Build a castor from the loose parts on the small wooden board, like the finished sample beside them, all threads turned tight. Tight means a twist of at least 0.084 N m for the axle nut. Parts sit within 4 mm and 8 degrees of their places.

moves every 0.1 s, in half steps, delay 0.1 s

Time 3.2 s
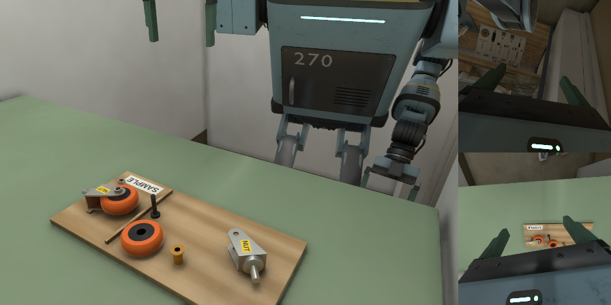C530 R478531412500600500595500469110e446462480 L608640423467581452588508452110e660553505

hold
B500499501
B499496505
B497491511
B496486516
B495482521
B494479526
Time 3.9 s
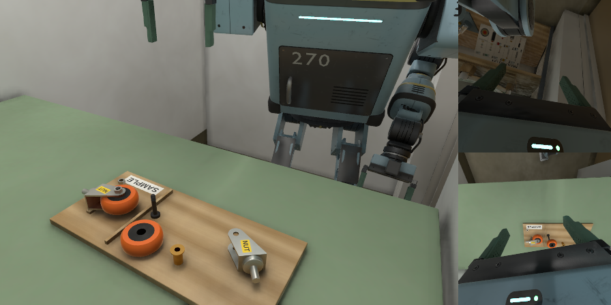C530 R477531411500600500596500472110e441462478 L606640427468581451589508456110e654553512

B493475530
B493471534
B492469537
B492467540
B491465542
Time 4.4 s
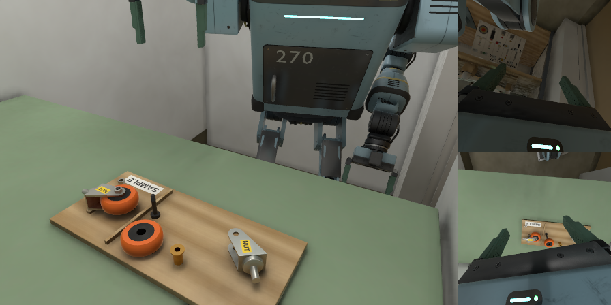C530 R472531407500600500599500484110e428462469 L598640439475581447594508467110e634553530

B491462544
B490462545
B490462546
B491462546
B491462544
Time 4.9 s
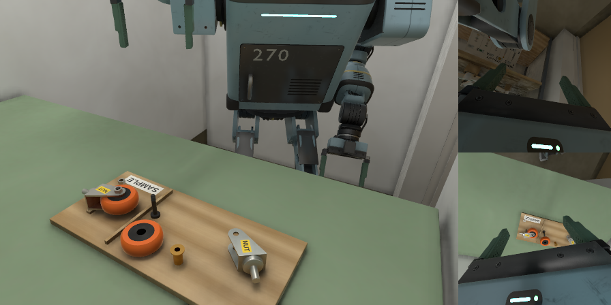C530 R467531402500600500600500501110e413462454 L586640455484581444598508483110e605553550

B491463543
B491465542
B492468539
B492470535
B493473532
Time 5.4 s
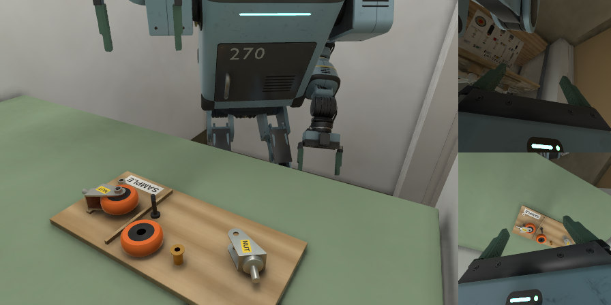C530 R462531395500600501599500517110e401462440 L572640466493581442600508499110e577553564

B494477529
B495481524
B495484519
B496488513
B498493508
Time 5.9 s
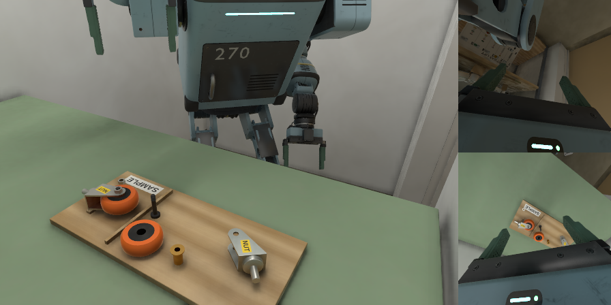C530 R460531392500600501597500526110e396462431 L563640472499581441599508508110e561553569

hold
hold
hold
hold
hold
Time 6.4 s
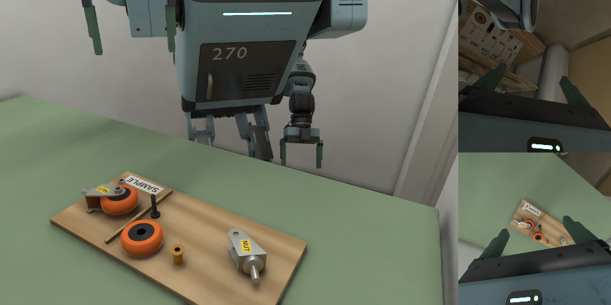C530 R460531391500600500596500527110e396462431 L562640473499581441599508509110e560553570

hold
hold
L500500498
L504496490496504496500
L510492474490510490500
L518486456484516484500
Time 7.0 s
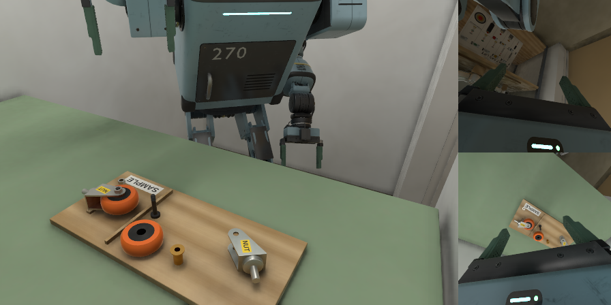C530 R460531391500600500596500527110e396462431 L562640471500580440600506507110e561555569

L522478438478524480500
L526466420472530472500e560542480
L528456408466536464500e568546474
L527442398460540460500e574548466
L523430390454544454500e584548456
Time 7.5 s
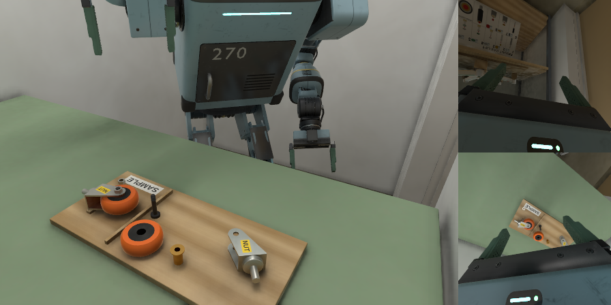C530 R460531391500600500596500527110e396462431 L569631451500562422596478482110e577566563

L515418390450548448500e590546448
L509408394446550442500e596540440
L500400402444552438500e600532433
L490396414444554436500
L484398428444554432500
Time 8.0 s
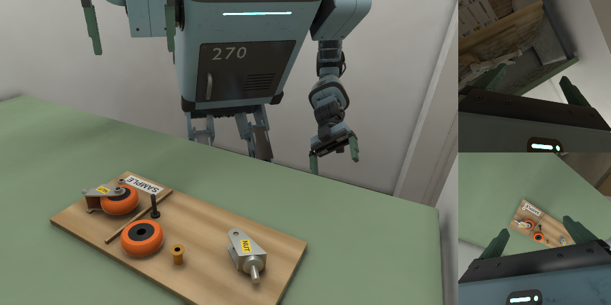C530 R460531391500600500596500527110e396462431 L571606423481523405555422470110e604575546

L480404444444552430500
L478414458446550430500
L478428470448546430500
L484442482452544432500e574468432
L490454490456540434500e568460440
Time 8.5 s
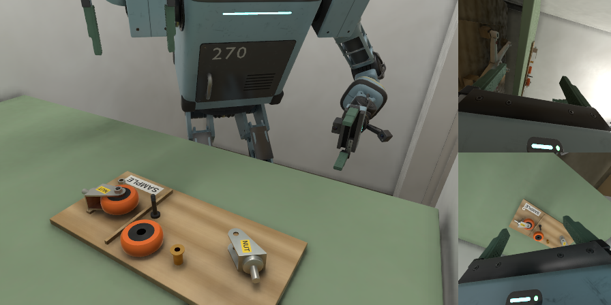C530 R460531391500600501596500527110e396462431 L566583411445502416485401507110e629570525

L498466494462536438500e560456446
L504476496466532444500
L508484498472528450500
L512490498478522456500
L512492498482516464500
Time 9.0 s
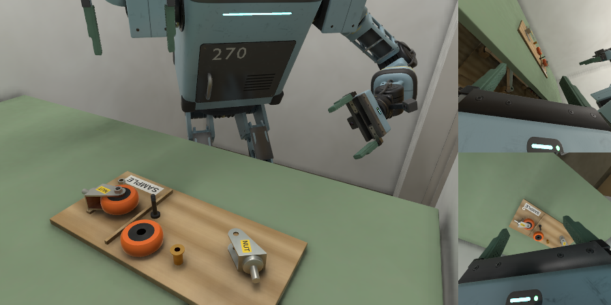C530 R460531391500600500596500527110e396462431 L566576410426514434445430546110e642558514

L512494498486512472500
L508498500492508482500
L504500500496504492500
hold
hold
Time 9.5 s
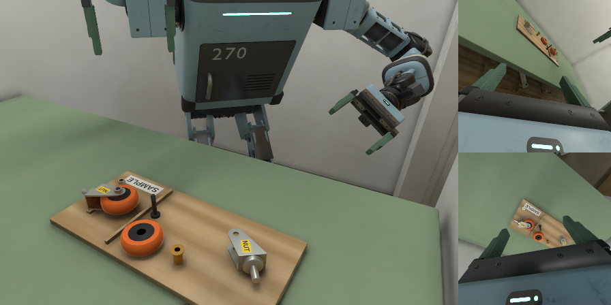C530 R460531391500600500596500527110e396462431 L568575410424523439438446556110e645554512

hold
hold
R498500498500502496500
R494500494500502490500e484508510
R492500490498502486500
R490500486498504482500e472520520 L500500500
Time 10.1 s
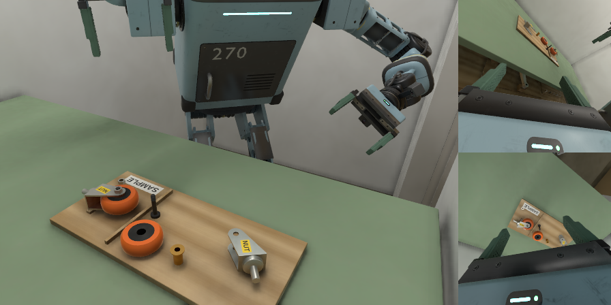C530 R459531390507600500596494526110e393464432 L568575410424523439438445556110e645554512

R488502484498506476500e468526524
R490500482496506472500e462532526
R490502478494504468500e458542526
R490504474494504466500e456550524
R494504474494504462500e456558522
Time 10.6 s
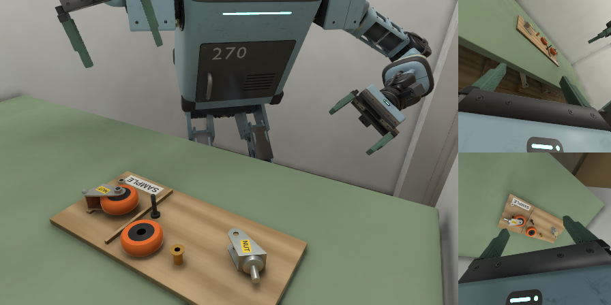C530 R457532385533594496592468522110e382475439 L568575410424523439438445556110e645554512

R498506472492504460500e458564520
R502508470490502458500e464570514
R508508468490502458500e466574510
R516510468490500460500e472576500
R522512468488498460500e478578494
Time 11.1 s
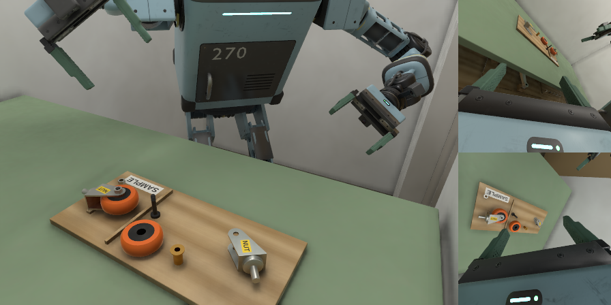C530 R459533377567574489574437524110e373494441 L568575410424523439438445556110e645554512

R528512468488498462500e484578488
R534510470488498464500e492574480
R540510472488498468500e496568478
R544508474488498472500e502560472
R546508478490496474500
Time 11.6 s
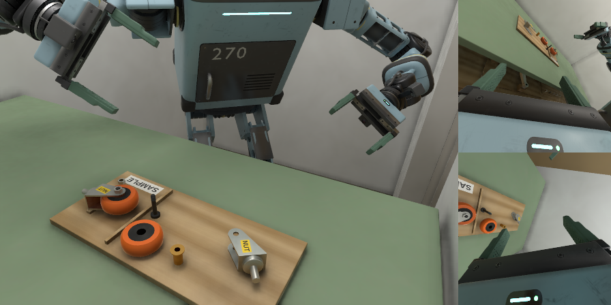C530 R469536369587547484549420534110e371513436 L568576410424523439438445556110e645554512

R546508482492496478500
R544508484492496482500e512540468
R540504488492496486500e512526470
R534502490494498488500
R528504494496498492500
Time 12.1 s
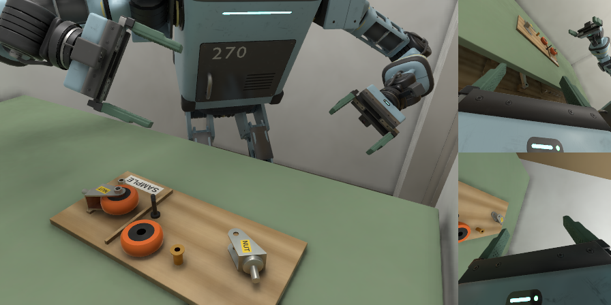C530 R481537365594531485534416541110e374523428 L568576410424523439438445556110e645554512

R520504496498498494500
R512502498
hold
hold
hold
R508510490498500510460
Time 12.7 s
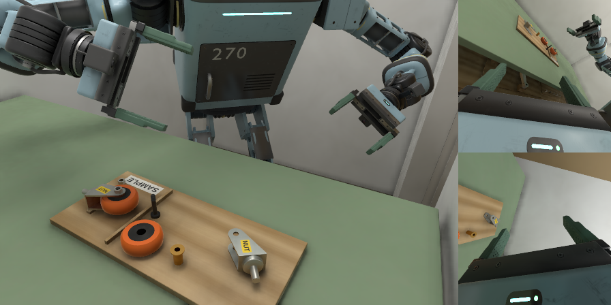C530 R484537365595528486531415542110e375526426 L568575410424523439438445556110e645554512

R516522476498502522460
R526534462498502536460e534514442
R532542450498504546500
R538548442498506554500
R538552438498506558500
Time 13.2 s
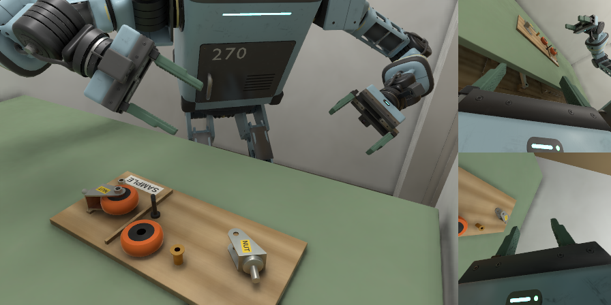C530 R490545356583554483555429544060e386530409 L568575410424523439438445556110e645554512

R536550438504508558500
R534548442510512558500
R532546448518516556500
R530544452524520554500
R528542454526522552500
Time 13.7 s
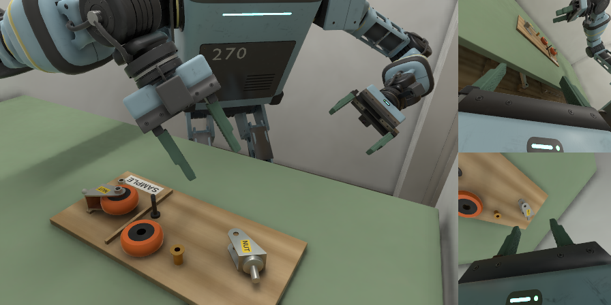C530 R499558340542589484588465532060e416527387 L568575409424523439438445556110e645554512

R528542456526522550500
R526542458522518542500
R526544462518514532500
R524546466510508520500
R522548470504504510500e572504498
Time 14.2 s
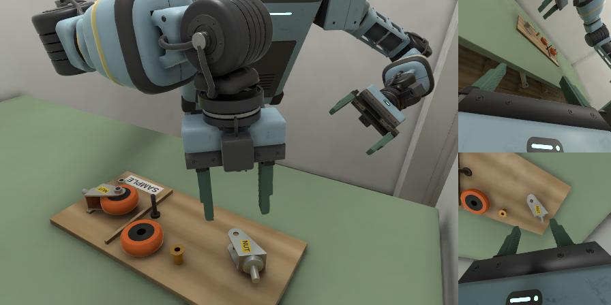C530 R507569328503600498599498512060e448523379 L568575409424523439438445556110e645554512

R518542478
R514530484500500500500
R506518492
hold
R500502500
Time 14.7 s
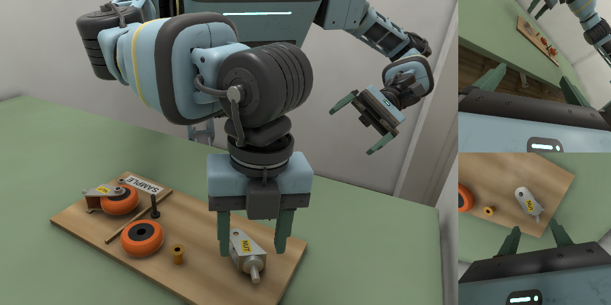C530 R511577324500600499599500511060e456525379 L568575409424523439438445556110e645554512

hold
hold
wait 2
R500504498500500500462
R502510498
R506516498500498500500
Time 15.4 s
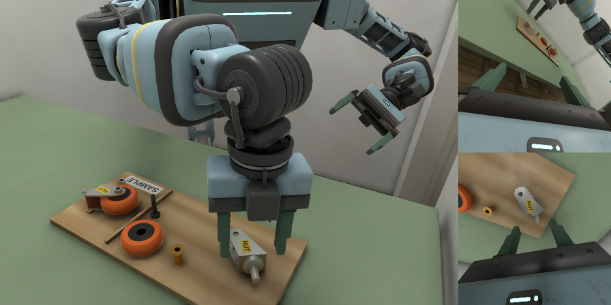C530 R511578324500600499599500511052e457525379 L568575410424523439438445556110e645554512

R506522498
R506526498500498500500
R504530500
R504532500500498500500
R502534500
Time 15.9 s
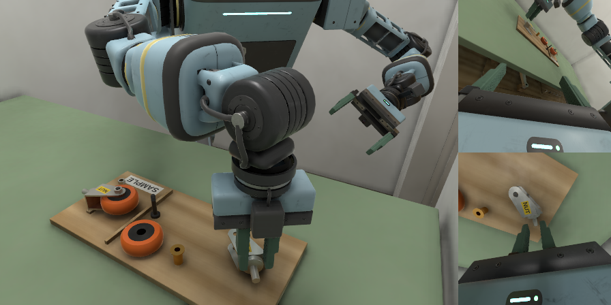C530 R512585323500600499599500513022e459529380 L568575410424523439438445556110e645554512

R500526500
R498518500
R500510500
hold
hold
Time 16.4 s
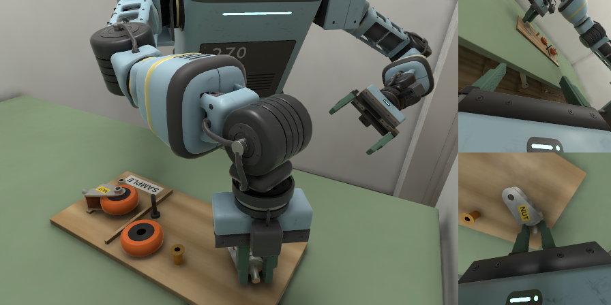C530 R512590323500600500599500513022e460531380 L568575409424523439438445556110e645554512

R500500500500500500478
hold
hold
hold
hold
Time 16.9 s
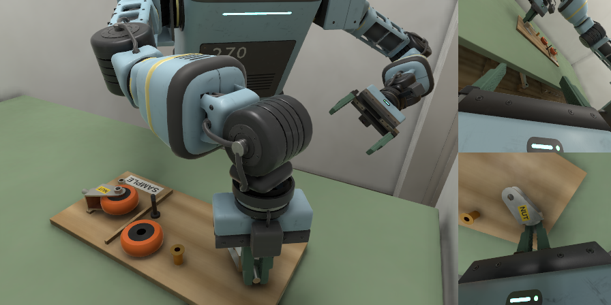C530 R512590323500600499599500513010e460531380 L568575410424523439438445556110e645554512

hold
R498492502500498500500
R498486504500492500500
R494482510500480500500
R490484520500466500500
R486490530500454500500e454494496
R484496534502444500500e454494498
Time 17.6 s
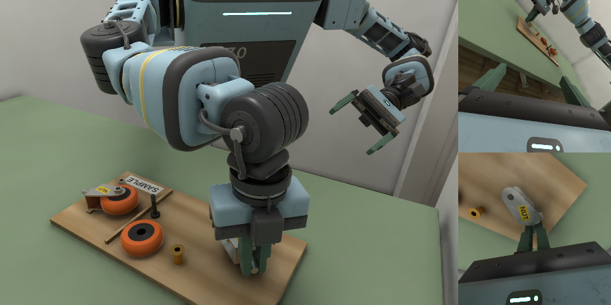C530 R511586326500600499595500532010e452530380 L568575409424523439438445556110e645554512

R484498536502440500500
R482500538502440500500
R482500538502440500500
R482500536500438500500
R484500536500438500500
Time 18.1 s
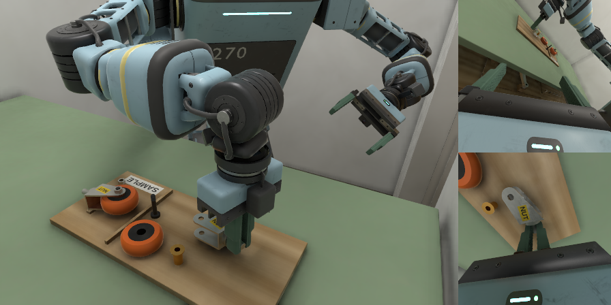C530 R506586336500600499563500578010e440530380 L568575409424523439438445556110e645554512

R482500538502440502500e466492504
R482498538502440502500
R484498538500438500500
R482500538500438500500
R482500536502440500500
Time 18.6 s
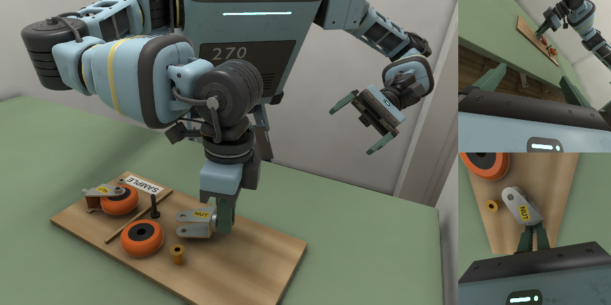C530 R501586347500600499510501600010e430530382 L568575409424523439438445556110e645554512

R482500536502440500500
R484500536500440500500
R484504532500446502500e478494506
R486508528500454502500e480494506
R492512518500470500500
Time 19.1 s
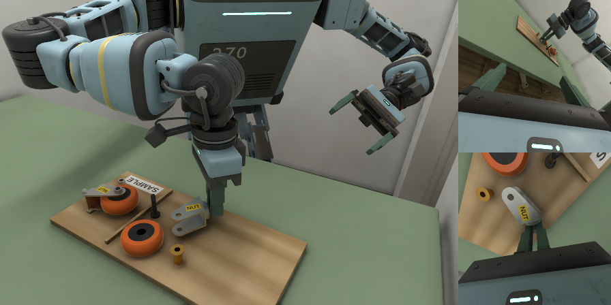C530 R496587356500600499458500591010e423529384 L568575410424523439438445556110e645554512

R496516510502484500500
R498512504
R500506500
R500502500
hold
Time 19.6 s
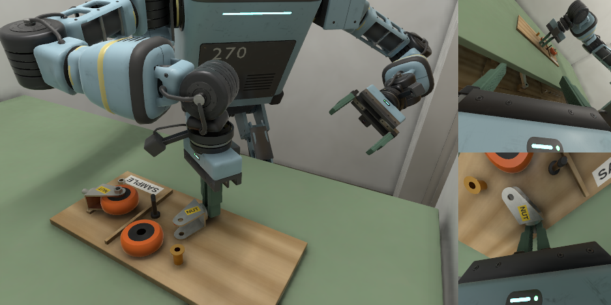C530 R495590358500600500448500585010e422530384 L568575409424523439438445556110e645554512

hold
hold
R500500500498500500512
hold
R500500500500500500500
hold
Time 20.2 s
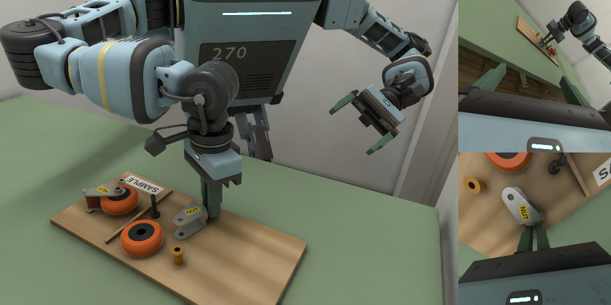C530 R495590358500600499448501585012e422530384 L568575410424523439438445556110e645554512

hold
hold
R500494500
R500482500
R500470498500506500500
R500462498500514500500
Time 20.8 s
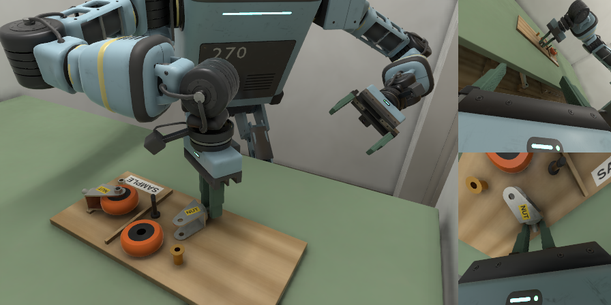C530 R495588358500600499448500586022e422529384 L568575409424523439438445556110e645554512

R498464494500528500513
R494476488500550500500
R492488484500566500500e498492500
R492496482500574500500e498494500
R492496480500576500500
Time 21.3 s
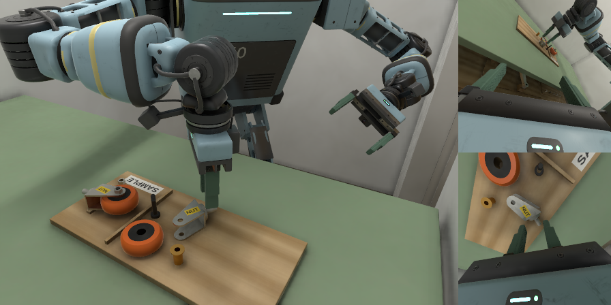C530 R494581355500600499488501599035e422527384 L568575409424523439438445556110e645554512

R492498480500578500500
R492498480500578500500
R492500480498578500500
R492498480498580500500e500498500
R492498482500578500500e504498498
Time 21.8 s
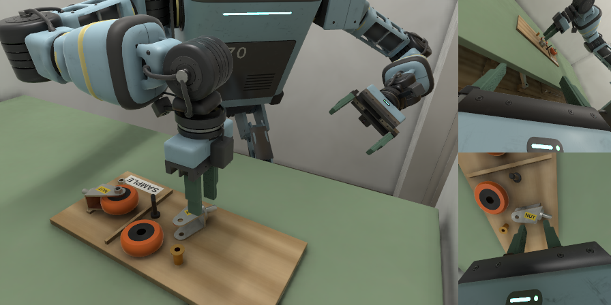C530 R492581350500600499557501582035e422527384 L568575409424523439438445556110e645554512

R492498480500578500500e504498498
R492498480500578500500e502502500
R492496480498578500500e502502500
R492498482498578500500e500498500
R492500482500580500500
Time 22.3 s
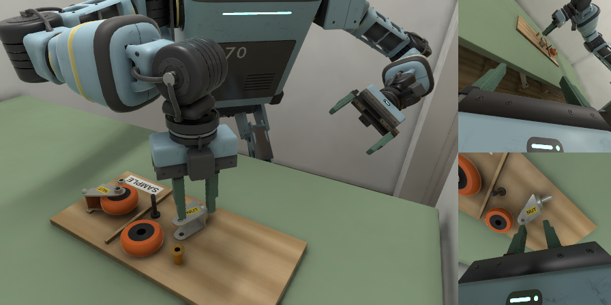C530 R490580344500600499597501522035e423527384 L568575409424523439438445556110e645554512

R492498480500580500500
R492498480500578500500
R492498480500578500500
R492498480498578500500
R492498482498578500500e504498498
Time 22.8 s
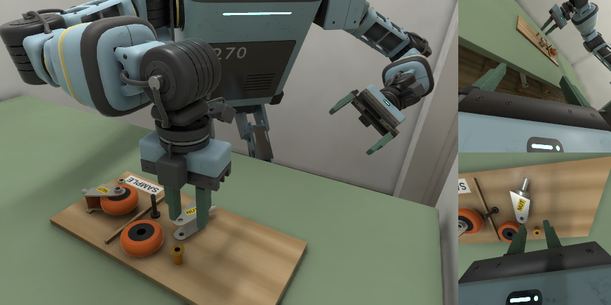C530 R488579339500600500587500450035e425529383 L568575410424523439438445556110e645554512

R492498482500578500500e504494498
R492498480500578500500
R492500480498576500500
R492498482498574500500
R492498486500564500500
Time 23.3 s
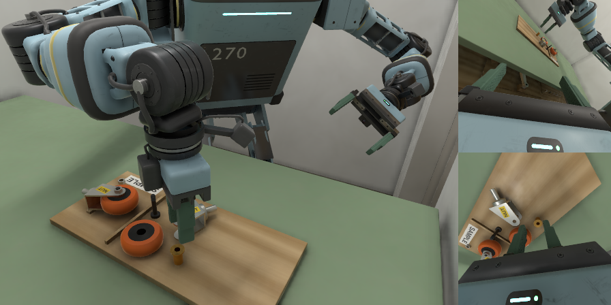C530 R486579333500600499532500405035e426529383 L568575409424523439438445556110e645554512

R494498490500546500500
R498500492500526500500
R500500496498510500500
hold
R500498500500500500500
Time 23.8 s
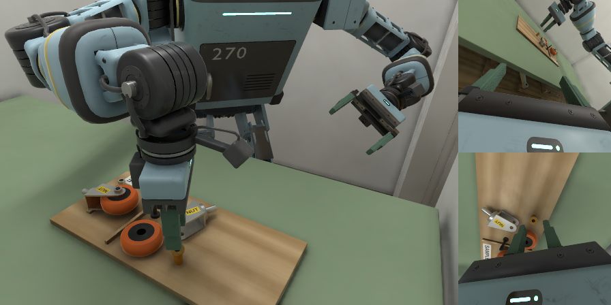C530 R485578331500600499503499400035e427529383 L568575409424523439438445556110e645554512

hold
hold
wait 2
R500508502
R500516502e496500502
R498524504
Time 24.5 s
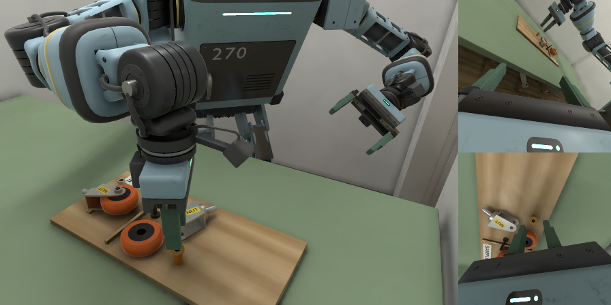C530 R485579332500600499503499400035e427529383 L568575410424523439438445556110e645554512

R498528502
R498530502
R500524502
R500514502
R500508500
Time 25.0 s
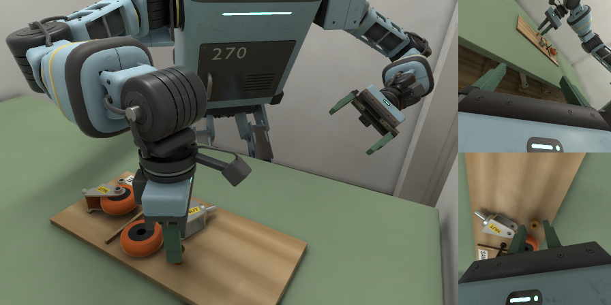C530 R485586332500600500503500400035e426532383 L568575409424523439438445556110e645554512

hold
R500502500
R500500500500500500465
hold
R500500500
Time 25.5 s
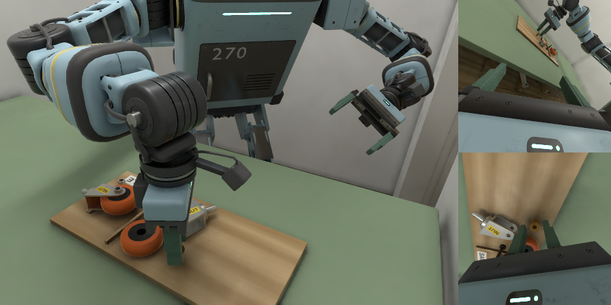C530 R485587332500600500503500400020e426532383 L568575410424523439438445556110e645554512

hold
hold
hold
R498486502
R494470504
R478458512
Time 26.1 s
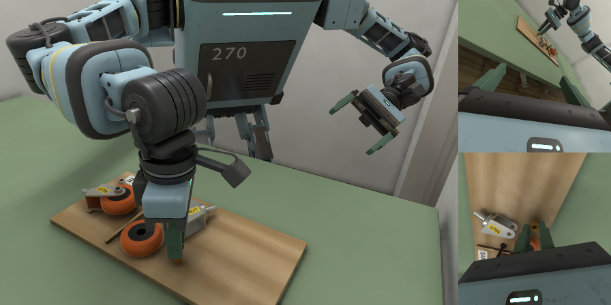C530 R484584332500600499503499400020e425531383 L568575409424523439438445556110e645554512

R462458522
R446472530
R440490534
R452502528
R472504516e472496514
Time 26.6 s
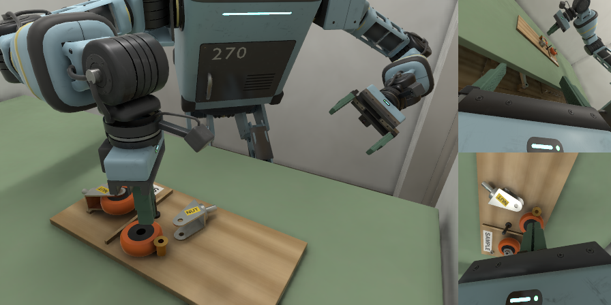C530 R471578340500600499503499400000e411529389 L568575410424523439438445556110e645554512

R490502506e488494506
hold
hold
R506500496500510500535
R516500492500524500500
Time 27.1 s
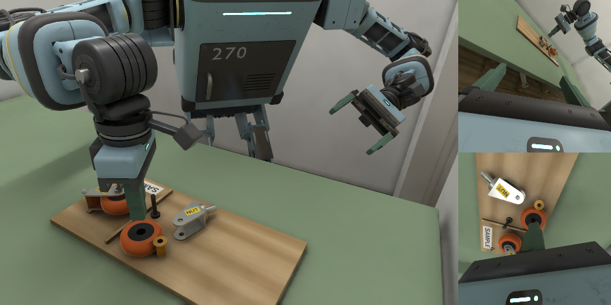C530 R470578340500600499500499400003e410529389 L568575410424523439438445556110e645554512

R526502488500536500500
R530502484500544500500
R526502486500540500500
R520500490500530500500
R510500494500516500500
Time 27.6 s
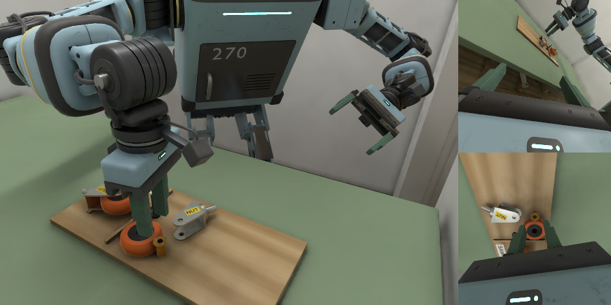C530 R477579337500600500467500406035e417530386 L568575409424523439438445556110e645554512

hold
hold
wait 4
R502506500
R504514498
R504524496
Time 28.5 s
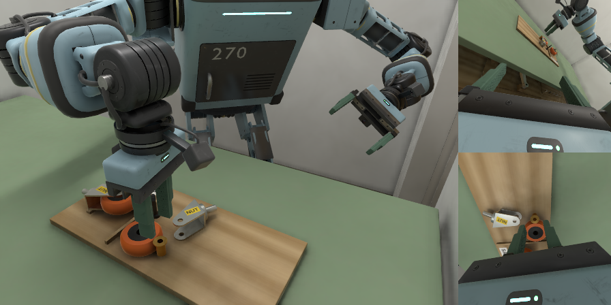C530 R478579336500600500465500406035e418530386 L568575410424523439438445556110e645554512

R504530496
R504528498
R502522500
R500516500
R500510500
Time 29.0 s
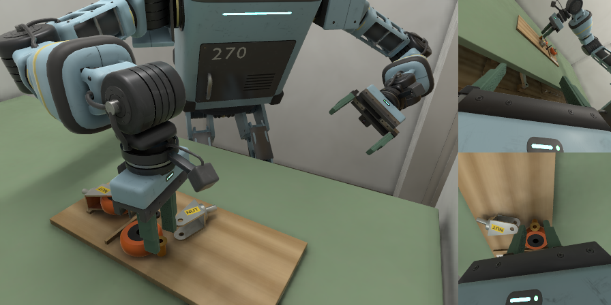C530 R478586336500600500465500406035e419533386 L568575409424523439438445556110e645554512

hold
R500502500
R500500500500500500465
R500500500
hold
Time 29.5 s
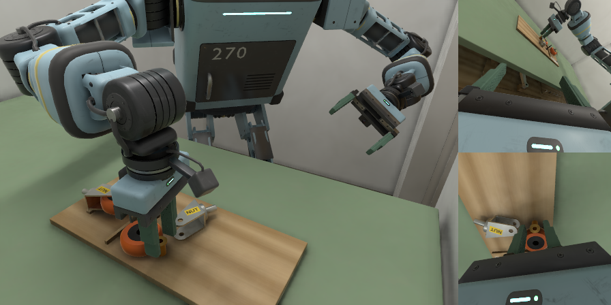C530 R478587336500600500465500406021e419534386 L568575410424523439438445556110e645554512

hold
hold
hold
R500494500e500490498
R500484500
R500472500
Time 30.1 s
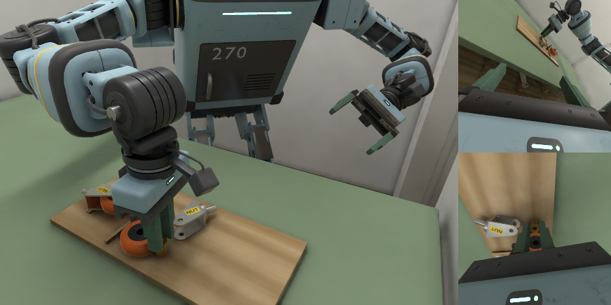C530 R478585336500600500465500406020e419532386 L568575409424523439438445556110e645554512

R498466502500496500500
R490468506500488500500
R480476512500478500500
R470486518500470500500
R468494520502464500500
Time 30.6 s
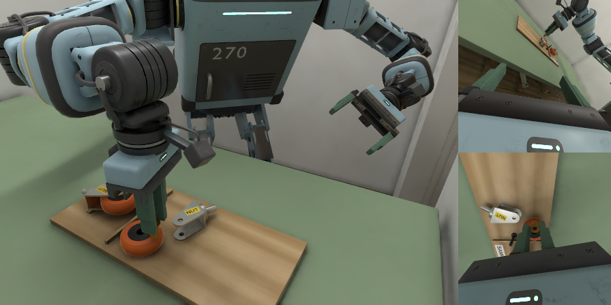C530 R475578338500600499479499402020e414529388 L568575409424523439438445556110e645554512

R472500518502468500500
R480500512500478500500
R490500506500488500500
hold
hold
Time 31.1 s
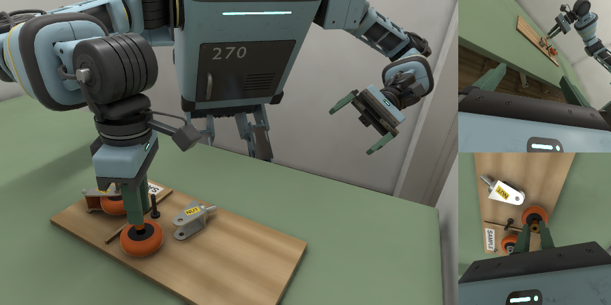C530 R470578341500600500497500400020e410529390 L568575410424523439438445556110e645554512

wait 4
R500502502
R500504502
R500508502
R500510502
R500510502
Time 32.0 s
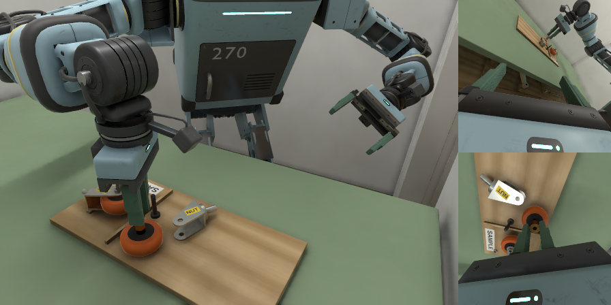C530 R470580341500600500497500400020e410530390 L568575410424523439438445556110e645554512

R500510500
R500510500
R500512500
R500514500
R498516500
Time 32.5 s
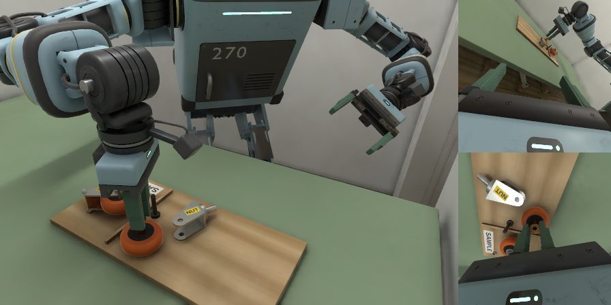C530 R470582341500600500497500400020e410531390 L568575410424523439438445556110e645554512

R498514502
R498514502
R498516502
hold
hold
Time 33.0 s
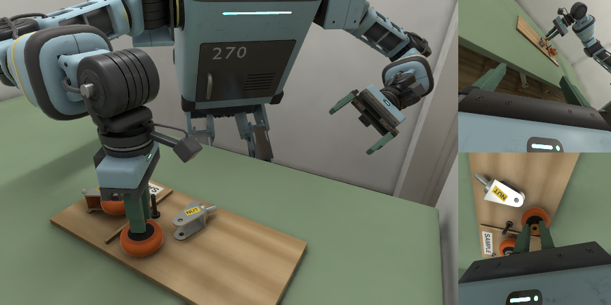C530 R470583341500600499497499400020e409531390 L568575410424523439438445556110e645554512

R500506500
R500502500502500500510e500492498
R500500500500500500508
hold
R500498500500500500500
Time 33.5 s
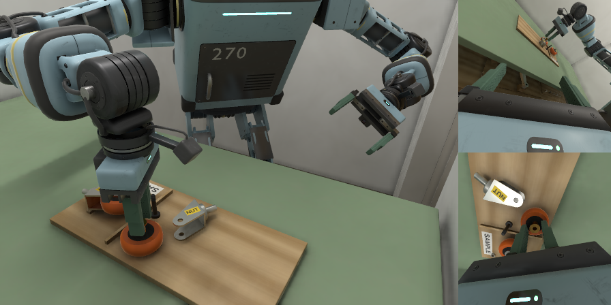C530 R470583341500600500497500400028e409530390 L568575409424523439438445556110e645554512

hold
R498492500
R496486500500500500479
R498488500
hold
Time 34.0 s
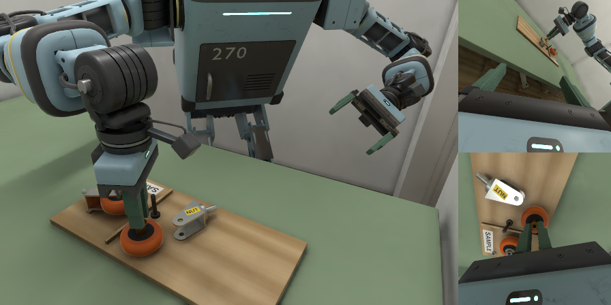C530 R469581341500600500497500400003e409530390 L568575410424523439438445556110e645554512

R500500500
hold
R498504500
R498508500
R498514502
R498518502
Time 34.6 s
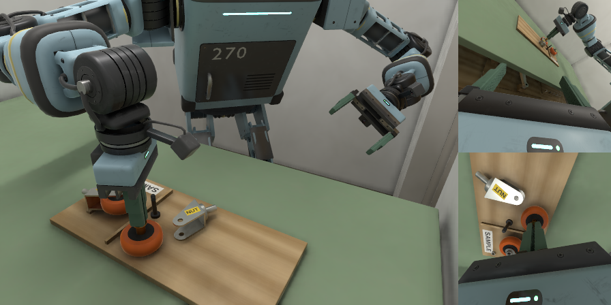C530 R469582341500600500497500400003e409530391 L568575410424523439438445556110e645554512

R498522502
R496530502
R496536502
R496536502
R496536502
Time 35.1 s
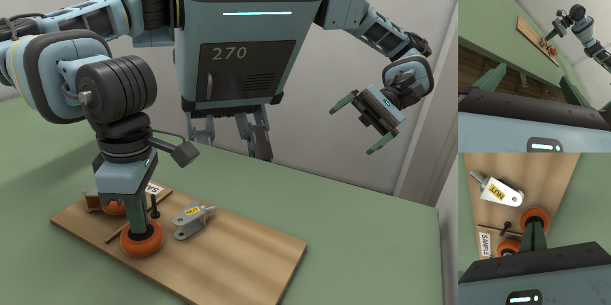C530 R469586341501600499497499400003e409532391 L568575410424523439438445556110e645554512

R496534502
R496536502
R496538502
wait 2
R498530502
R498520502
R500506502
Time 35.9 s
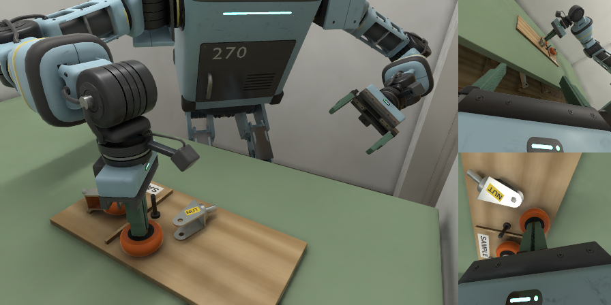C530 R469586341501600499497499400003e409532391 L568575410424522439438445556110e645554512

R500492500502500502540
R502484500502500500540
R502480500500500500540
R500490500500500500540
R500498500500500500540
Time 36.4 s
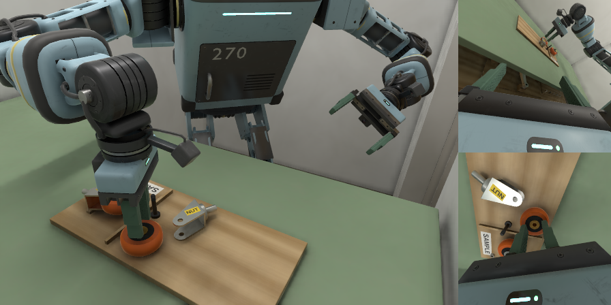C530 R469583341500600500497500400043e409531390 L568575410424523439438445556110e645554512

hold
R500500500
hold
hold
hold
R500508500
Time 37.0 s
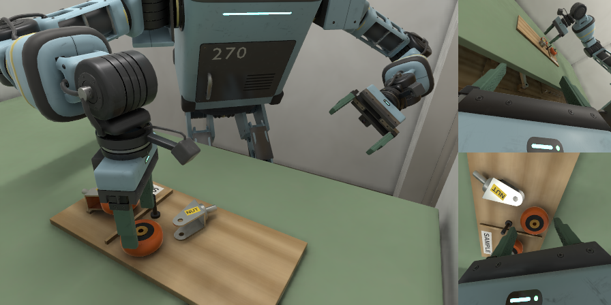C530 R469583341500600500497500400076e409531390 L568575409424523439438445556110e645554512

R500518500
R500528502
R500532500
R500526500e500502500
R500518500
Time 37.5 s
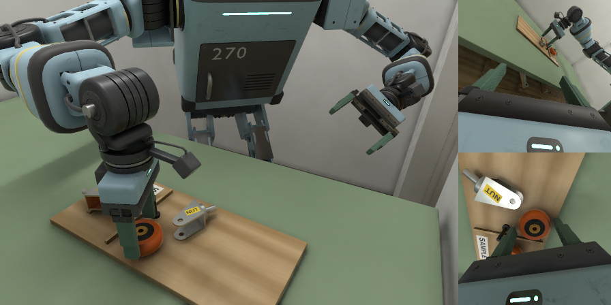C530 R469590341500600500497500400076e410533391 L568575409424523439438445556110e645554512

R500510500
R500504500
hold
R500500500500500500460
R500500500500500500460
R500500500500500500460
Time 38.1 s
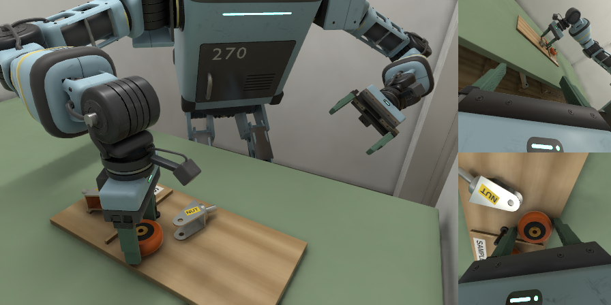C530 R469591341500600500497500400068e409533391 L568575410424523439438445556110e645554512

R500500500500500500460
R500500500500500500490
R500500500500500500490
R500500500500500500490
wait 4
R500496500500496500500
R502492498500488500500
R502490498500474500500
R504492496500462500500
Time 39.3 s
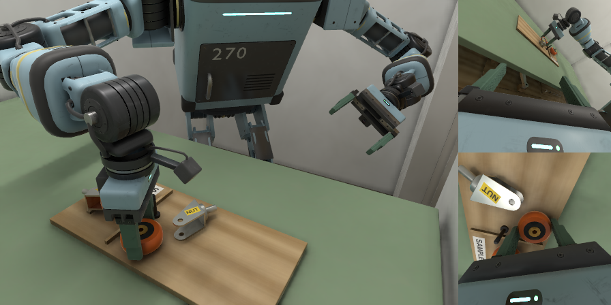C530 R470590341500600500503500400064e410533391 L568575409424523439438445556110e645554512

R504494496500452500500
R506496496500446500500
R506498496500444500500
R506500494500444500500
R504502494500448500500e506494496
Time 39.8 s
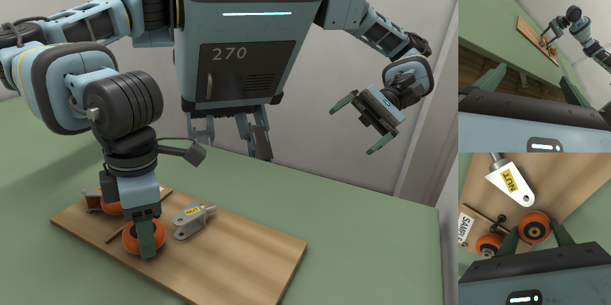C530 R471589340500600500549500413064e411533390 L568575409424523439438445556110e645554512

R506502494500456500500
R506504494500470500500
R504504496500484500500
R502502498500494500500
hold
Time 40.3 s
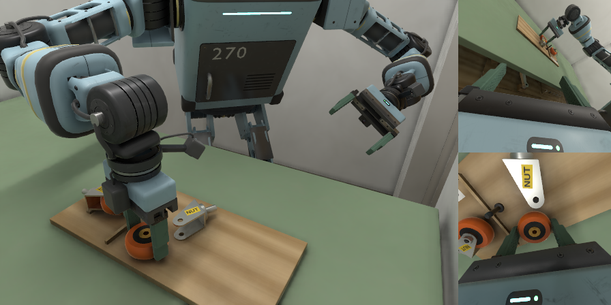C530 R472590339500600500572500431064e413532389 L568575409424523439438445556110e645554512

hold
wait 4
R504500504
R508500506
R516500510
R520500512
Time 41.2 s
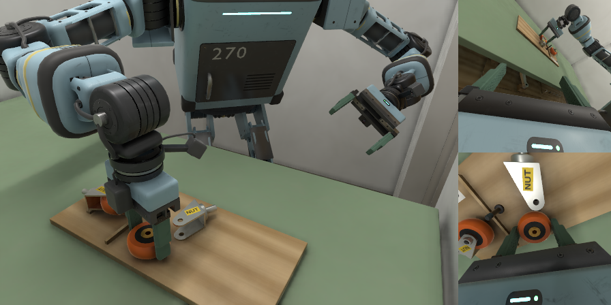C530 R473590339500600500572500431064e413533389 L568575409424523439438445556110e645554512

R522500512
R522502512
R522502512
R520500512
R520500512
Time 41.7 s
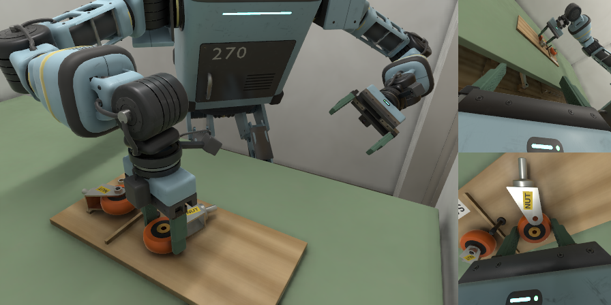C530 R479590343500600500572500431064e416534388 L568575410424523439438445556110e645554512

R520502512
R516502510
R512502508
R508502504
R506502502
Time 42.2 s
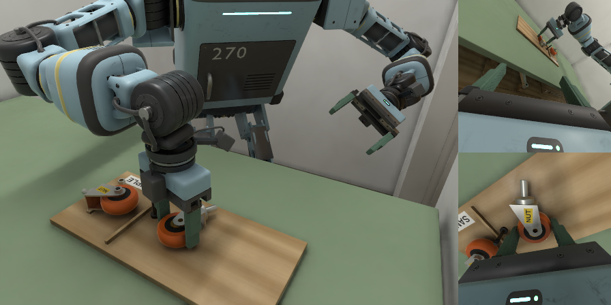C530 R483590346500600500572500431064e418534387 L568575410424523439438445556110e645554512

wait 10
R502502500
hold
hold
hold
hold
hold
hold
hold
R500502500500500500513
hold
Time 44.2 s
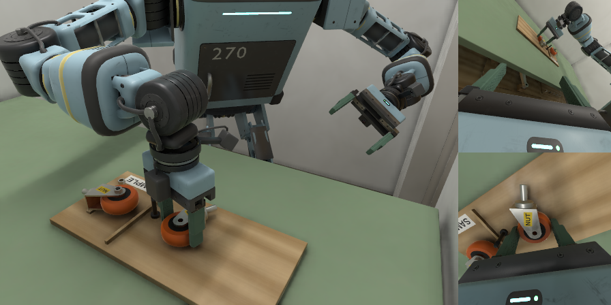C530 R484590346500600500572500431064e418534387 L568575410424523439438445556110e645554512

hold
hold
R500494500e498490498
R500484500
R498470500
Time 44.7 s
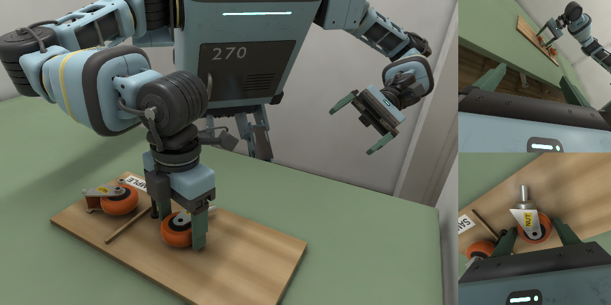C530 R484590346500600500572500431077e418533386 L568576410424523439438445556110e645554512

R496456502
R488452512500500498460
R474456524500500498460
R460470534502500500460
R452482544502500500466
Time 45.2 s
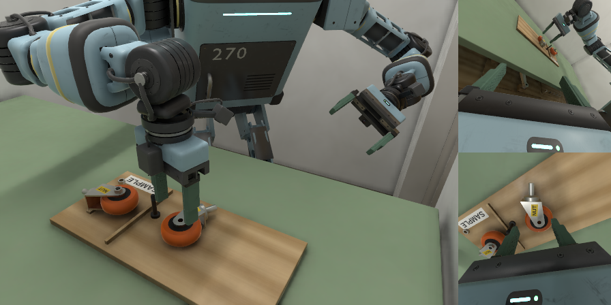C530 R480579349500600499572499431051e411529389 L568575409424523439438445556110e645554512

R454494542
R464498532
R480498518
hold
hold
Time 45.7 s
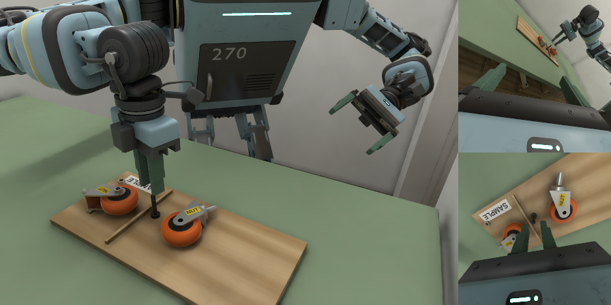C530 R471577357500600500572500431024e402528394 L568575410424523439438445556110e645554512

R500500500
hold
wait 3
R500508500
R500518500e498500502
R498528500
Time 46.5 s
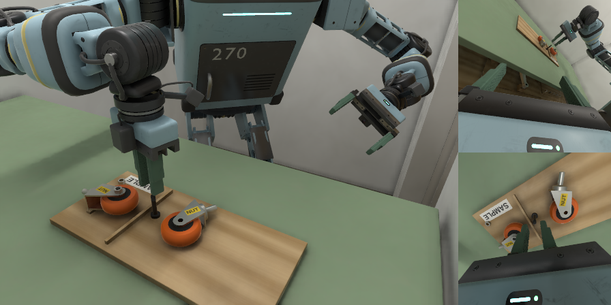C530 R471579358500600500572500431024e402528394 L568575409424523439438445556110e645554512

R498530500
R500528502
R500518500
hold
R500502500
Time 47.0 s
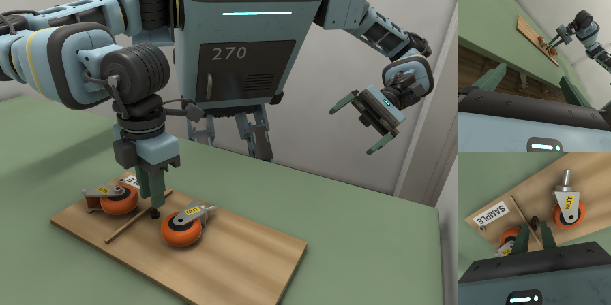C530 R470585358500600500572500431024e402530395 L568575410424523439438445556110e645554512

R500500500498500500476
hold
hold
hold
hold
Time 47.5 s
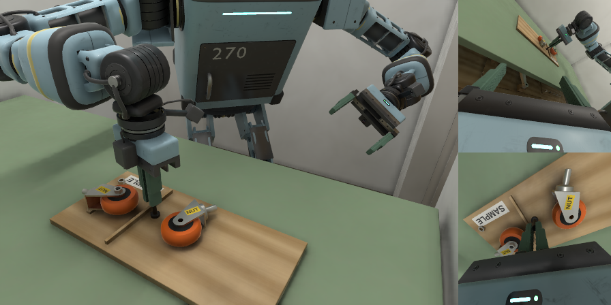C530 R470585358500600499572499431006e402530395 L568575409424523439438445556110e645554512

hold
R500490498
R500480496
R502474482
R500476464
R500484442
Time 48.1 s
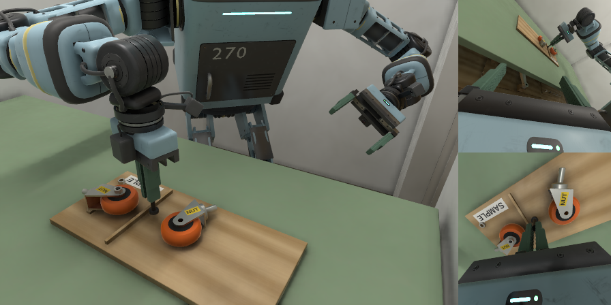C530 R470580354500600500572499431006e404529394 L568575410424523439438445556110e645554512

R500496430
R498508432
R498516444e530498482
R498520466
R500522484
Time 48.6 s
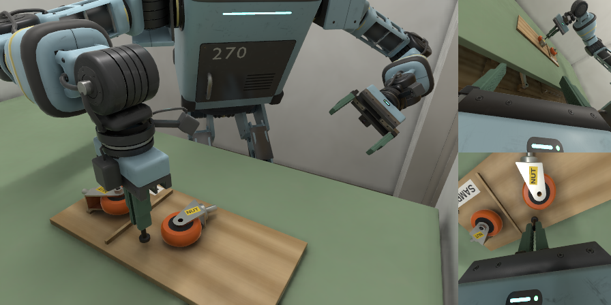C530 R471582338500600500572500431006e411529389 L568575409424523439438445556110e645554512

R500518496
R500510498
R500504500
hold
hold
hold
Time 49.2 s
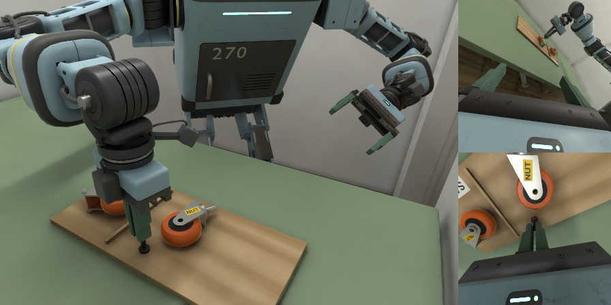C530 R471585337500600499572499431006e412530389 L568575410424523439438445556110e645554512

R500500500502500500518 L484500488498502496460
L466500476498506492460
R500492500 L450498464498508490460
R498482502500500500497 L438498456496510488460
R494474514500496500500 L428498448496512484460
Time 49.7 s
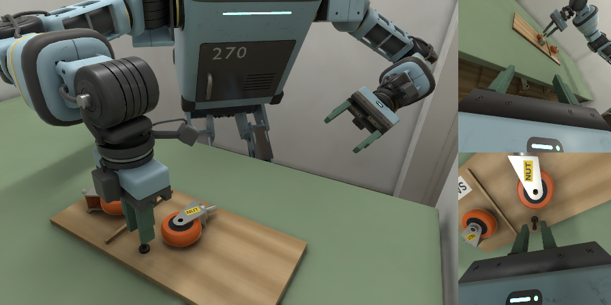C530 R470583338500600500572500431023e412529389 L558575402423527443438451561064e644559498

R486470532500492500500 L420498442496514480460
R474476556500488500500 L412498438494514480472
R462488576500484500500 L412498438494514480500
R456496590500482500500 L412498438494514480500
R456498594500480500500e430488556 L412498438494514480500
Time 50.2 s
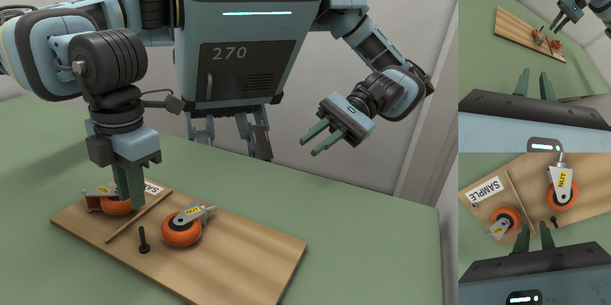C530 R462578354500600499580500440021e398528397 L535575386422538451439466572022e628573468

R456502596502478500500e430484562 L412500438496514480500
R456502594502478500500 L414498438496514480500
R458508588502480500500 L414498438494514480500
R464516576502480500500 L416500438494514480500
R474526554502484500500 L426506446496512484500
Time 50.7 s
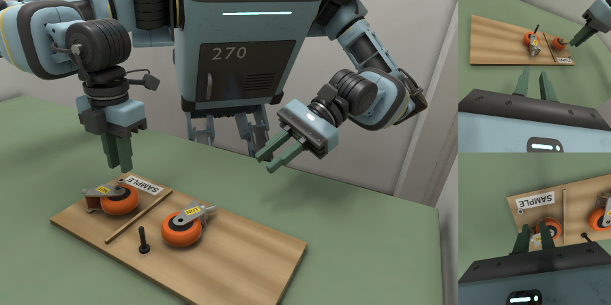C530 R451580378500600500590500457021e382524414 L511575368424551460444481581022e607570441

R486532528500488500500 L438514456496510486500
R496526512500492500500 L458528468498506492500
L476538482498504496500
R500502500 L488540492
L494530498
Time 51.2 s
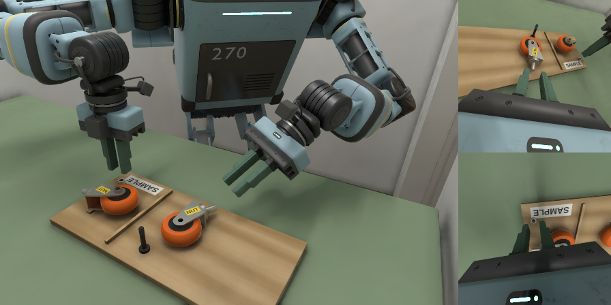C530 R449585382500600500593500463021e380525417 L501582361425555463448486584022e596568433

L498518498
L500508500
hold
hold
R500502500 L500500500
R498510500 L494502496
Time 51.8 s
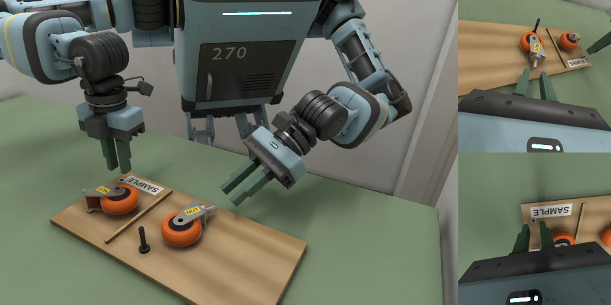C530 R449585382500600500593500463021e380525417 L500584361425555463448486584022e596569434

R498520502500498500500 L488504492
R498526502 L480508490500502500500
R498530502500498500500 L474514488500504500500
R498524502 L474516486
R500514500 L476514488
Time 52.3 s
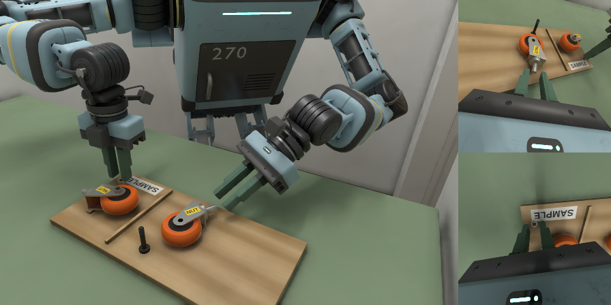C530 R449591382500600500593500464021e380527417 L496587358425555464450486585022e590569432

R500506500 L482512492
L490508496
L496504498
hold
hold
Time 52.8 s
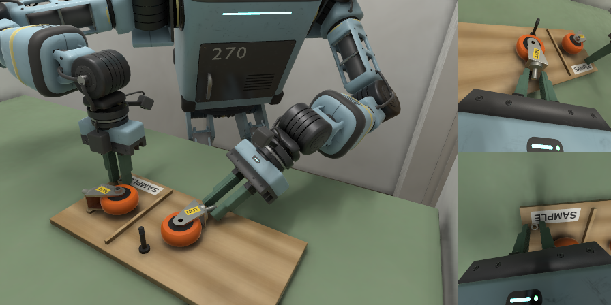C530 R449592382500600500593500464021e380527417 L492589357425555464450486585022e587569431

R500500500500500500479 L500500500500500500478
hold
hold
hold
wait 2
L500492500
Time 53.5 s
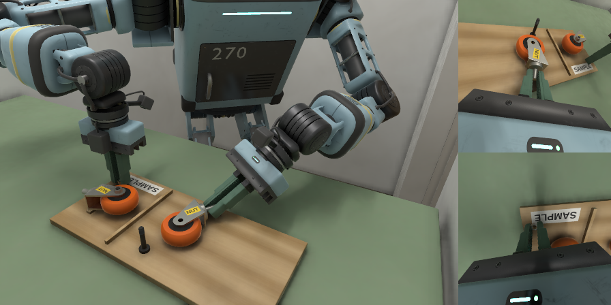C530 R449592382500600500593500464012e380527417 L492589357425555464450486585010e587569431

L500484500
L500468500
L500458500
L498452498
L490454498
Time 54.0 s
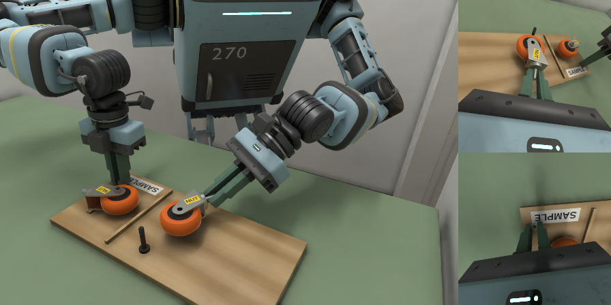C530 R449592382500600500593500464012e380527417 L492581356425556465449486585010e588566429

L476464498
L464478496
L454492496
L446496496
L446498494
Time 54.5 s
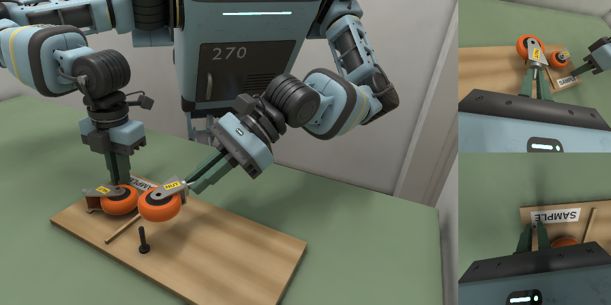C530 R449592382500600500593500464012e380527417 L482576355425556465450486585010e580562425

L450500494
L460500496
L474498498
L488498500
hold
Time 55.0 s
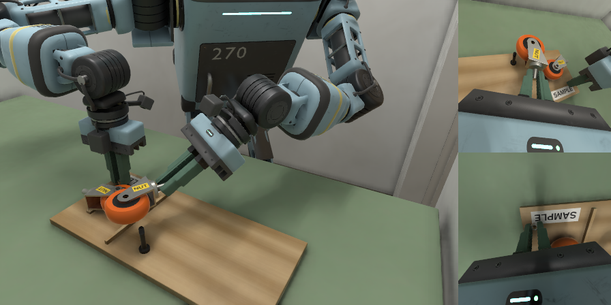C530 R449592382500600500593500464012e380527417 L473576354425556465450486585010e572561423

hold
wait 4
L504500496498500502500
L510502490498500504500
L518504484496500508500
L522504480494500510500
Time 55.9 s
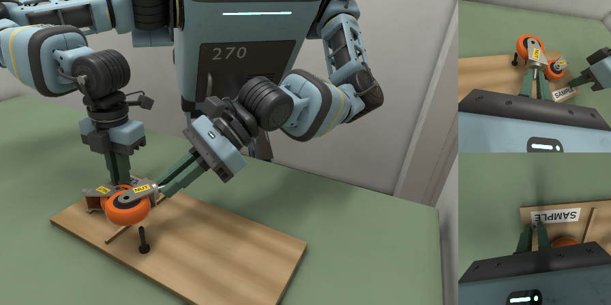C530 R449592382500600500593500464012e380527417 L475576353423553464450486586010e573562424

L522506480494500508500
L518506484496500506500
L512506490
L508506494
hold
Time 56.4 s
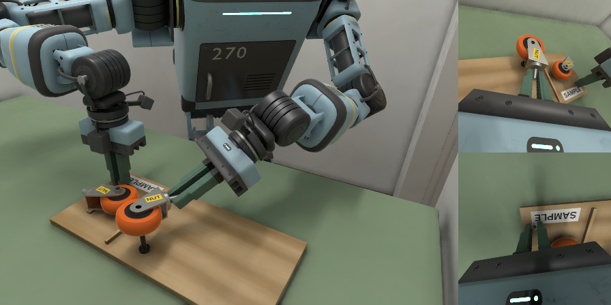C530 R449592382500600500593500464012e380527417 L479578349421549463451486586010e575563425

hold
hold
L498500500
L498504500
L500508500
L502512502
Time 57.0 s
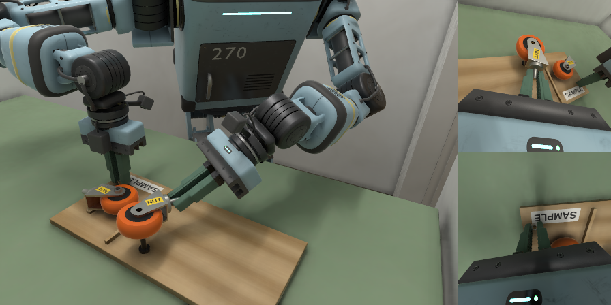C530 R449592382500600500593500464012e380527417 L479579349421549463451486586010e575563425

L502512502
L500510500
L500510500
L500510500
L500508500500500500500
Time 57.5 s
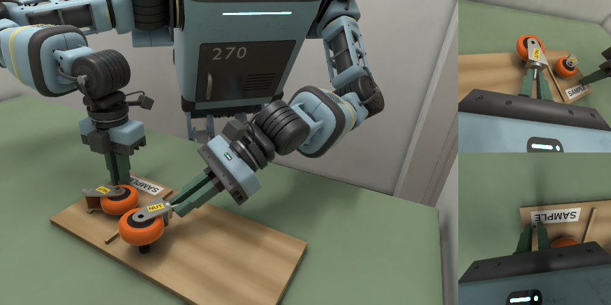C530 R449592382500600500593500464012e380527417 L479582349421549462451486586010e575565426

L500504500504500496500
L498502500504500492500
L498500498504500490500
L498504500504500494500
L500504500
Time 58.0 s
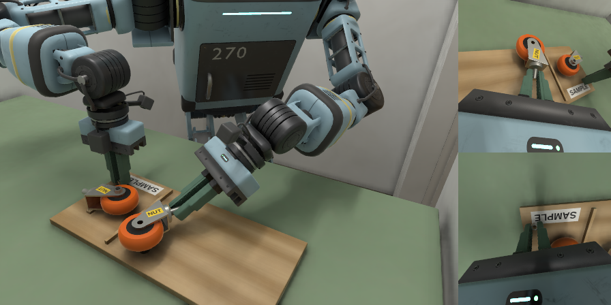C530 R449592382500600500593500464012e380527417 L479584349424555465450486585010e573562424

L500504500
L500502500
hold
hold
hold
R500492500500496500500 L500500500
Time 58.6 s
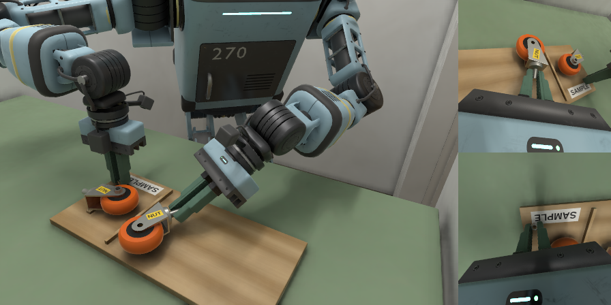C530 R449592382500600500593500464012e380527417 L479585349424555465450486585010e573562425

R502480498500488500500 L500504500
R502466496500464500500 L500510500
R504458492500440500500 L500512500
R506452488502418500500 L500510500
R510452484502404500500e508486484 L500508502
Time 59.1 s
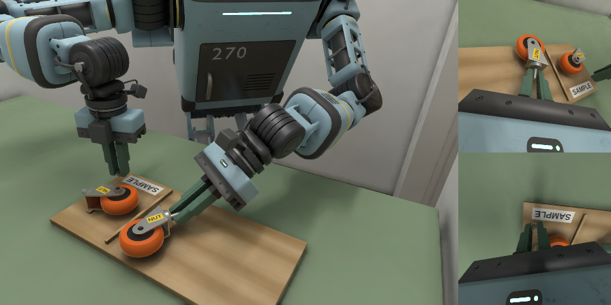C530 R449584381500600500600500497012e381525416 L479587349424555465450486585010e572563425

R514464474500398500500e516490476 L500506500
R518474466500398500500e518496472
R520484458500396500500e526500466 L500500500
R522490454500396500500e526502466
R524492450500396500500e532502462
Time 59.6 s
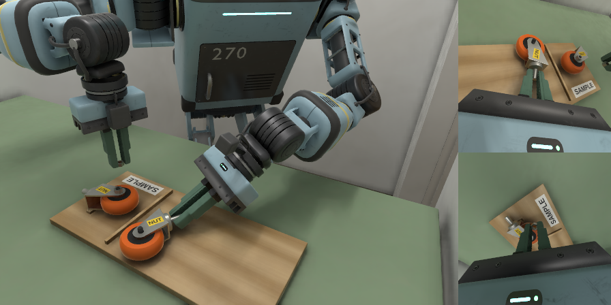C530 R454576372500600500561500580012e386524408 L479588349424555464450486585010e572564425

R524492450500396500500
R522490452500396500500
R522490452498396500500
R524492452498396500500
R524492452500396500500e536494468
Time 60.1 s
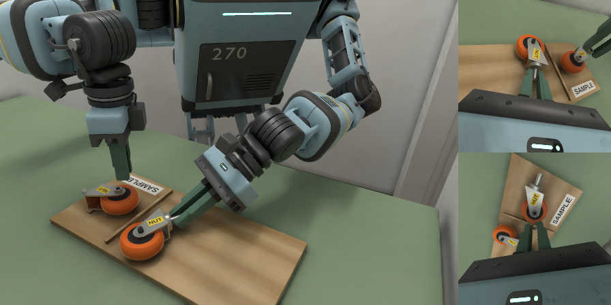C530 R460574359500600500469500595012e396525399 L479588349424555464450486585010e572564425

R524492452500396500500e536492470
R524492452500396498500e536494472
R522492452500396498500e536496474
R522494454500396500500e538496474
R518500460498400500500e534498478
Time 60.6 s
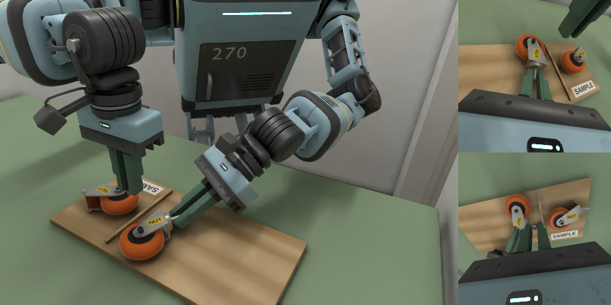C530 R467572346500600501404500528012e406523391 L479588349424555465450486585010e572564425

R516506466498406500500e524502486
R508512478500424500500e518506490
R504516490500446500500e508504496
R500510498500472498500
R500504500
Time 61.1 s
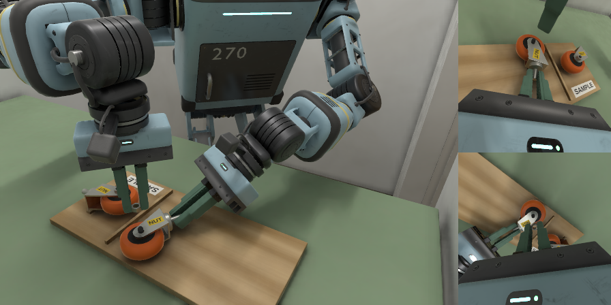C530 R470574340500600500408500461012e410524389 L479588349424555465450486585010e572564425

hold
hold
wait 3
R502506498
R502514496
R502520494
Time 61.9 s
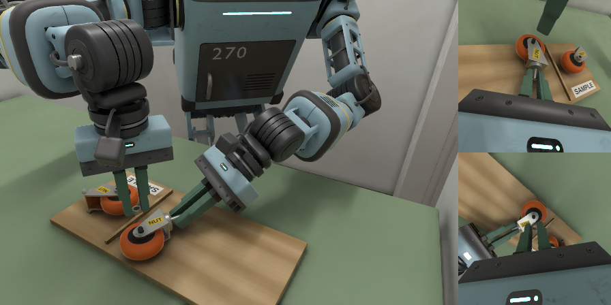C530 R470575339500600500408500460012e410524389 L479588349424555464450486585010e572564425

R504522494
R504520496
R502512498
R500504498
hold
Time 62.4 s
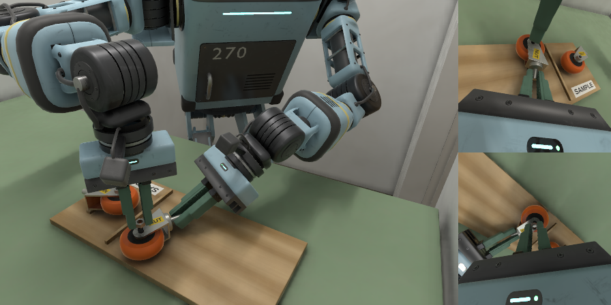C530 R471580338500600500408501460012e411526389 L479588349424555464450486585010e572564425

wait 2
R498502500
hold
R498504500
R500506500
R500508500
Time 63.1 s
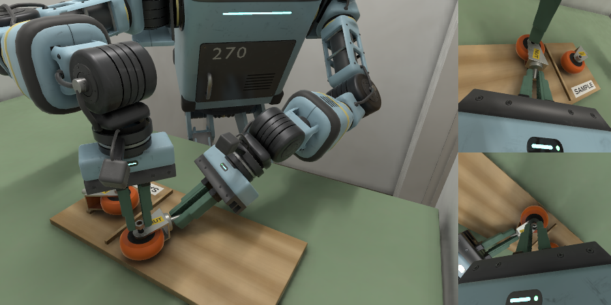C530 R470580338501600500408501460012e411527389 L479588349424555464450486585010e572564425

R500508500
R498506500
R498506500
R498506500500500502500
hold
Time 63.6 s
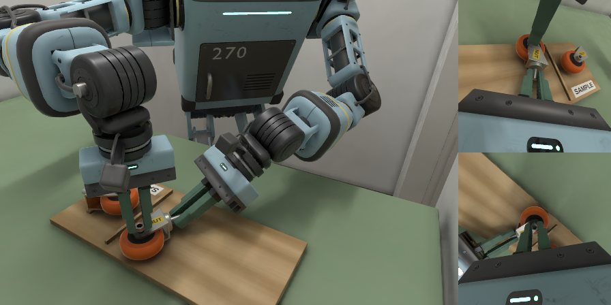C530 R470581338500600500408500460012e411527389 L479588349424555465450486585010e572564425

hold
R498506500500544500500
R500506500500590500500
R500506502500610502500e500502500
R500506502500612502500
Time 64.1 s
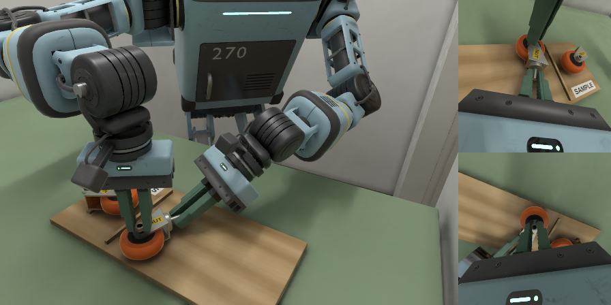C530 R471581338500600500401500511012e411527389 L479588349424555464450486585010e572564425

R500506500500612502500
R500506500500610500500
R500506500500610500500e502506500
R500506500500612500500
R500506500500612500500
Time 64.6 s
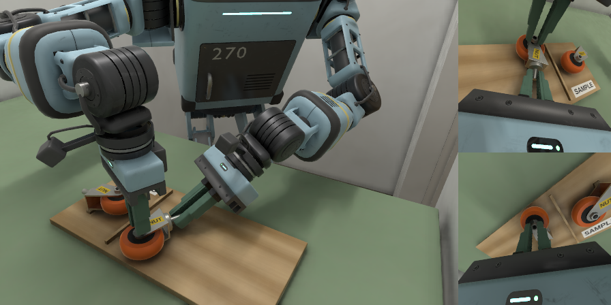C530 R471581338500600499458501591012e412529389 L479588349424555465450486585010e572564425

R500506500500610500500e502502498
R500506500502610500500
R500506500502612500500
R500506500500612500500
R500506500500612502500e502504500
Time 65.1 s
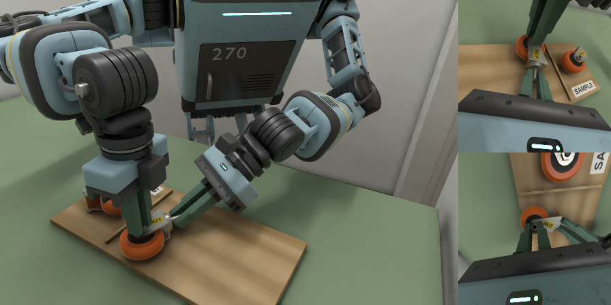C530 R471581338500600499555500584012e412530389 L479588349424555465450486585010e572564425

R500506500500612500500
R500506500500612500500
R498506500500612500500
R498508500500610500500e500502500
R498508500500610500500
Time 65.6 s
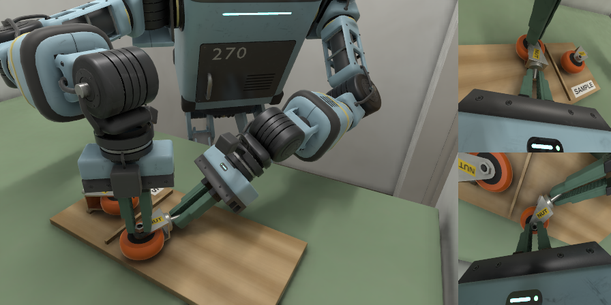C530 R470581338500600500600500497012e412531389 L479588349424555465450486585010e572564425

R498508500500612500500
R498508500500612500500
R498508500500612500500
R498508500500612500500e500506502
R498508500500612502500e502504500
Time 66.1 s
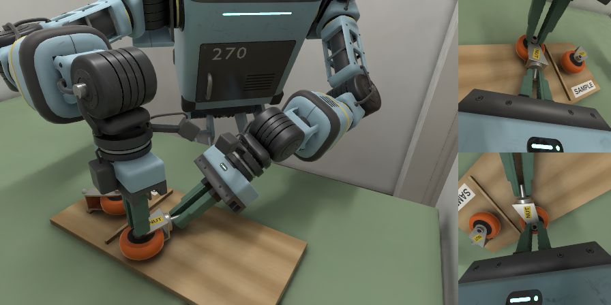C530 R470581338501600500549500413012e412533389 L479588349424555465450486585010e572564425

R498508500500610502500e502506500
R498508502500604502500e500510502
R498508502500566500500
R498508500500526500500
hold
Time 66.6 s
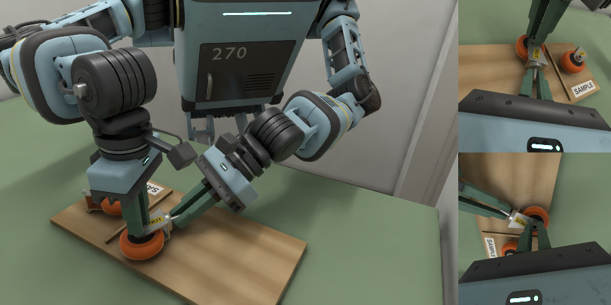C530 R470581338501600500481500402012e412534389 L479588349424555465450486585010e572564425

hold
R498504500
R498502500500500502510
R498502500500500502509
hold
hold
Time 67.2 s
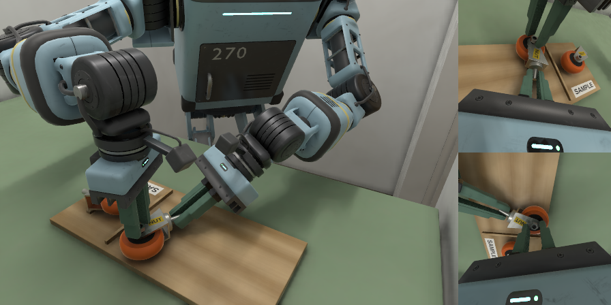C530 R470582338500600500481500402021e412534389 L479588349424555465450486585010e572564425

R502498500500498500500
R504498500500484500500
R504500500500464498500
R504500500500434498500
R500500500500410500500
R500500500500398500500e498488498
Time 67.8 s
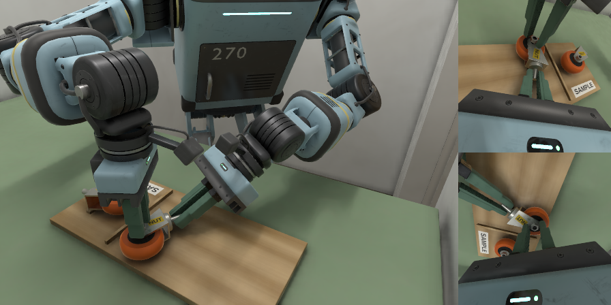C530 R471582338500600500517500402021e413534389 L479588349424555465450486585010e572564425

R500500500500396500500
R500500500500396500500
R500500500502394500500
R500500500502394500500e500490498
R500500500500396500500
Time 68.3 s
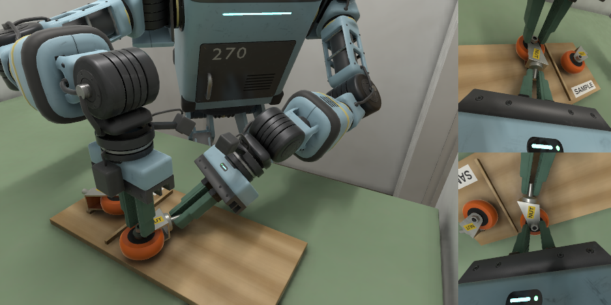C530 R471582338500600500591500459021e412532389 L479588349424555465450486585010e572564425

R500500500500396500500
R500500500500396500500
R500500500500394500500
R500500500500394500500e498490500
R500498500502396500500
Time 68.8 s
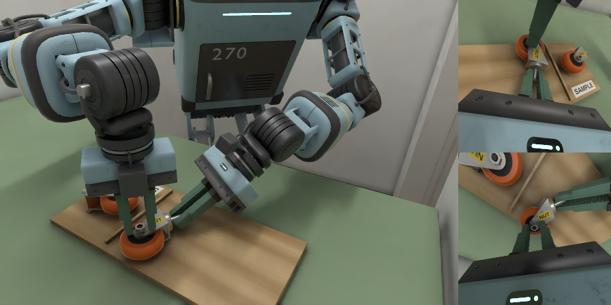C530 R471582338500600500585500553021e412531389 L479588349424555465450486585010e572564425

R500498500502396500500
R502502500502394500500
R502502500500394498500e498494500
R500500500500396498500
R498498500500396500500
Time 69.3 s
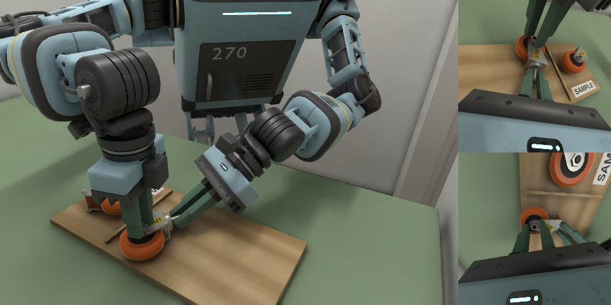C530 R471582338500600500504500600021e412529389 L479588349424555464450486585010e572564425

R500500500500396500500
R500500500500396500500e498492500
R500500500500394500500
R500498500500394500500
R500500500500396500500
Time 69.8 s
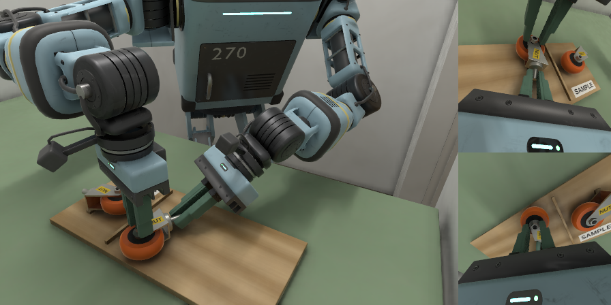C530 R471581338500600500419500559021e412528389 L479588349424555464450486585010e572564425

R500500500500396500500e498494500
R500500500500394500500
R500500500500402500500
R500500500502438500500
hold
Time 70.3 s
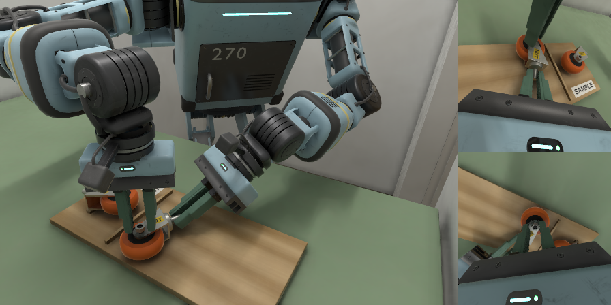C530 R471582338500600500404500472021e412527388 L479588349424555465450486585010e572564425

R500500500
R500500500500500500479
hold
hold
hold
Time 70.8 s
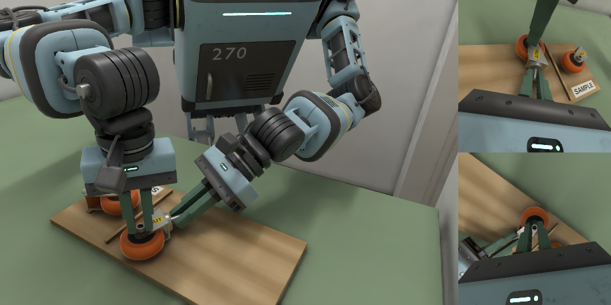C530 R471581338500600500405500468012e412527388 L479588349424555464450486585010e572564425

R500502500
R500504500500506500500
R500506500500518500500
R500506500500552500500e498498502
R500506500500588500500
R500506502500604500500
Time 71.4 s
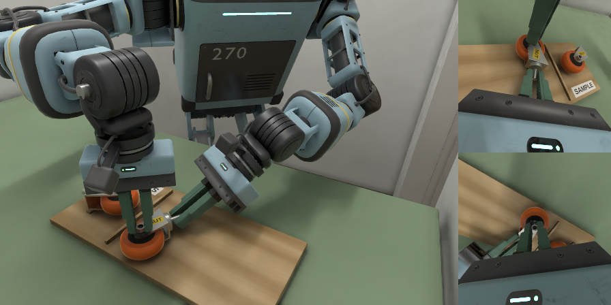C530 R471581338500600500400500494012e412527388 L479588349424555465450486585010e572564425

R500506502500608500500
R500506502500608500500e500504500
R500506502500608500500
R500506502500610500500
R500506502502610500500
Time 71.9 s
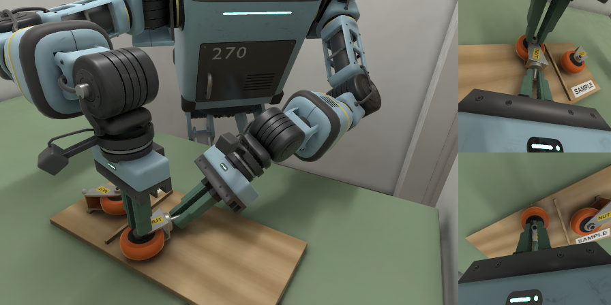C530 R471582338500600499441501581012e412529389 L479588349424555464450486585010e572564425

R500506502502608500500e502502498
R502506502500608500500
R502506502500608500500
R500508500502610500500
R500508500502610500500e502504500
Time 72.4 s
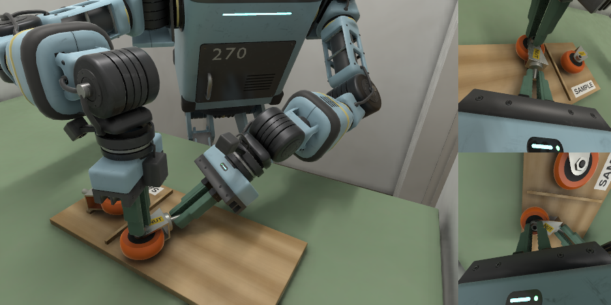C530 R471582338500600499536501593012e412530389 L479588349424555465450486585010e572564425

R500508500500610500500
R500508502500608500500
R500508502500608500500
R502508500500608500500e502506500
R502508500500608500500e502504500
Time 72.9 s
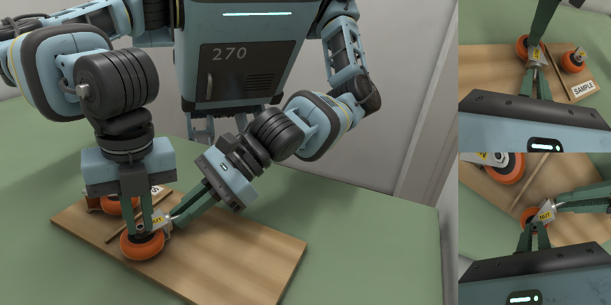C530 R471582338500600499598500520012e412531389 L479588349424555465450486585010e572564425

R500508500500610500500e502506500
R500508500500610500500e500510502
R500508500500608500500e500510502
R500508500500608500500e500510502
R500508500500610500500e502512502
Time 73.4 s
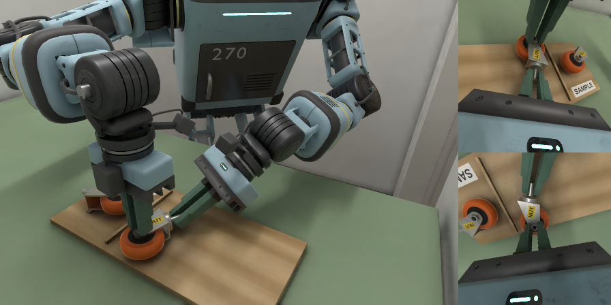C530 R471582338500600500570500428012e413533389 L479588349424555465450486585010e572564425

R500508500500610500500e502512502
R500508500500608500500e500508502
R500508500500600500500e500508502 L500500500
R500508500500564500500
R500508502500526500500
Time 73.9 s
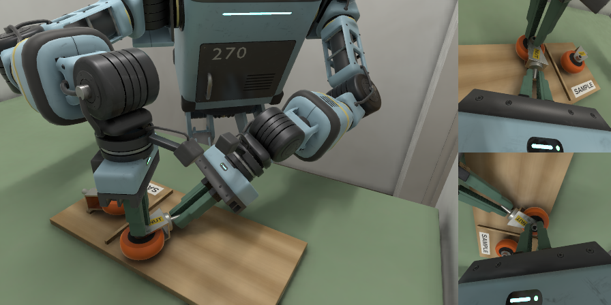C530 R471582338500600500483500401012e413534389 L479588349424555465450486585010e572564425

hold
hold
R500504500
R500502500500500500510
R500502500500500500509
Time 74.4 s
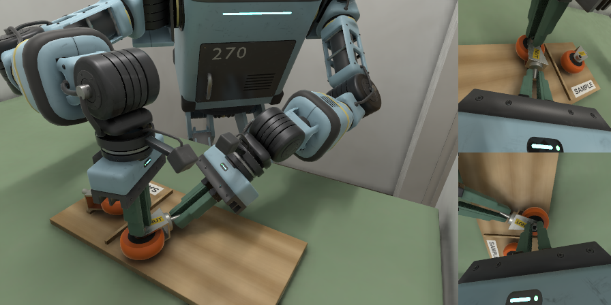C530 R471582338500600500478500402019e413535389 L479588349424555465450486585010e572564425

hold
hold
R500500500500498500500
R500500500500484500500
R500500500500464500500
R500498500500434500500
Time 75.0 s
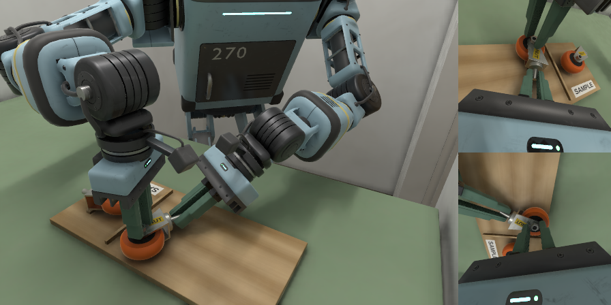C530 R471582338500600500487500401021e413535389 L479588349424555465450486585010e572564425

R500498500500410500500
R500500500502398500500e498492500
R500500500502396500500
R500500500500396500500
R500500500500396498500e496490500
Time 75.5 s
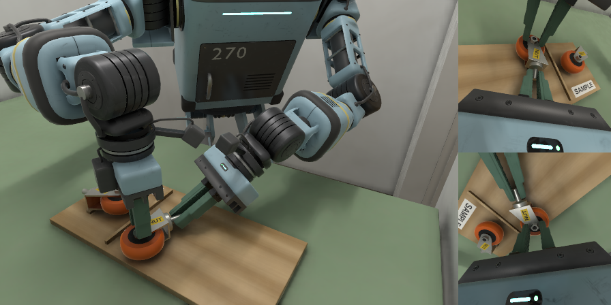C530 R471582338500600500567500425021e413533389 L479588349424555465450486585010e572564425

R500500500500394498500
R498500500500394500500
R500502502502394500500
R500500500502396500500e500492498
R502500500500396500500
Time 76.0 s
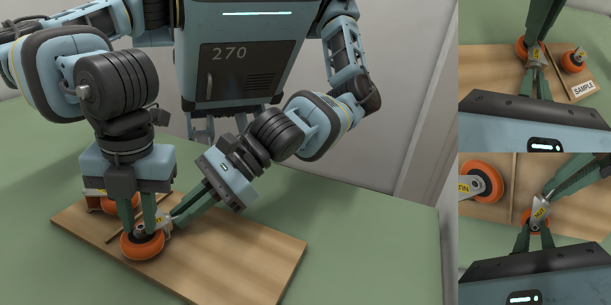C530 R471582338500600500599500514021e412531389 L479588349424555464450486585010e573564425

R500500500500396500500
R500500500500394500500
R500500500500394500500e498490500
R500500500500394500500
R500498500500396500500
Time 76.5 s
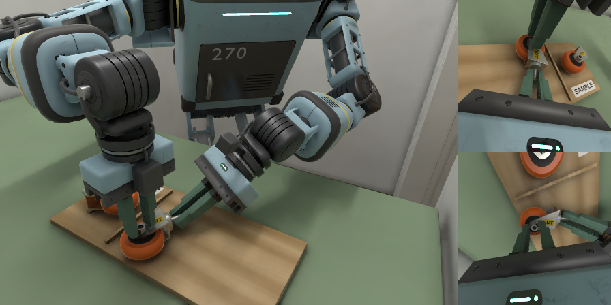C530 R471582338500600500544500590021e412530389 L479588349424555465450486585010e573564425

R500500500502396500500
R500500500502394500500
R500500500500394500500e498490500
R500500500500396498500
R500500498500396498500
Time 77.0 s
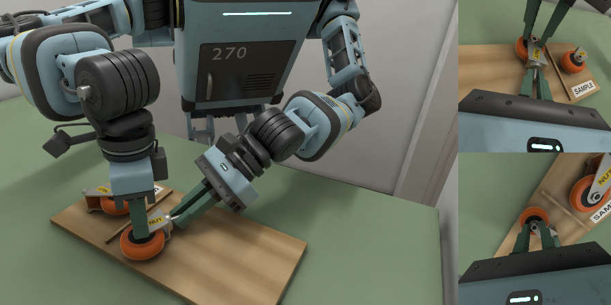C530 R471582338500600500450500586021e412528389 L479588349424555465450486585010e572564425

R500502500500396500500
R500500500500394500500
R500500500500394500500e500490498
R500500500500396500500
R500498500500402500500
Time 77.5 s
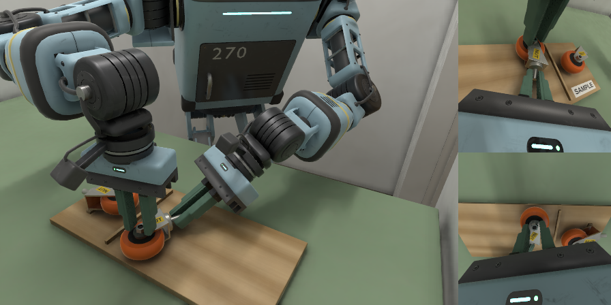C530 R471582338500600500400500507021e412527388 L479588349424555464450486585010e573564425

R500500500500438500500
hold
hold
R500500500500500500479
hold
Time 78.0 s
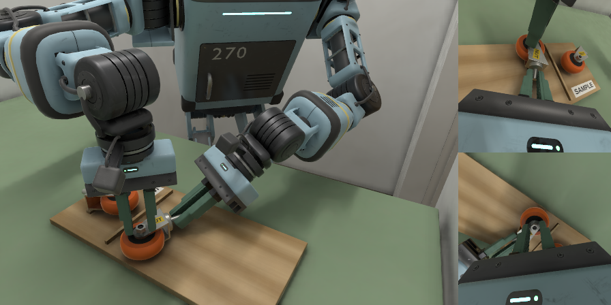C530 R471582338500600500405500470021e412527389 L479588349424555464450486585010e573564425

hold
hold
R500500500500502500500
R500502500500506500500
R500504500500516500500
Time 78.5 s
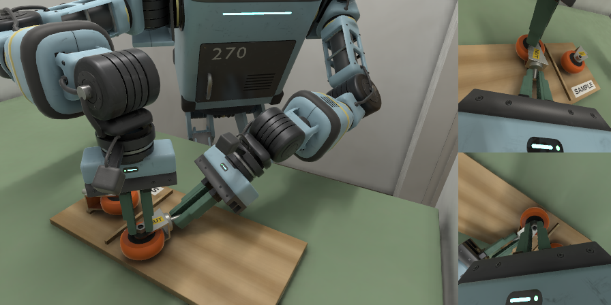C530 R471582338500600500404500472012e412528389 L479588349424555464450486585010e573564425

R500506500500552500500
R500506500500588500500e500502500
R500506500500604500500
R500506500500608500500
R500506500500608500500
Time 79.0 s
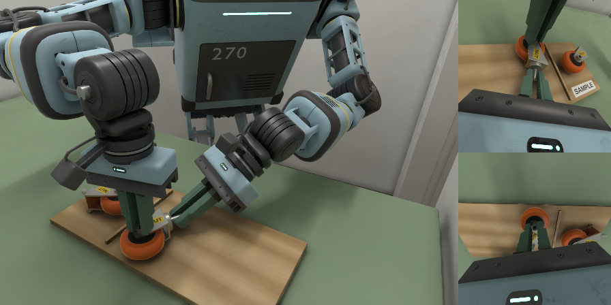C530 R471582338500600500410500544012e412528389 L479588349424555464450486585010e572564425

R500506500500608500500e500502500
R500506500500608500500
R500506500500608500500
R500506500500608500500
R500506500500608500500e502506500
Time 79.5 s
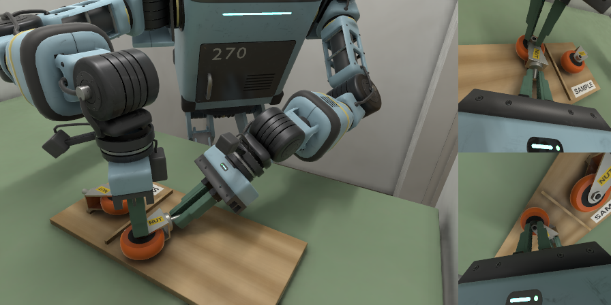C530 R471582338500600500488500599012e412530389 L479588349424555465450486585010e573564425

R500506500500608500500
R500506500500608500500
R500506500500608500500e500504500
R500506500500608500500
R500506500500608500500
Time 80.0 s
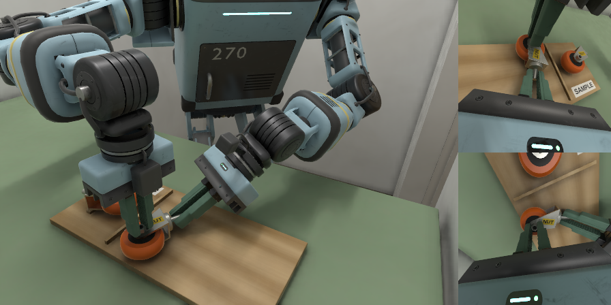C530 R471582338500600500577500564012e412531389 L479588349424555464450486585010e573564425

R500506500500608502500
R500506500500608502500e502504500
R500506500500608500500
R500506500500608500500
R500506500500608500500
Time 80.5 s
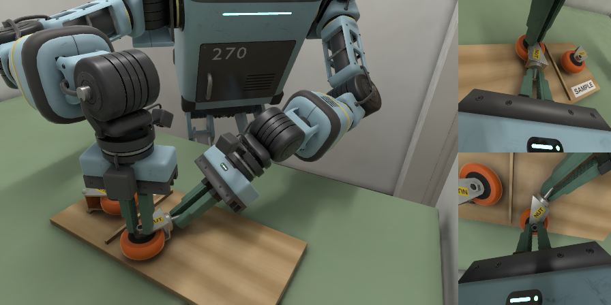C530 R471582338500600500596500470012e413532389 L479588349424555465450486585010e573564425

R500506500500608500500e498502502
R500506500500608500500
R500506500500608502500
R500506500500608502500
R498506500500608500500
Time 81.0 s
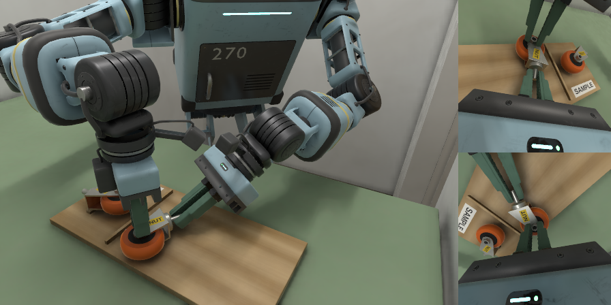C530 R471582338500600500527500404012e413534389 L479588349424555465450486585010e573564425

R498506502500602500500e500510502
R498506502500566500500
hold
hold
hold
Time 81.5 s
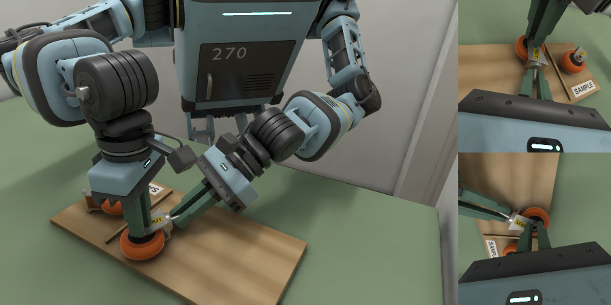C530 R471582338501600500479500402012e413535389 L479588349424555465450486585010e573564425

R500504500
R500500500500500502510
R500500502500500502509
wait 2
R500500500500498500500
R500500498500484500500
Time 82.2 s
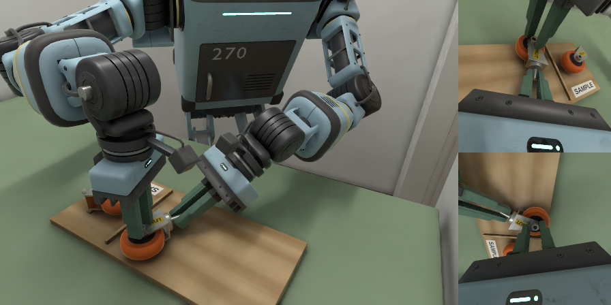C530 R471582338500600500479500402021e413535389 L479588349424555465450486585010e573564425

R500500498500464498500
R500500500500434498500
R498500500500410500500e498488498
R500500500500398500500
R500498500502396500500
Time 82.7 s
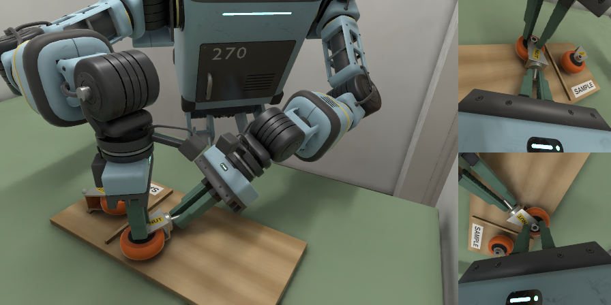C530 R471582338500600500534500406021e413534389 L479588349424555465450486585010e572564425

R500500502502396500500
R500500500500396500500e498490498
R500500500500396500500
R500500500500394500500
R500500500502394500500
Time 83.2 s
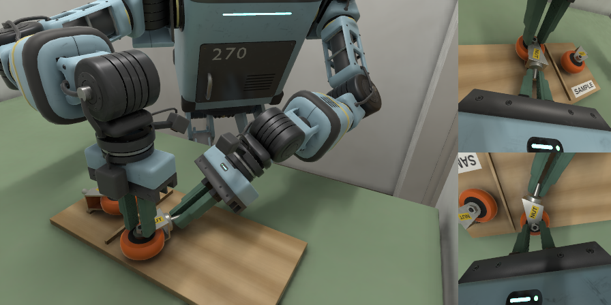C530 R471582338500600500597500475021e412532389 L479588349424555464450486585010e573564425

R500500500502394500500e500492500
R500500500500396498500
R500500500500396498500
R500500500500396500500
R500500500500394500500e498488498
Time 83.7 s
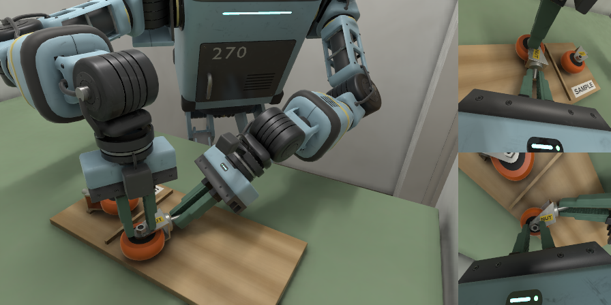C530 R471582338500600500575500567021e412531389 L479588349424555464450486585010e572564425

R500500500500394500500
R500498500500396500500
R502498500500396500500
R500500500500394500500
R500500500500394500500e500490498
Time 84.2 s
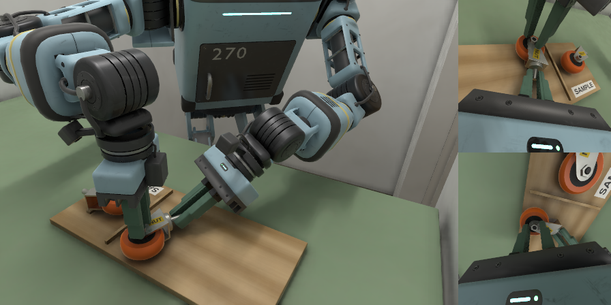C530 R471582338500600500486500599021e412530389 L479588349424555464450486585010e573564425

R500500500500394500500
R500500498500396500500
R500502500502396500500
R500500500502396500500
R500500500500394500500e498492500
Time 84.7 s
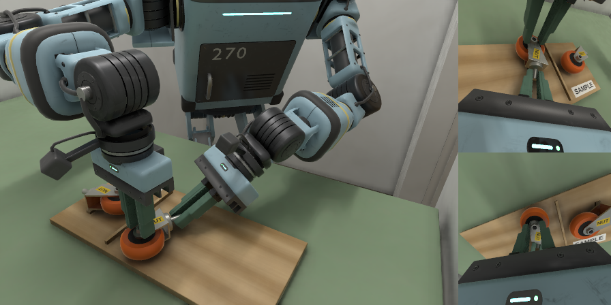C530 R471582338500600500410500544021e412529388 L479588349424555464450486585010e573564425

R500500500500394500500
R500498500500402500500
R500500500500440498500
R500500500500478498500
R500500500500496500500
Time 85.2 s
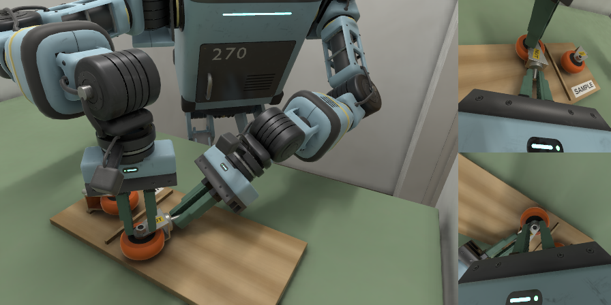C530 R471582338500600500405500470021e412528389 L479588349424555465450486585010e573564425

R500500500500500500479
hold
hold
hold
hold
R500504500500506502500
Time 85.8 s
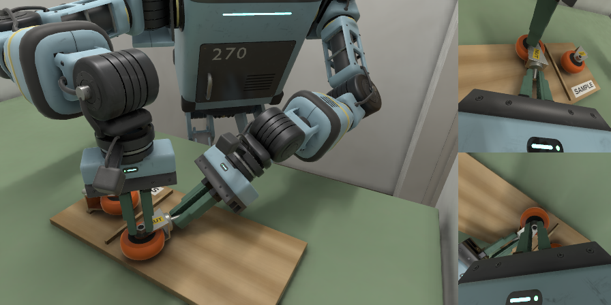C530 R471582338501600500405500469012e412528389 L479588349424555465450486585010e573564425

R500506500500518502500
R498506500500552500500
R498506500500588500500e498502502
R500506500500604500500
R500506500500608502500
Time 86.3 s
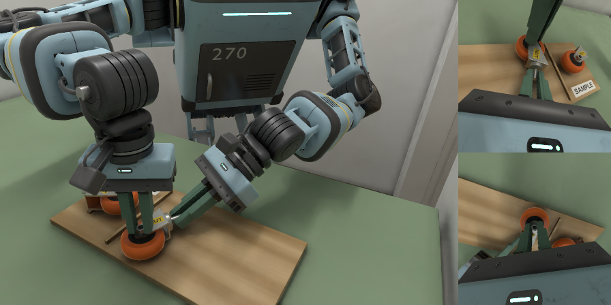C530 R471582338500600500401501515012e412528389 L479588349424555465450486585010e573564425

R500506502500608502500e502506500
R500508502500608500500
R500508502500608500500
R500508500502610500500e502504500
R500508500502608500500e500500500
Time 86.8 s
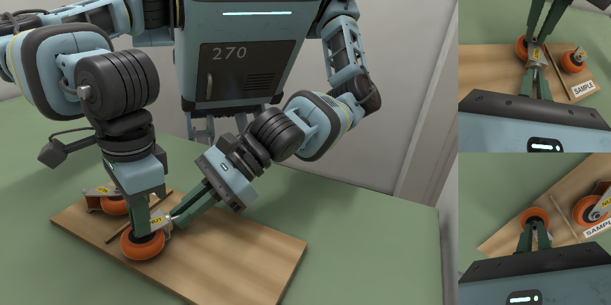C530 R471582338500600499459501591012e412529389 L479588349424555464450486585010e572564425

R500508500500608500500
R500508502500608500500
R500508500500608500500
R500508500500608500500
R500508500500610500500e502504500
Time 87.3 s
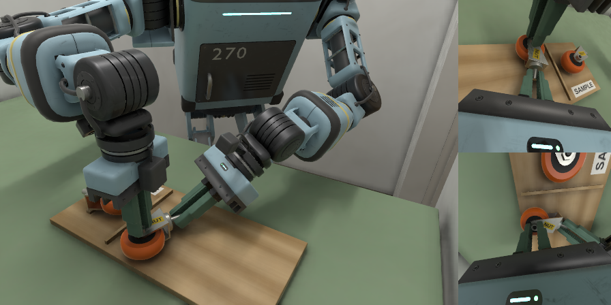C530 R471582338500600500554500584012e412531389 L479588349424555464450486585010e572564425

R500508500500610500500e500500500
R500508500500608500500
R500508500500608500500
R500508500500608500500
R500508500500608500500
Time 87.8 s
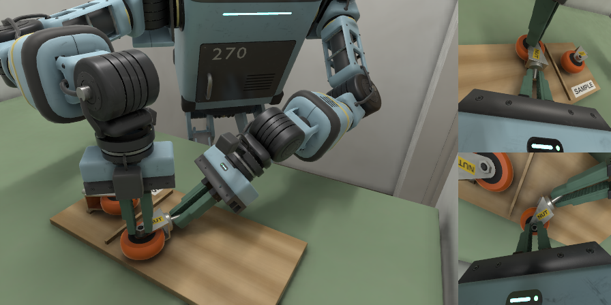C530 R471582338500600500600500499012e412532389 L479588349424555464450486585010e572564425

R500508500500608500500e502506500
R500508500500610500500e502506500
R500508500500608500500e502506500 L500500500500500500500
R500508500500608502500e504510500
R500508500500610502500e500506502
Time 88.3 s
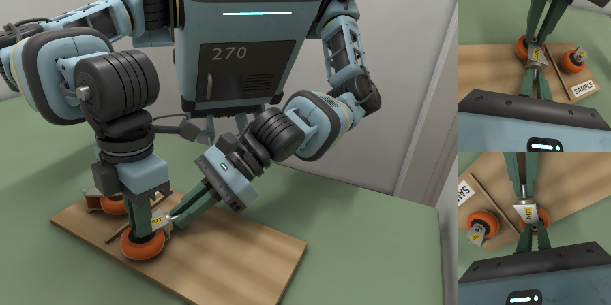C530 R471582338500600500554500416012e413534389 L479588349424555464450486585010e572564425

R500508500500610500500
R498508500500600500500
R498508500500564500500
hold
R500508500500506502500
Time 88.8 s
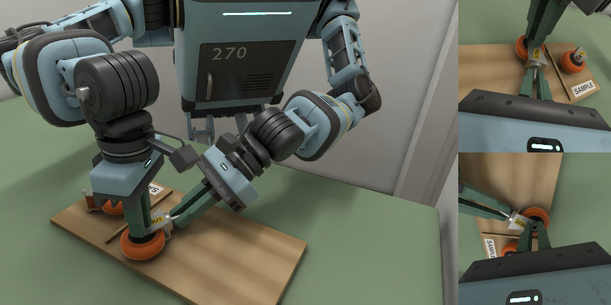C530 R471582338501600500479500402012e413535389 L479588349424555464450486585010e573564425

hold
hold
R498506500
R498502500500500500510
R498502500500500500509
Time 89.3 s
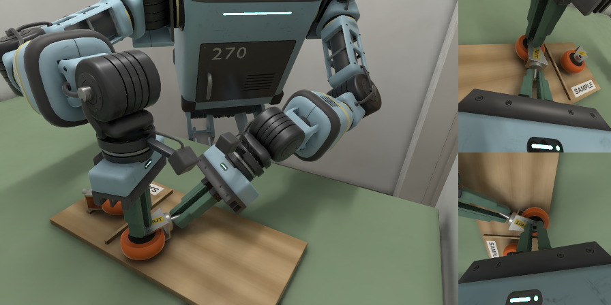C530 R471582338500600500478500402012e413535389 L479588349424555464450486585010e573564425

hold
hold
R500500500500498500500
R500500500500484500500
R500500500500464500500
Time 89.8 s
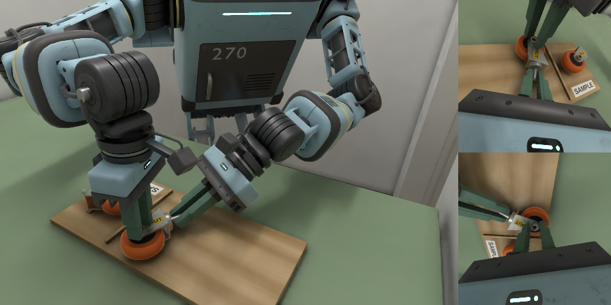C530 R471582338500600500483500401021e413535389 L479588349424555465450486585010e573564425

R500500500500434500500
R500500500500408500500
R500500500502398500500e498488498
R500500500502396500500
R500498500500394498500
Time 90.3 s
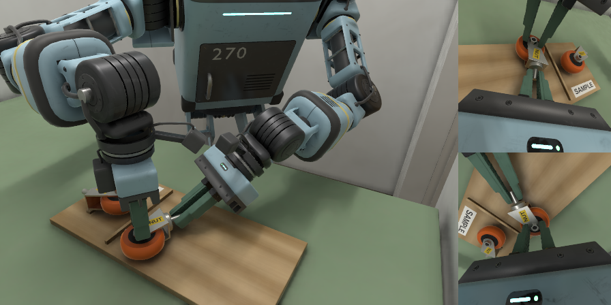C530 R471583338499600500559500419021e413533389 L479588349424555464450486585010e573564425

R500500500500394498500
R500500500500396500500e500490498
R502500500500396500500
R500498500502394500500
R500502502502394500500
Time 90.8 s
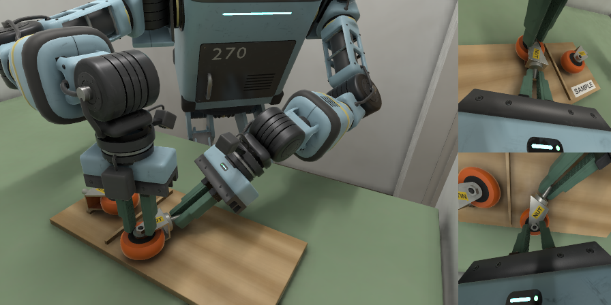C530 R471582338500600500600500504021e412532389 L479588349424555465450486585010e573564425

R500500500500396500500e498492500
R500500500500396500500
R500500500500394500500
R500502500500394500500
R500500500500396500500e500490498
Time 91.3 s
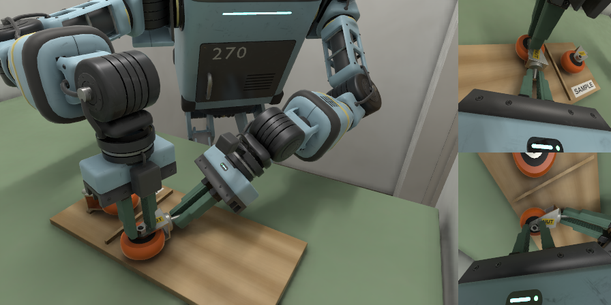C530 R471583338500600500552500585021e412531389 L479588349424555464450486585010e573564425

R500498500502396500500
R500498500502396500500
R500502500500394500500
R500500500500394498500
R500500500500394500500e500494498
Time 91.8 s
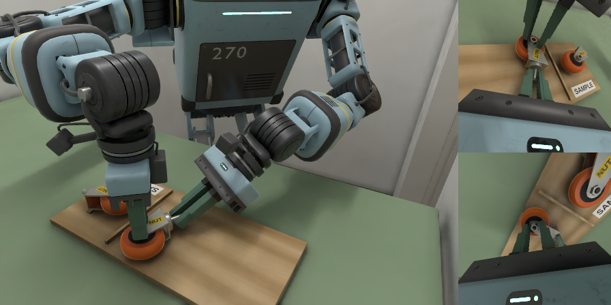C530 R471582338500600500458500591021e412530389 L479588349424555464450486585010e573564425

R500500500500396500500
R500500500500396500500
R500500500500396500500e500492498
R500500500500394500500
R500498498502394500500
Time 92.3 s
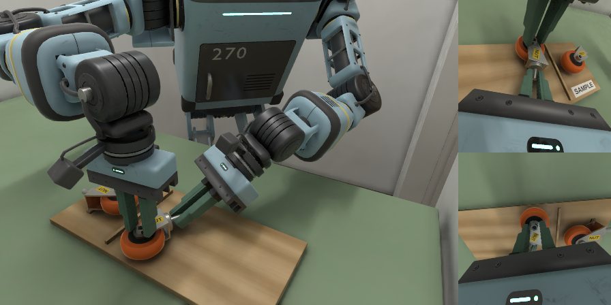C530 R471583338500600500401500517021e412528389 L479588349424555464450486585010e573564425

R500500500502402500500
R500500500500440500500
R500500500500478500500
hold
R500500500500500500479
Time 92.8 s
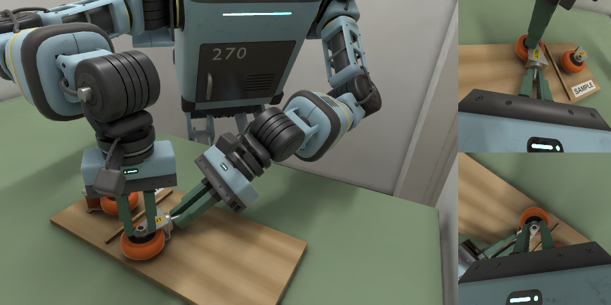C530 R471582338500600500405500470021e412528388 L479588349424555465450486585010e573564425

R500500500
hold
hold
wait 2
R500504500500506498500
R500506500500518498500
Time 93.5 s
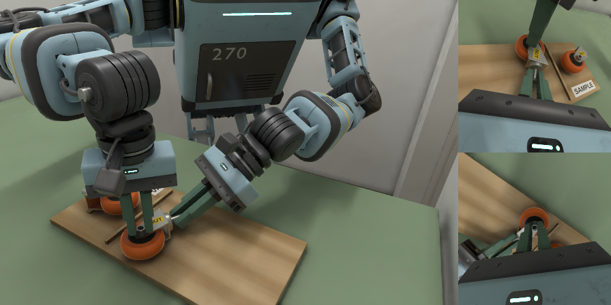C530 R471582338500600500404500471012e412528389 L479588349424555464450486585010e573564425

R500506500500552500500e500498500
R500506500500586500500
R500506500500602500500
R500506500500606500500
R500506500500608500500e500502500
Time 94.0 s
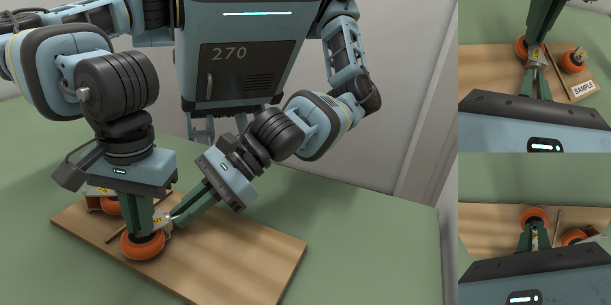C530 R471582338500600500410500543012e412529389 L479588349424555464450486585010e573564425

R500506500500608500500
R500506500500606500500
R500506500500606502500
R500506500500606502500e502504500
R500506500500608500500
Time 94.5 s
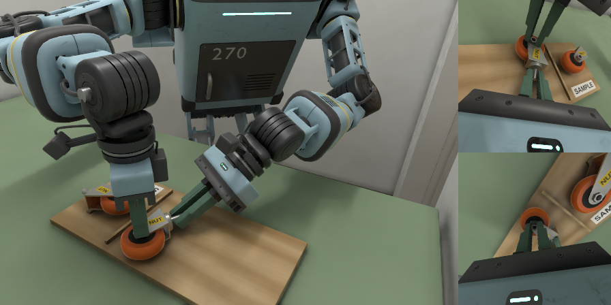C530 R471583338500600500486500599012e412530389 L479588349424555464450486585010e573564425

R500506500500608500500
R500506500500606500500
R500506500500608500500e498502502
R500508500500608500500
R500508500500606500500
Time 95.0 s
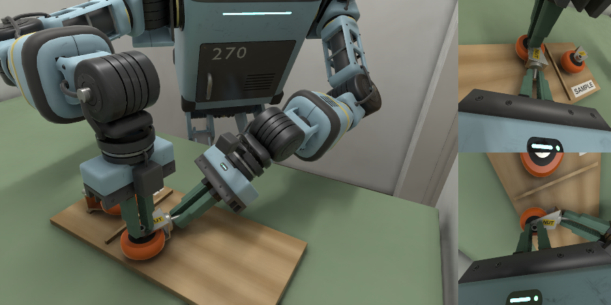C530 R471583338500600500575500566012e412531389 L479588349424555464450486585010e573564425

R500508500500606500500
R500508500500608500500
R500508500500608500500e500504500
R500508500500608500500
R500508500500608500500
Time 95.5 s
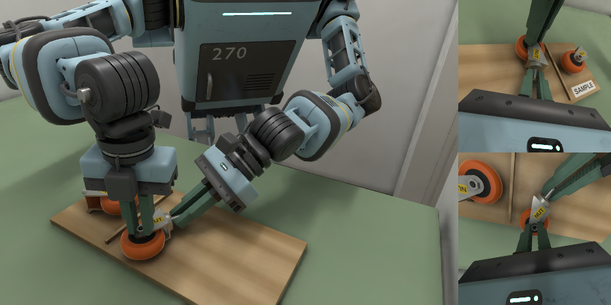C530 R471583338500600500596500474012e412532389 L479588349424555464449486585010e573564425

R500508502500606500500
R498508502500606500500e500506502
R500508500500608500500e502504500
R500508500500608500500e502508500
R500508500500608500500e504514500
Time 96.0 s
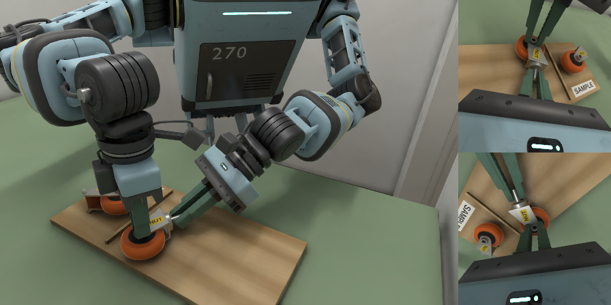C530 R471583338500600500532500405012e413534389 L479588349424555464450486585010e573564425

R500500500500478500500e500498500
hold
hold
R500500500
hold
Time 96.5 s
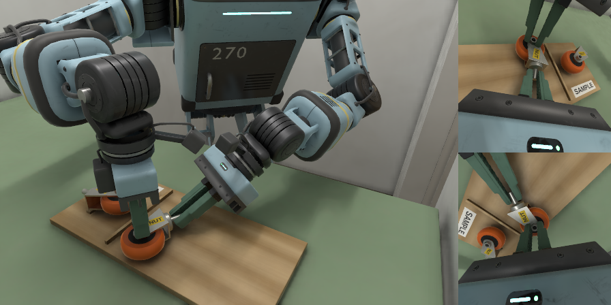C530 R471583338500600499541499409012e413534389 L479588349424555464449486585010e573564425

R500500500500500500514
hold
hold
hold
R500498500
R500490500
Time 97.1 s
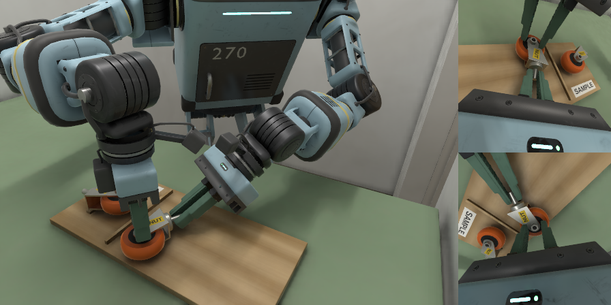C530 R471583338500600499541499409026e413534389 L479588349424555465450486585010e573564425

R496476500
R484462500
R470450498500500500540
R452440498500500500540
R434436498502500500540 L500502500
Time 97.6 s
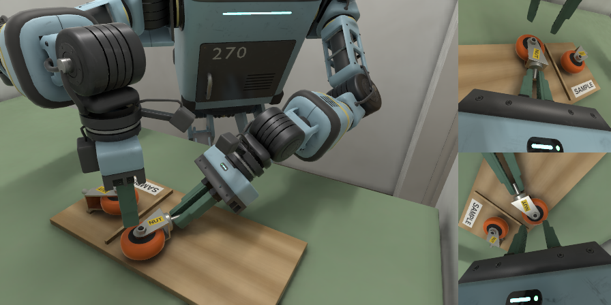C530 R465572337500600499541499409047e409529390 L479588349424555465450486585010e573564425

R426438498502500500532 L500504500
R430442498 L500508500
R444456498500500500500
R462470498 L500508500502500498514
R482486500 L500508498
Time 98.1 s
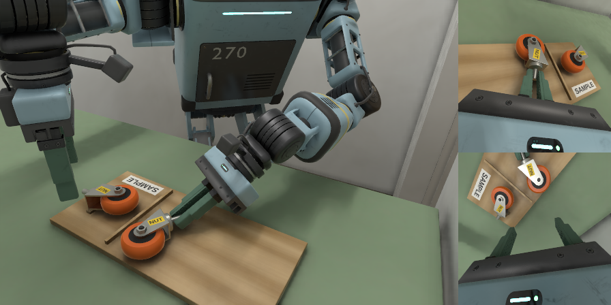C530 R448558337500600500541500409079e401524395 L479589349424554464450486585015e573564426

hold
hold
L502498502
L508494504
L516488506
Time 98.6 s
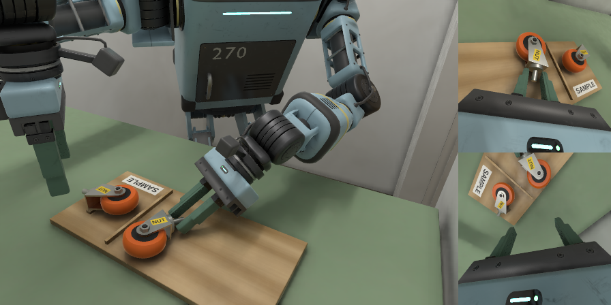C530 R448558337500600500541500409079e401524395 L480589349424555465450486585024e573564426

L524480510
R500500500 L532470514
L536456514
L536444514500500500540
L534436512500500500540
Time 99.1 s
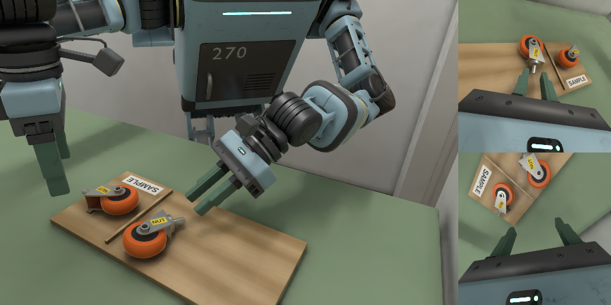C530 R448558337500600500541500409079e401524395 L488579353425555464449486585033e583563426

L532434512500500500540
L526444508500502500532
L516462506
L508482502500500500500
hold
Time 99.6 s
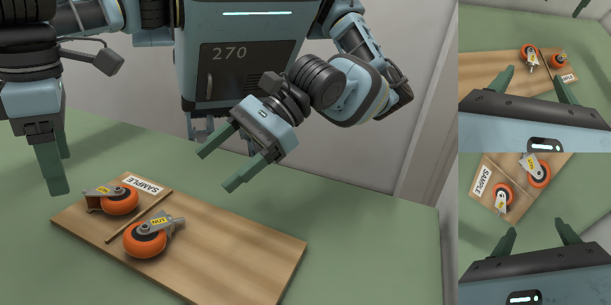C530 R448558337500600500541500409079e401524395 L494567355424555465450486585080e589559425

hold
hold
hold
hold
hold
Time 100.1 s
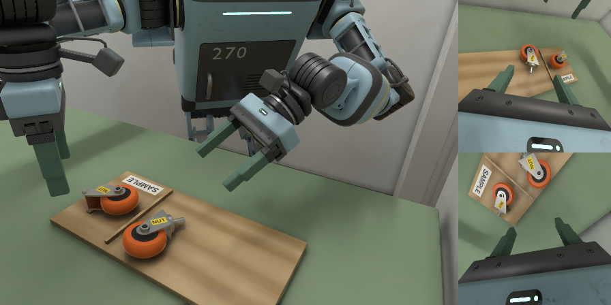C530 R448558337500600500541500409079e401524395 L494567355424555464450486585080e589559425

hold
hold
hold
hold
hold
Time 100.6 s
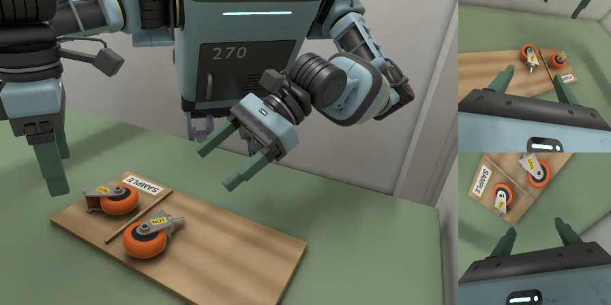C530 R448558337500600500541500409079e401524395 L494567355424555464450486585080e589559425

done
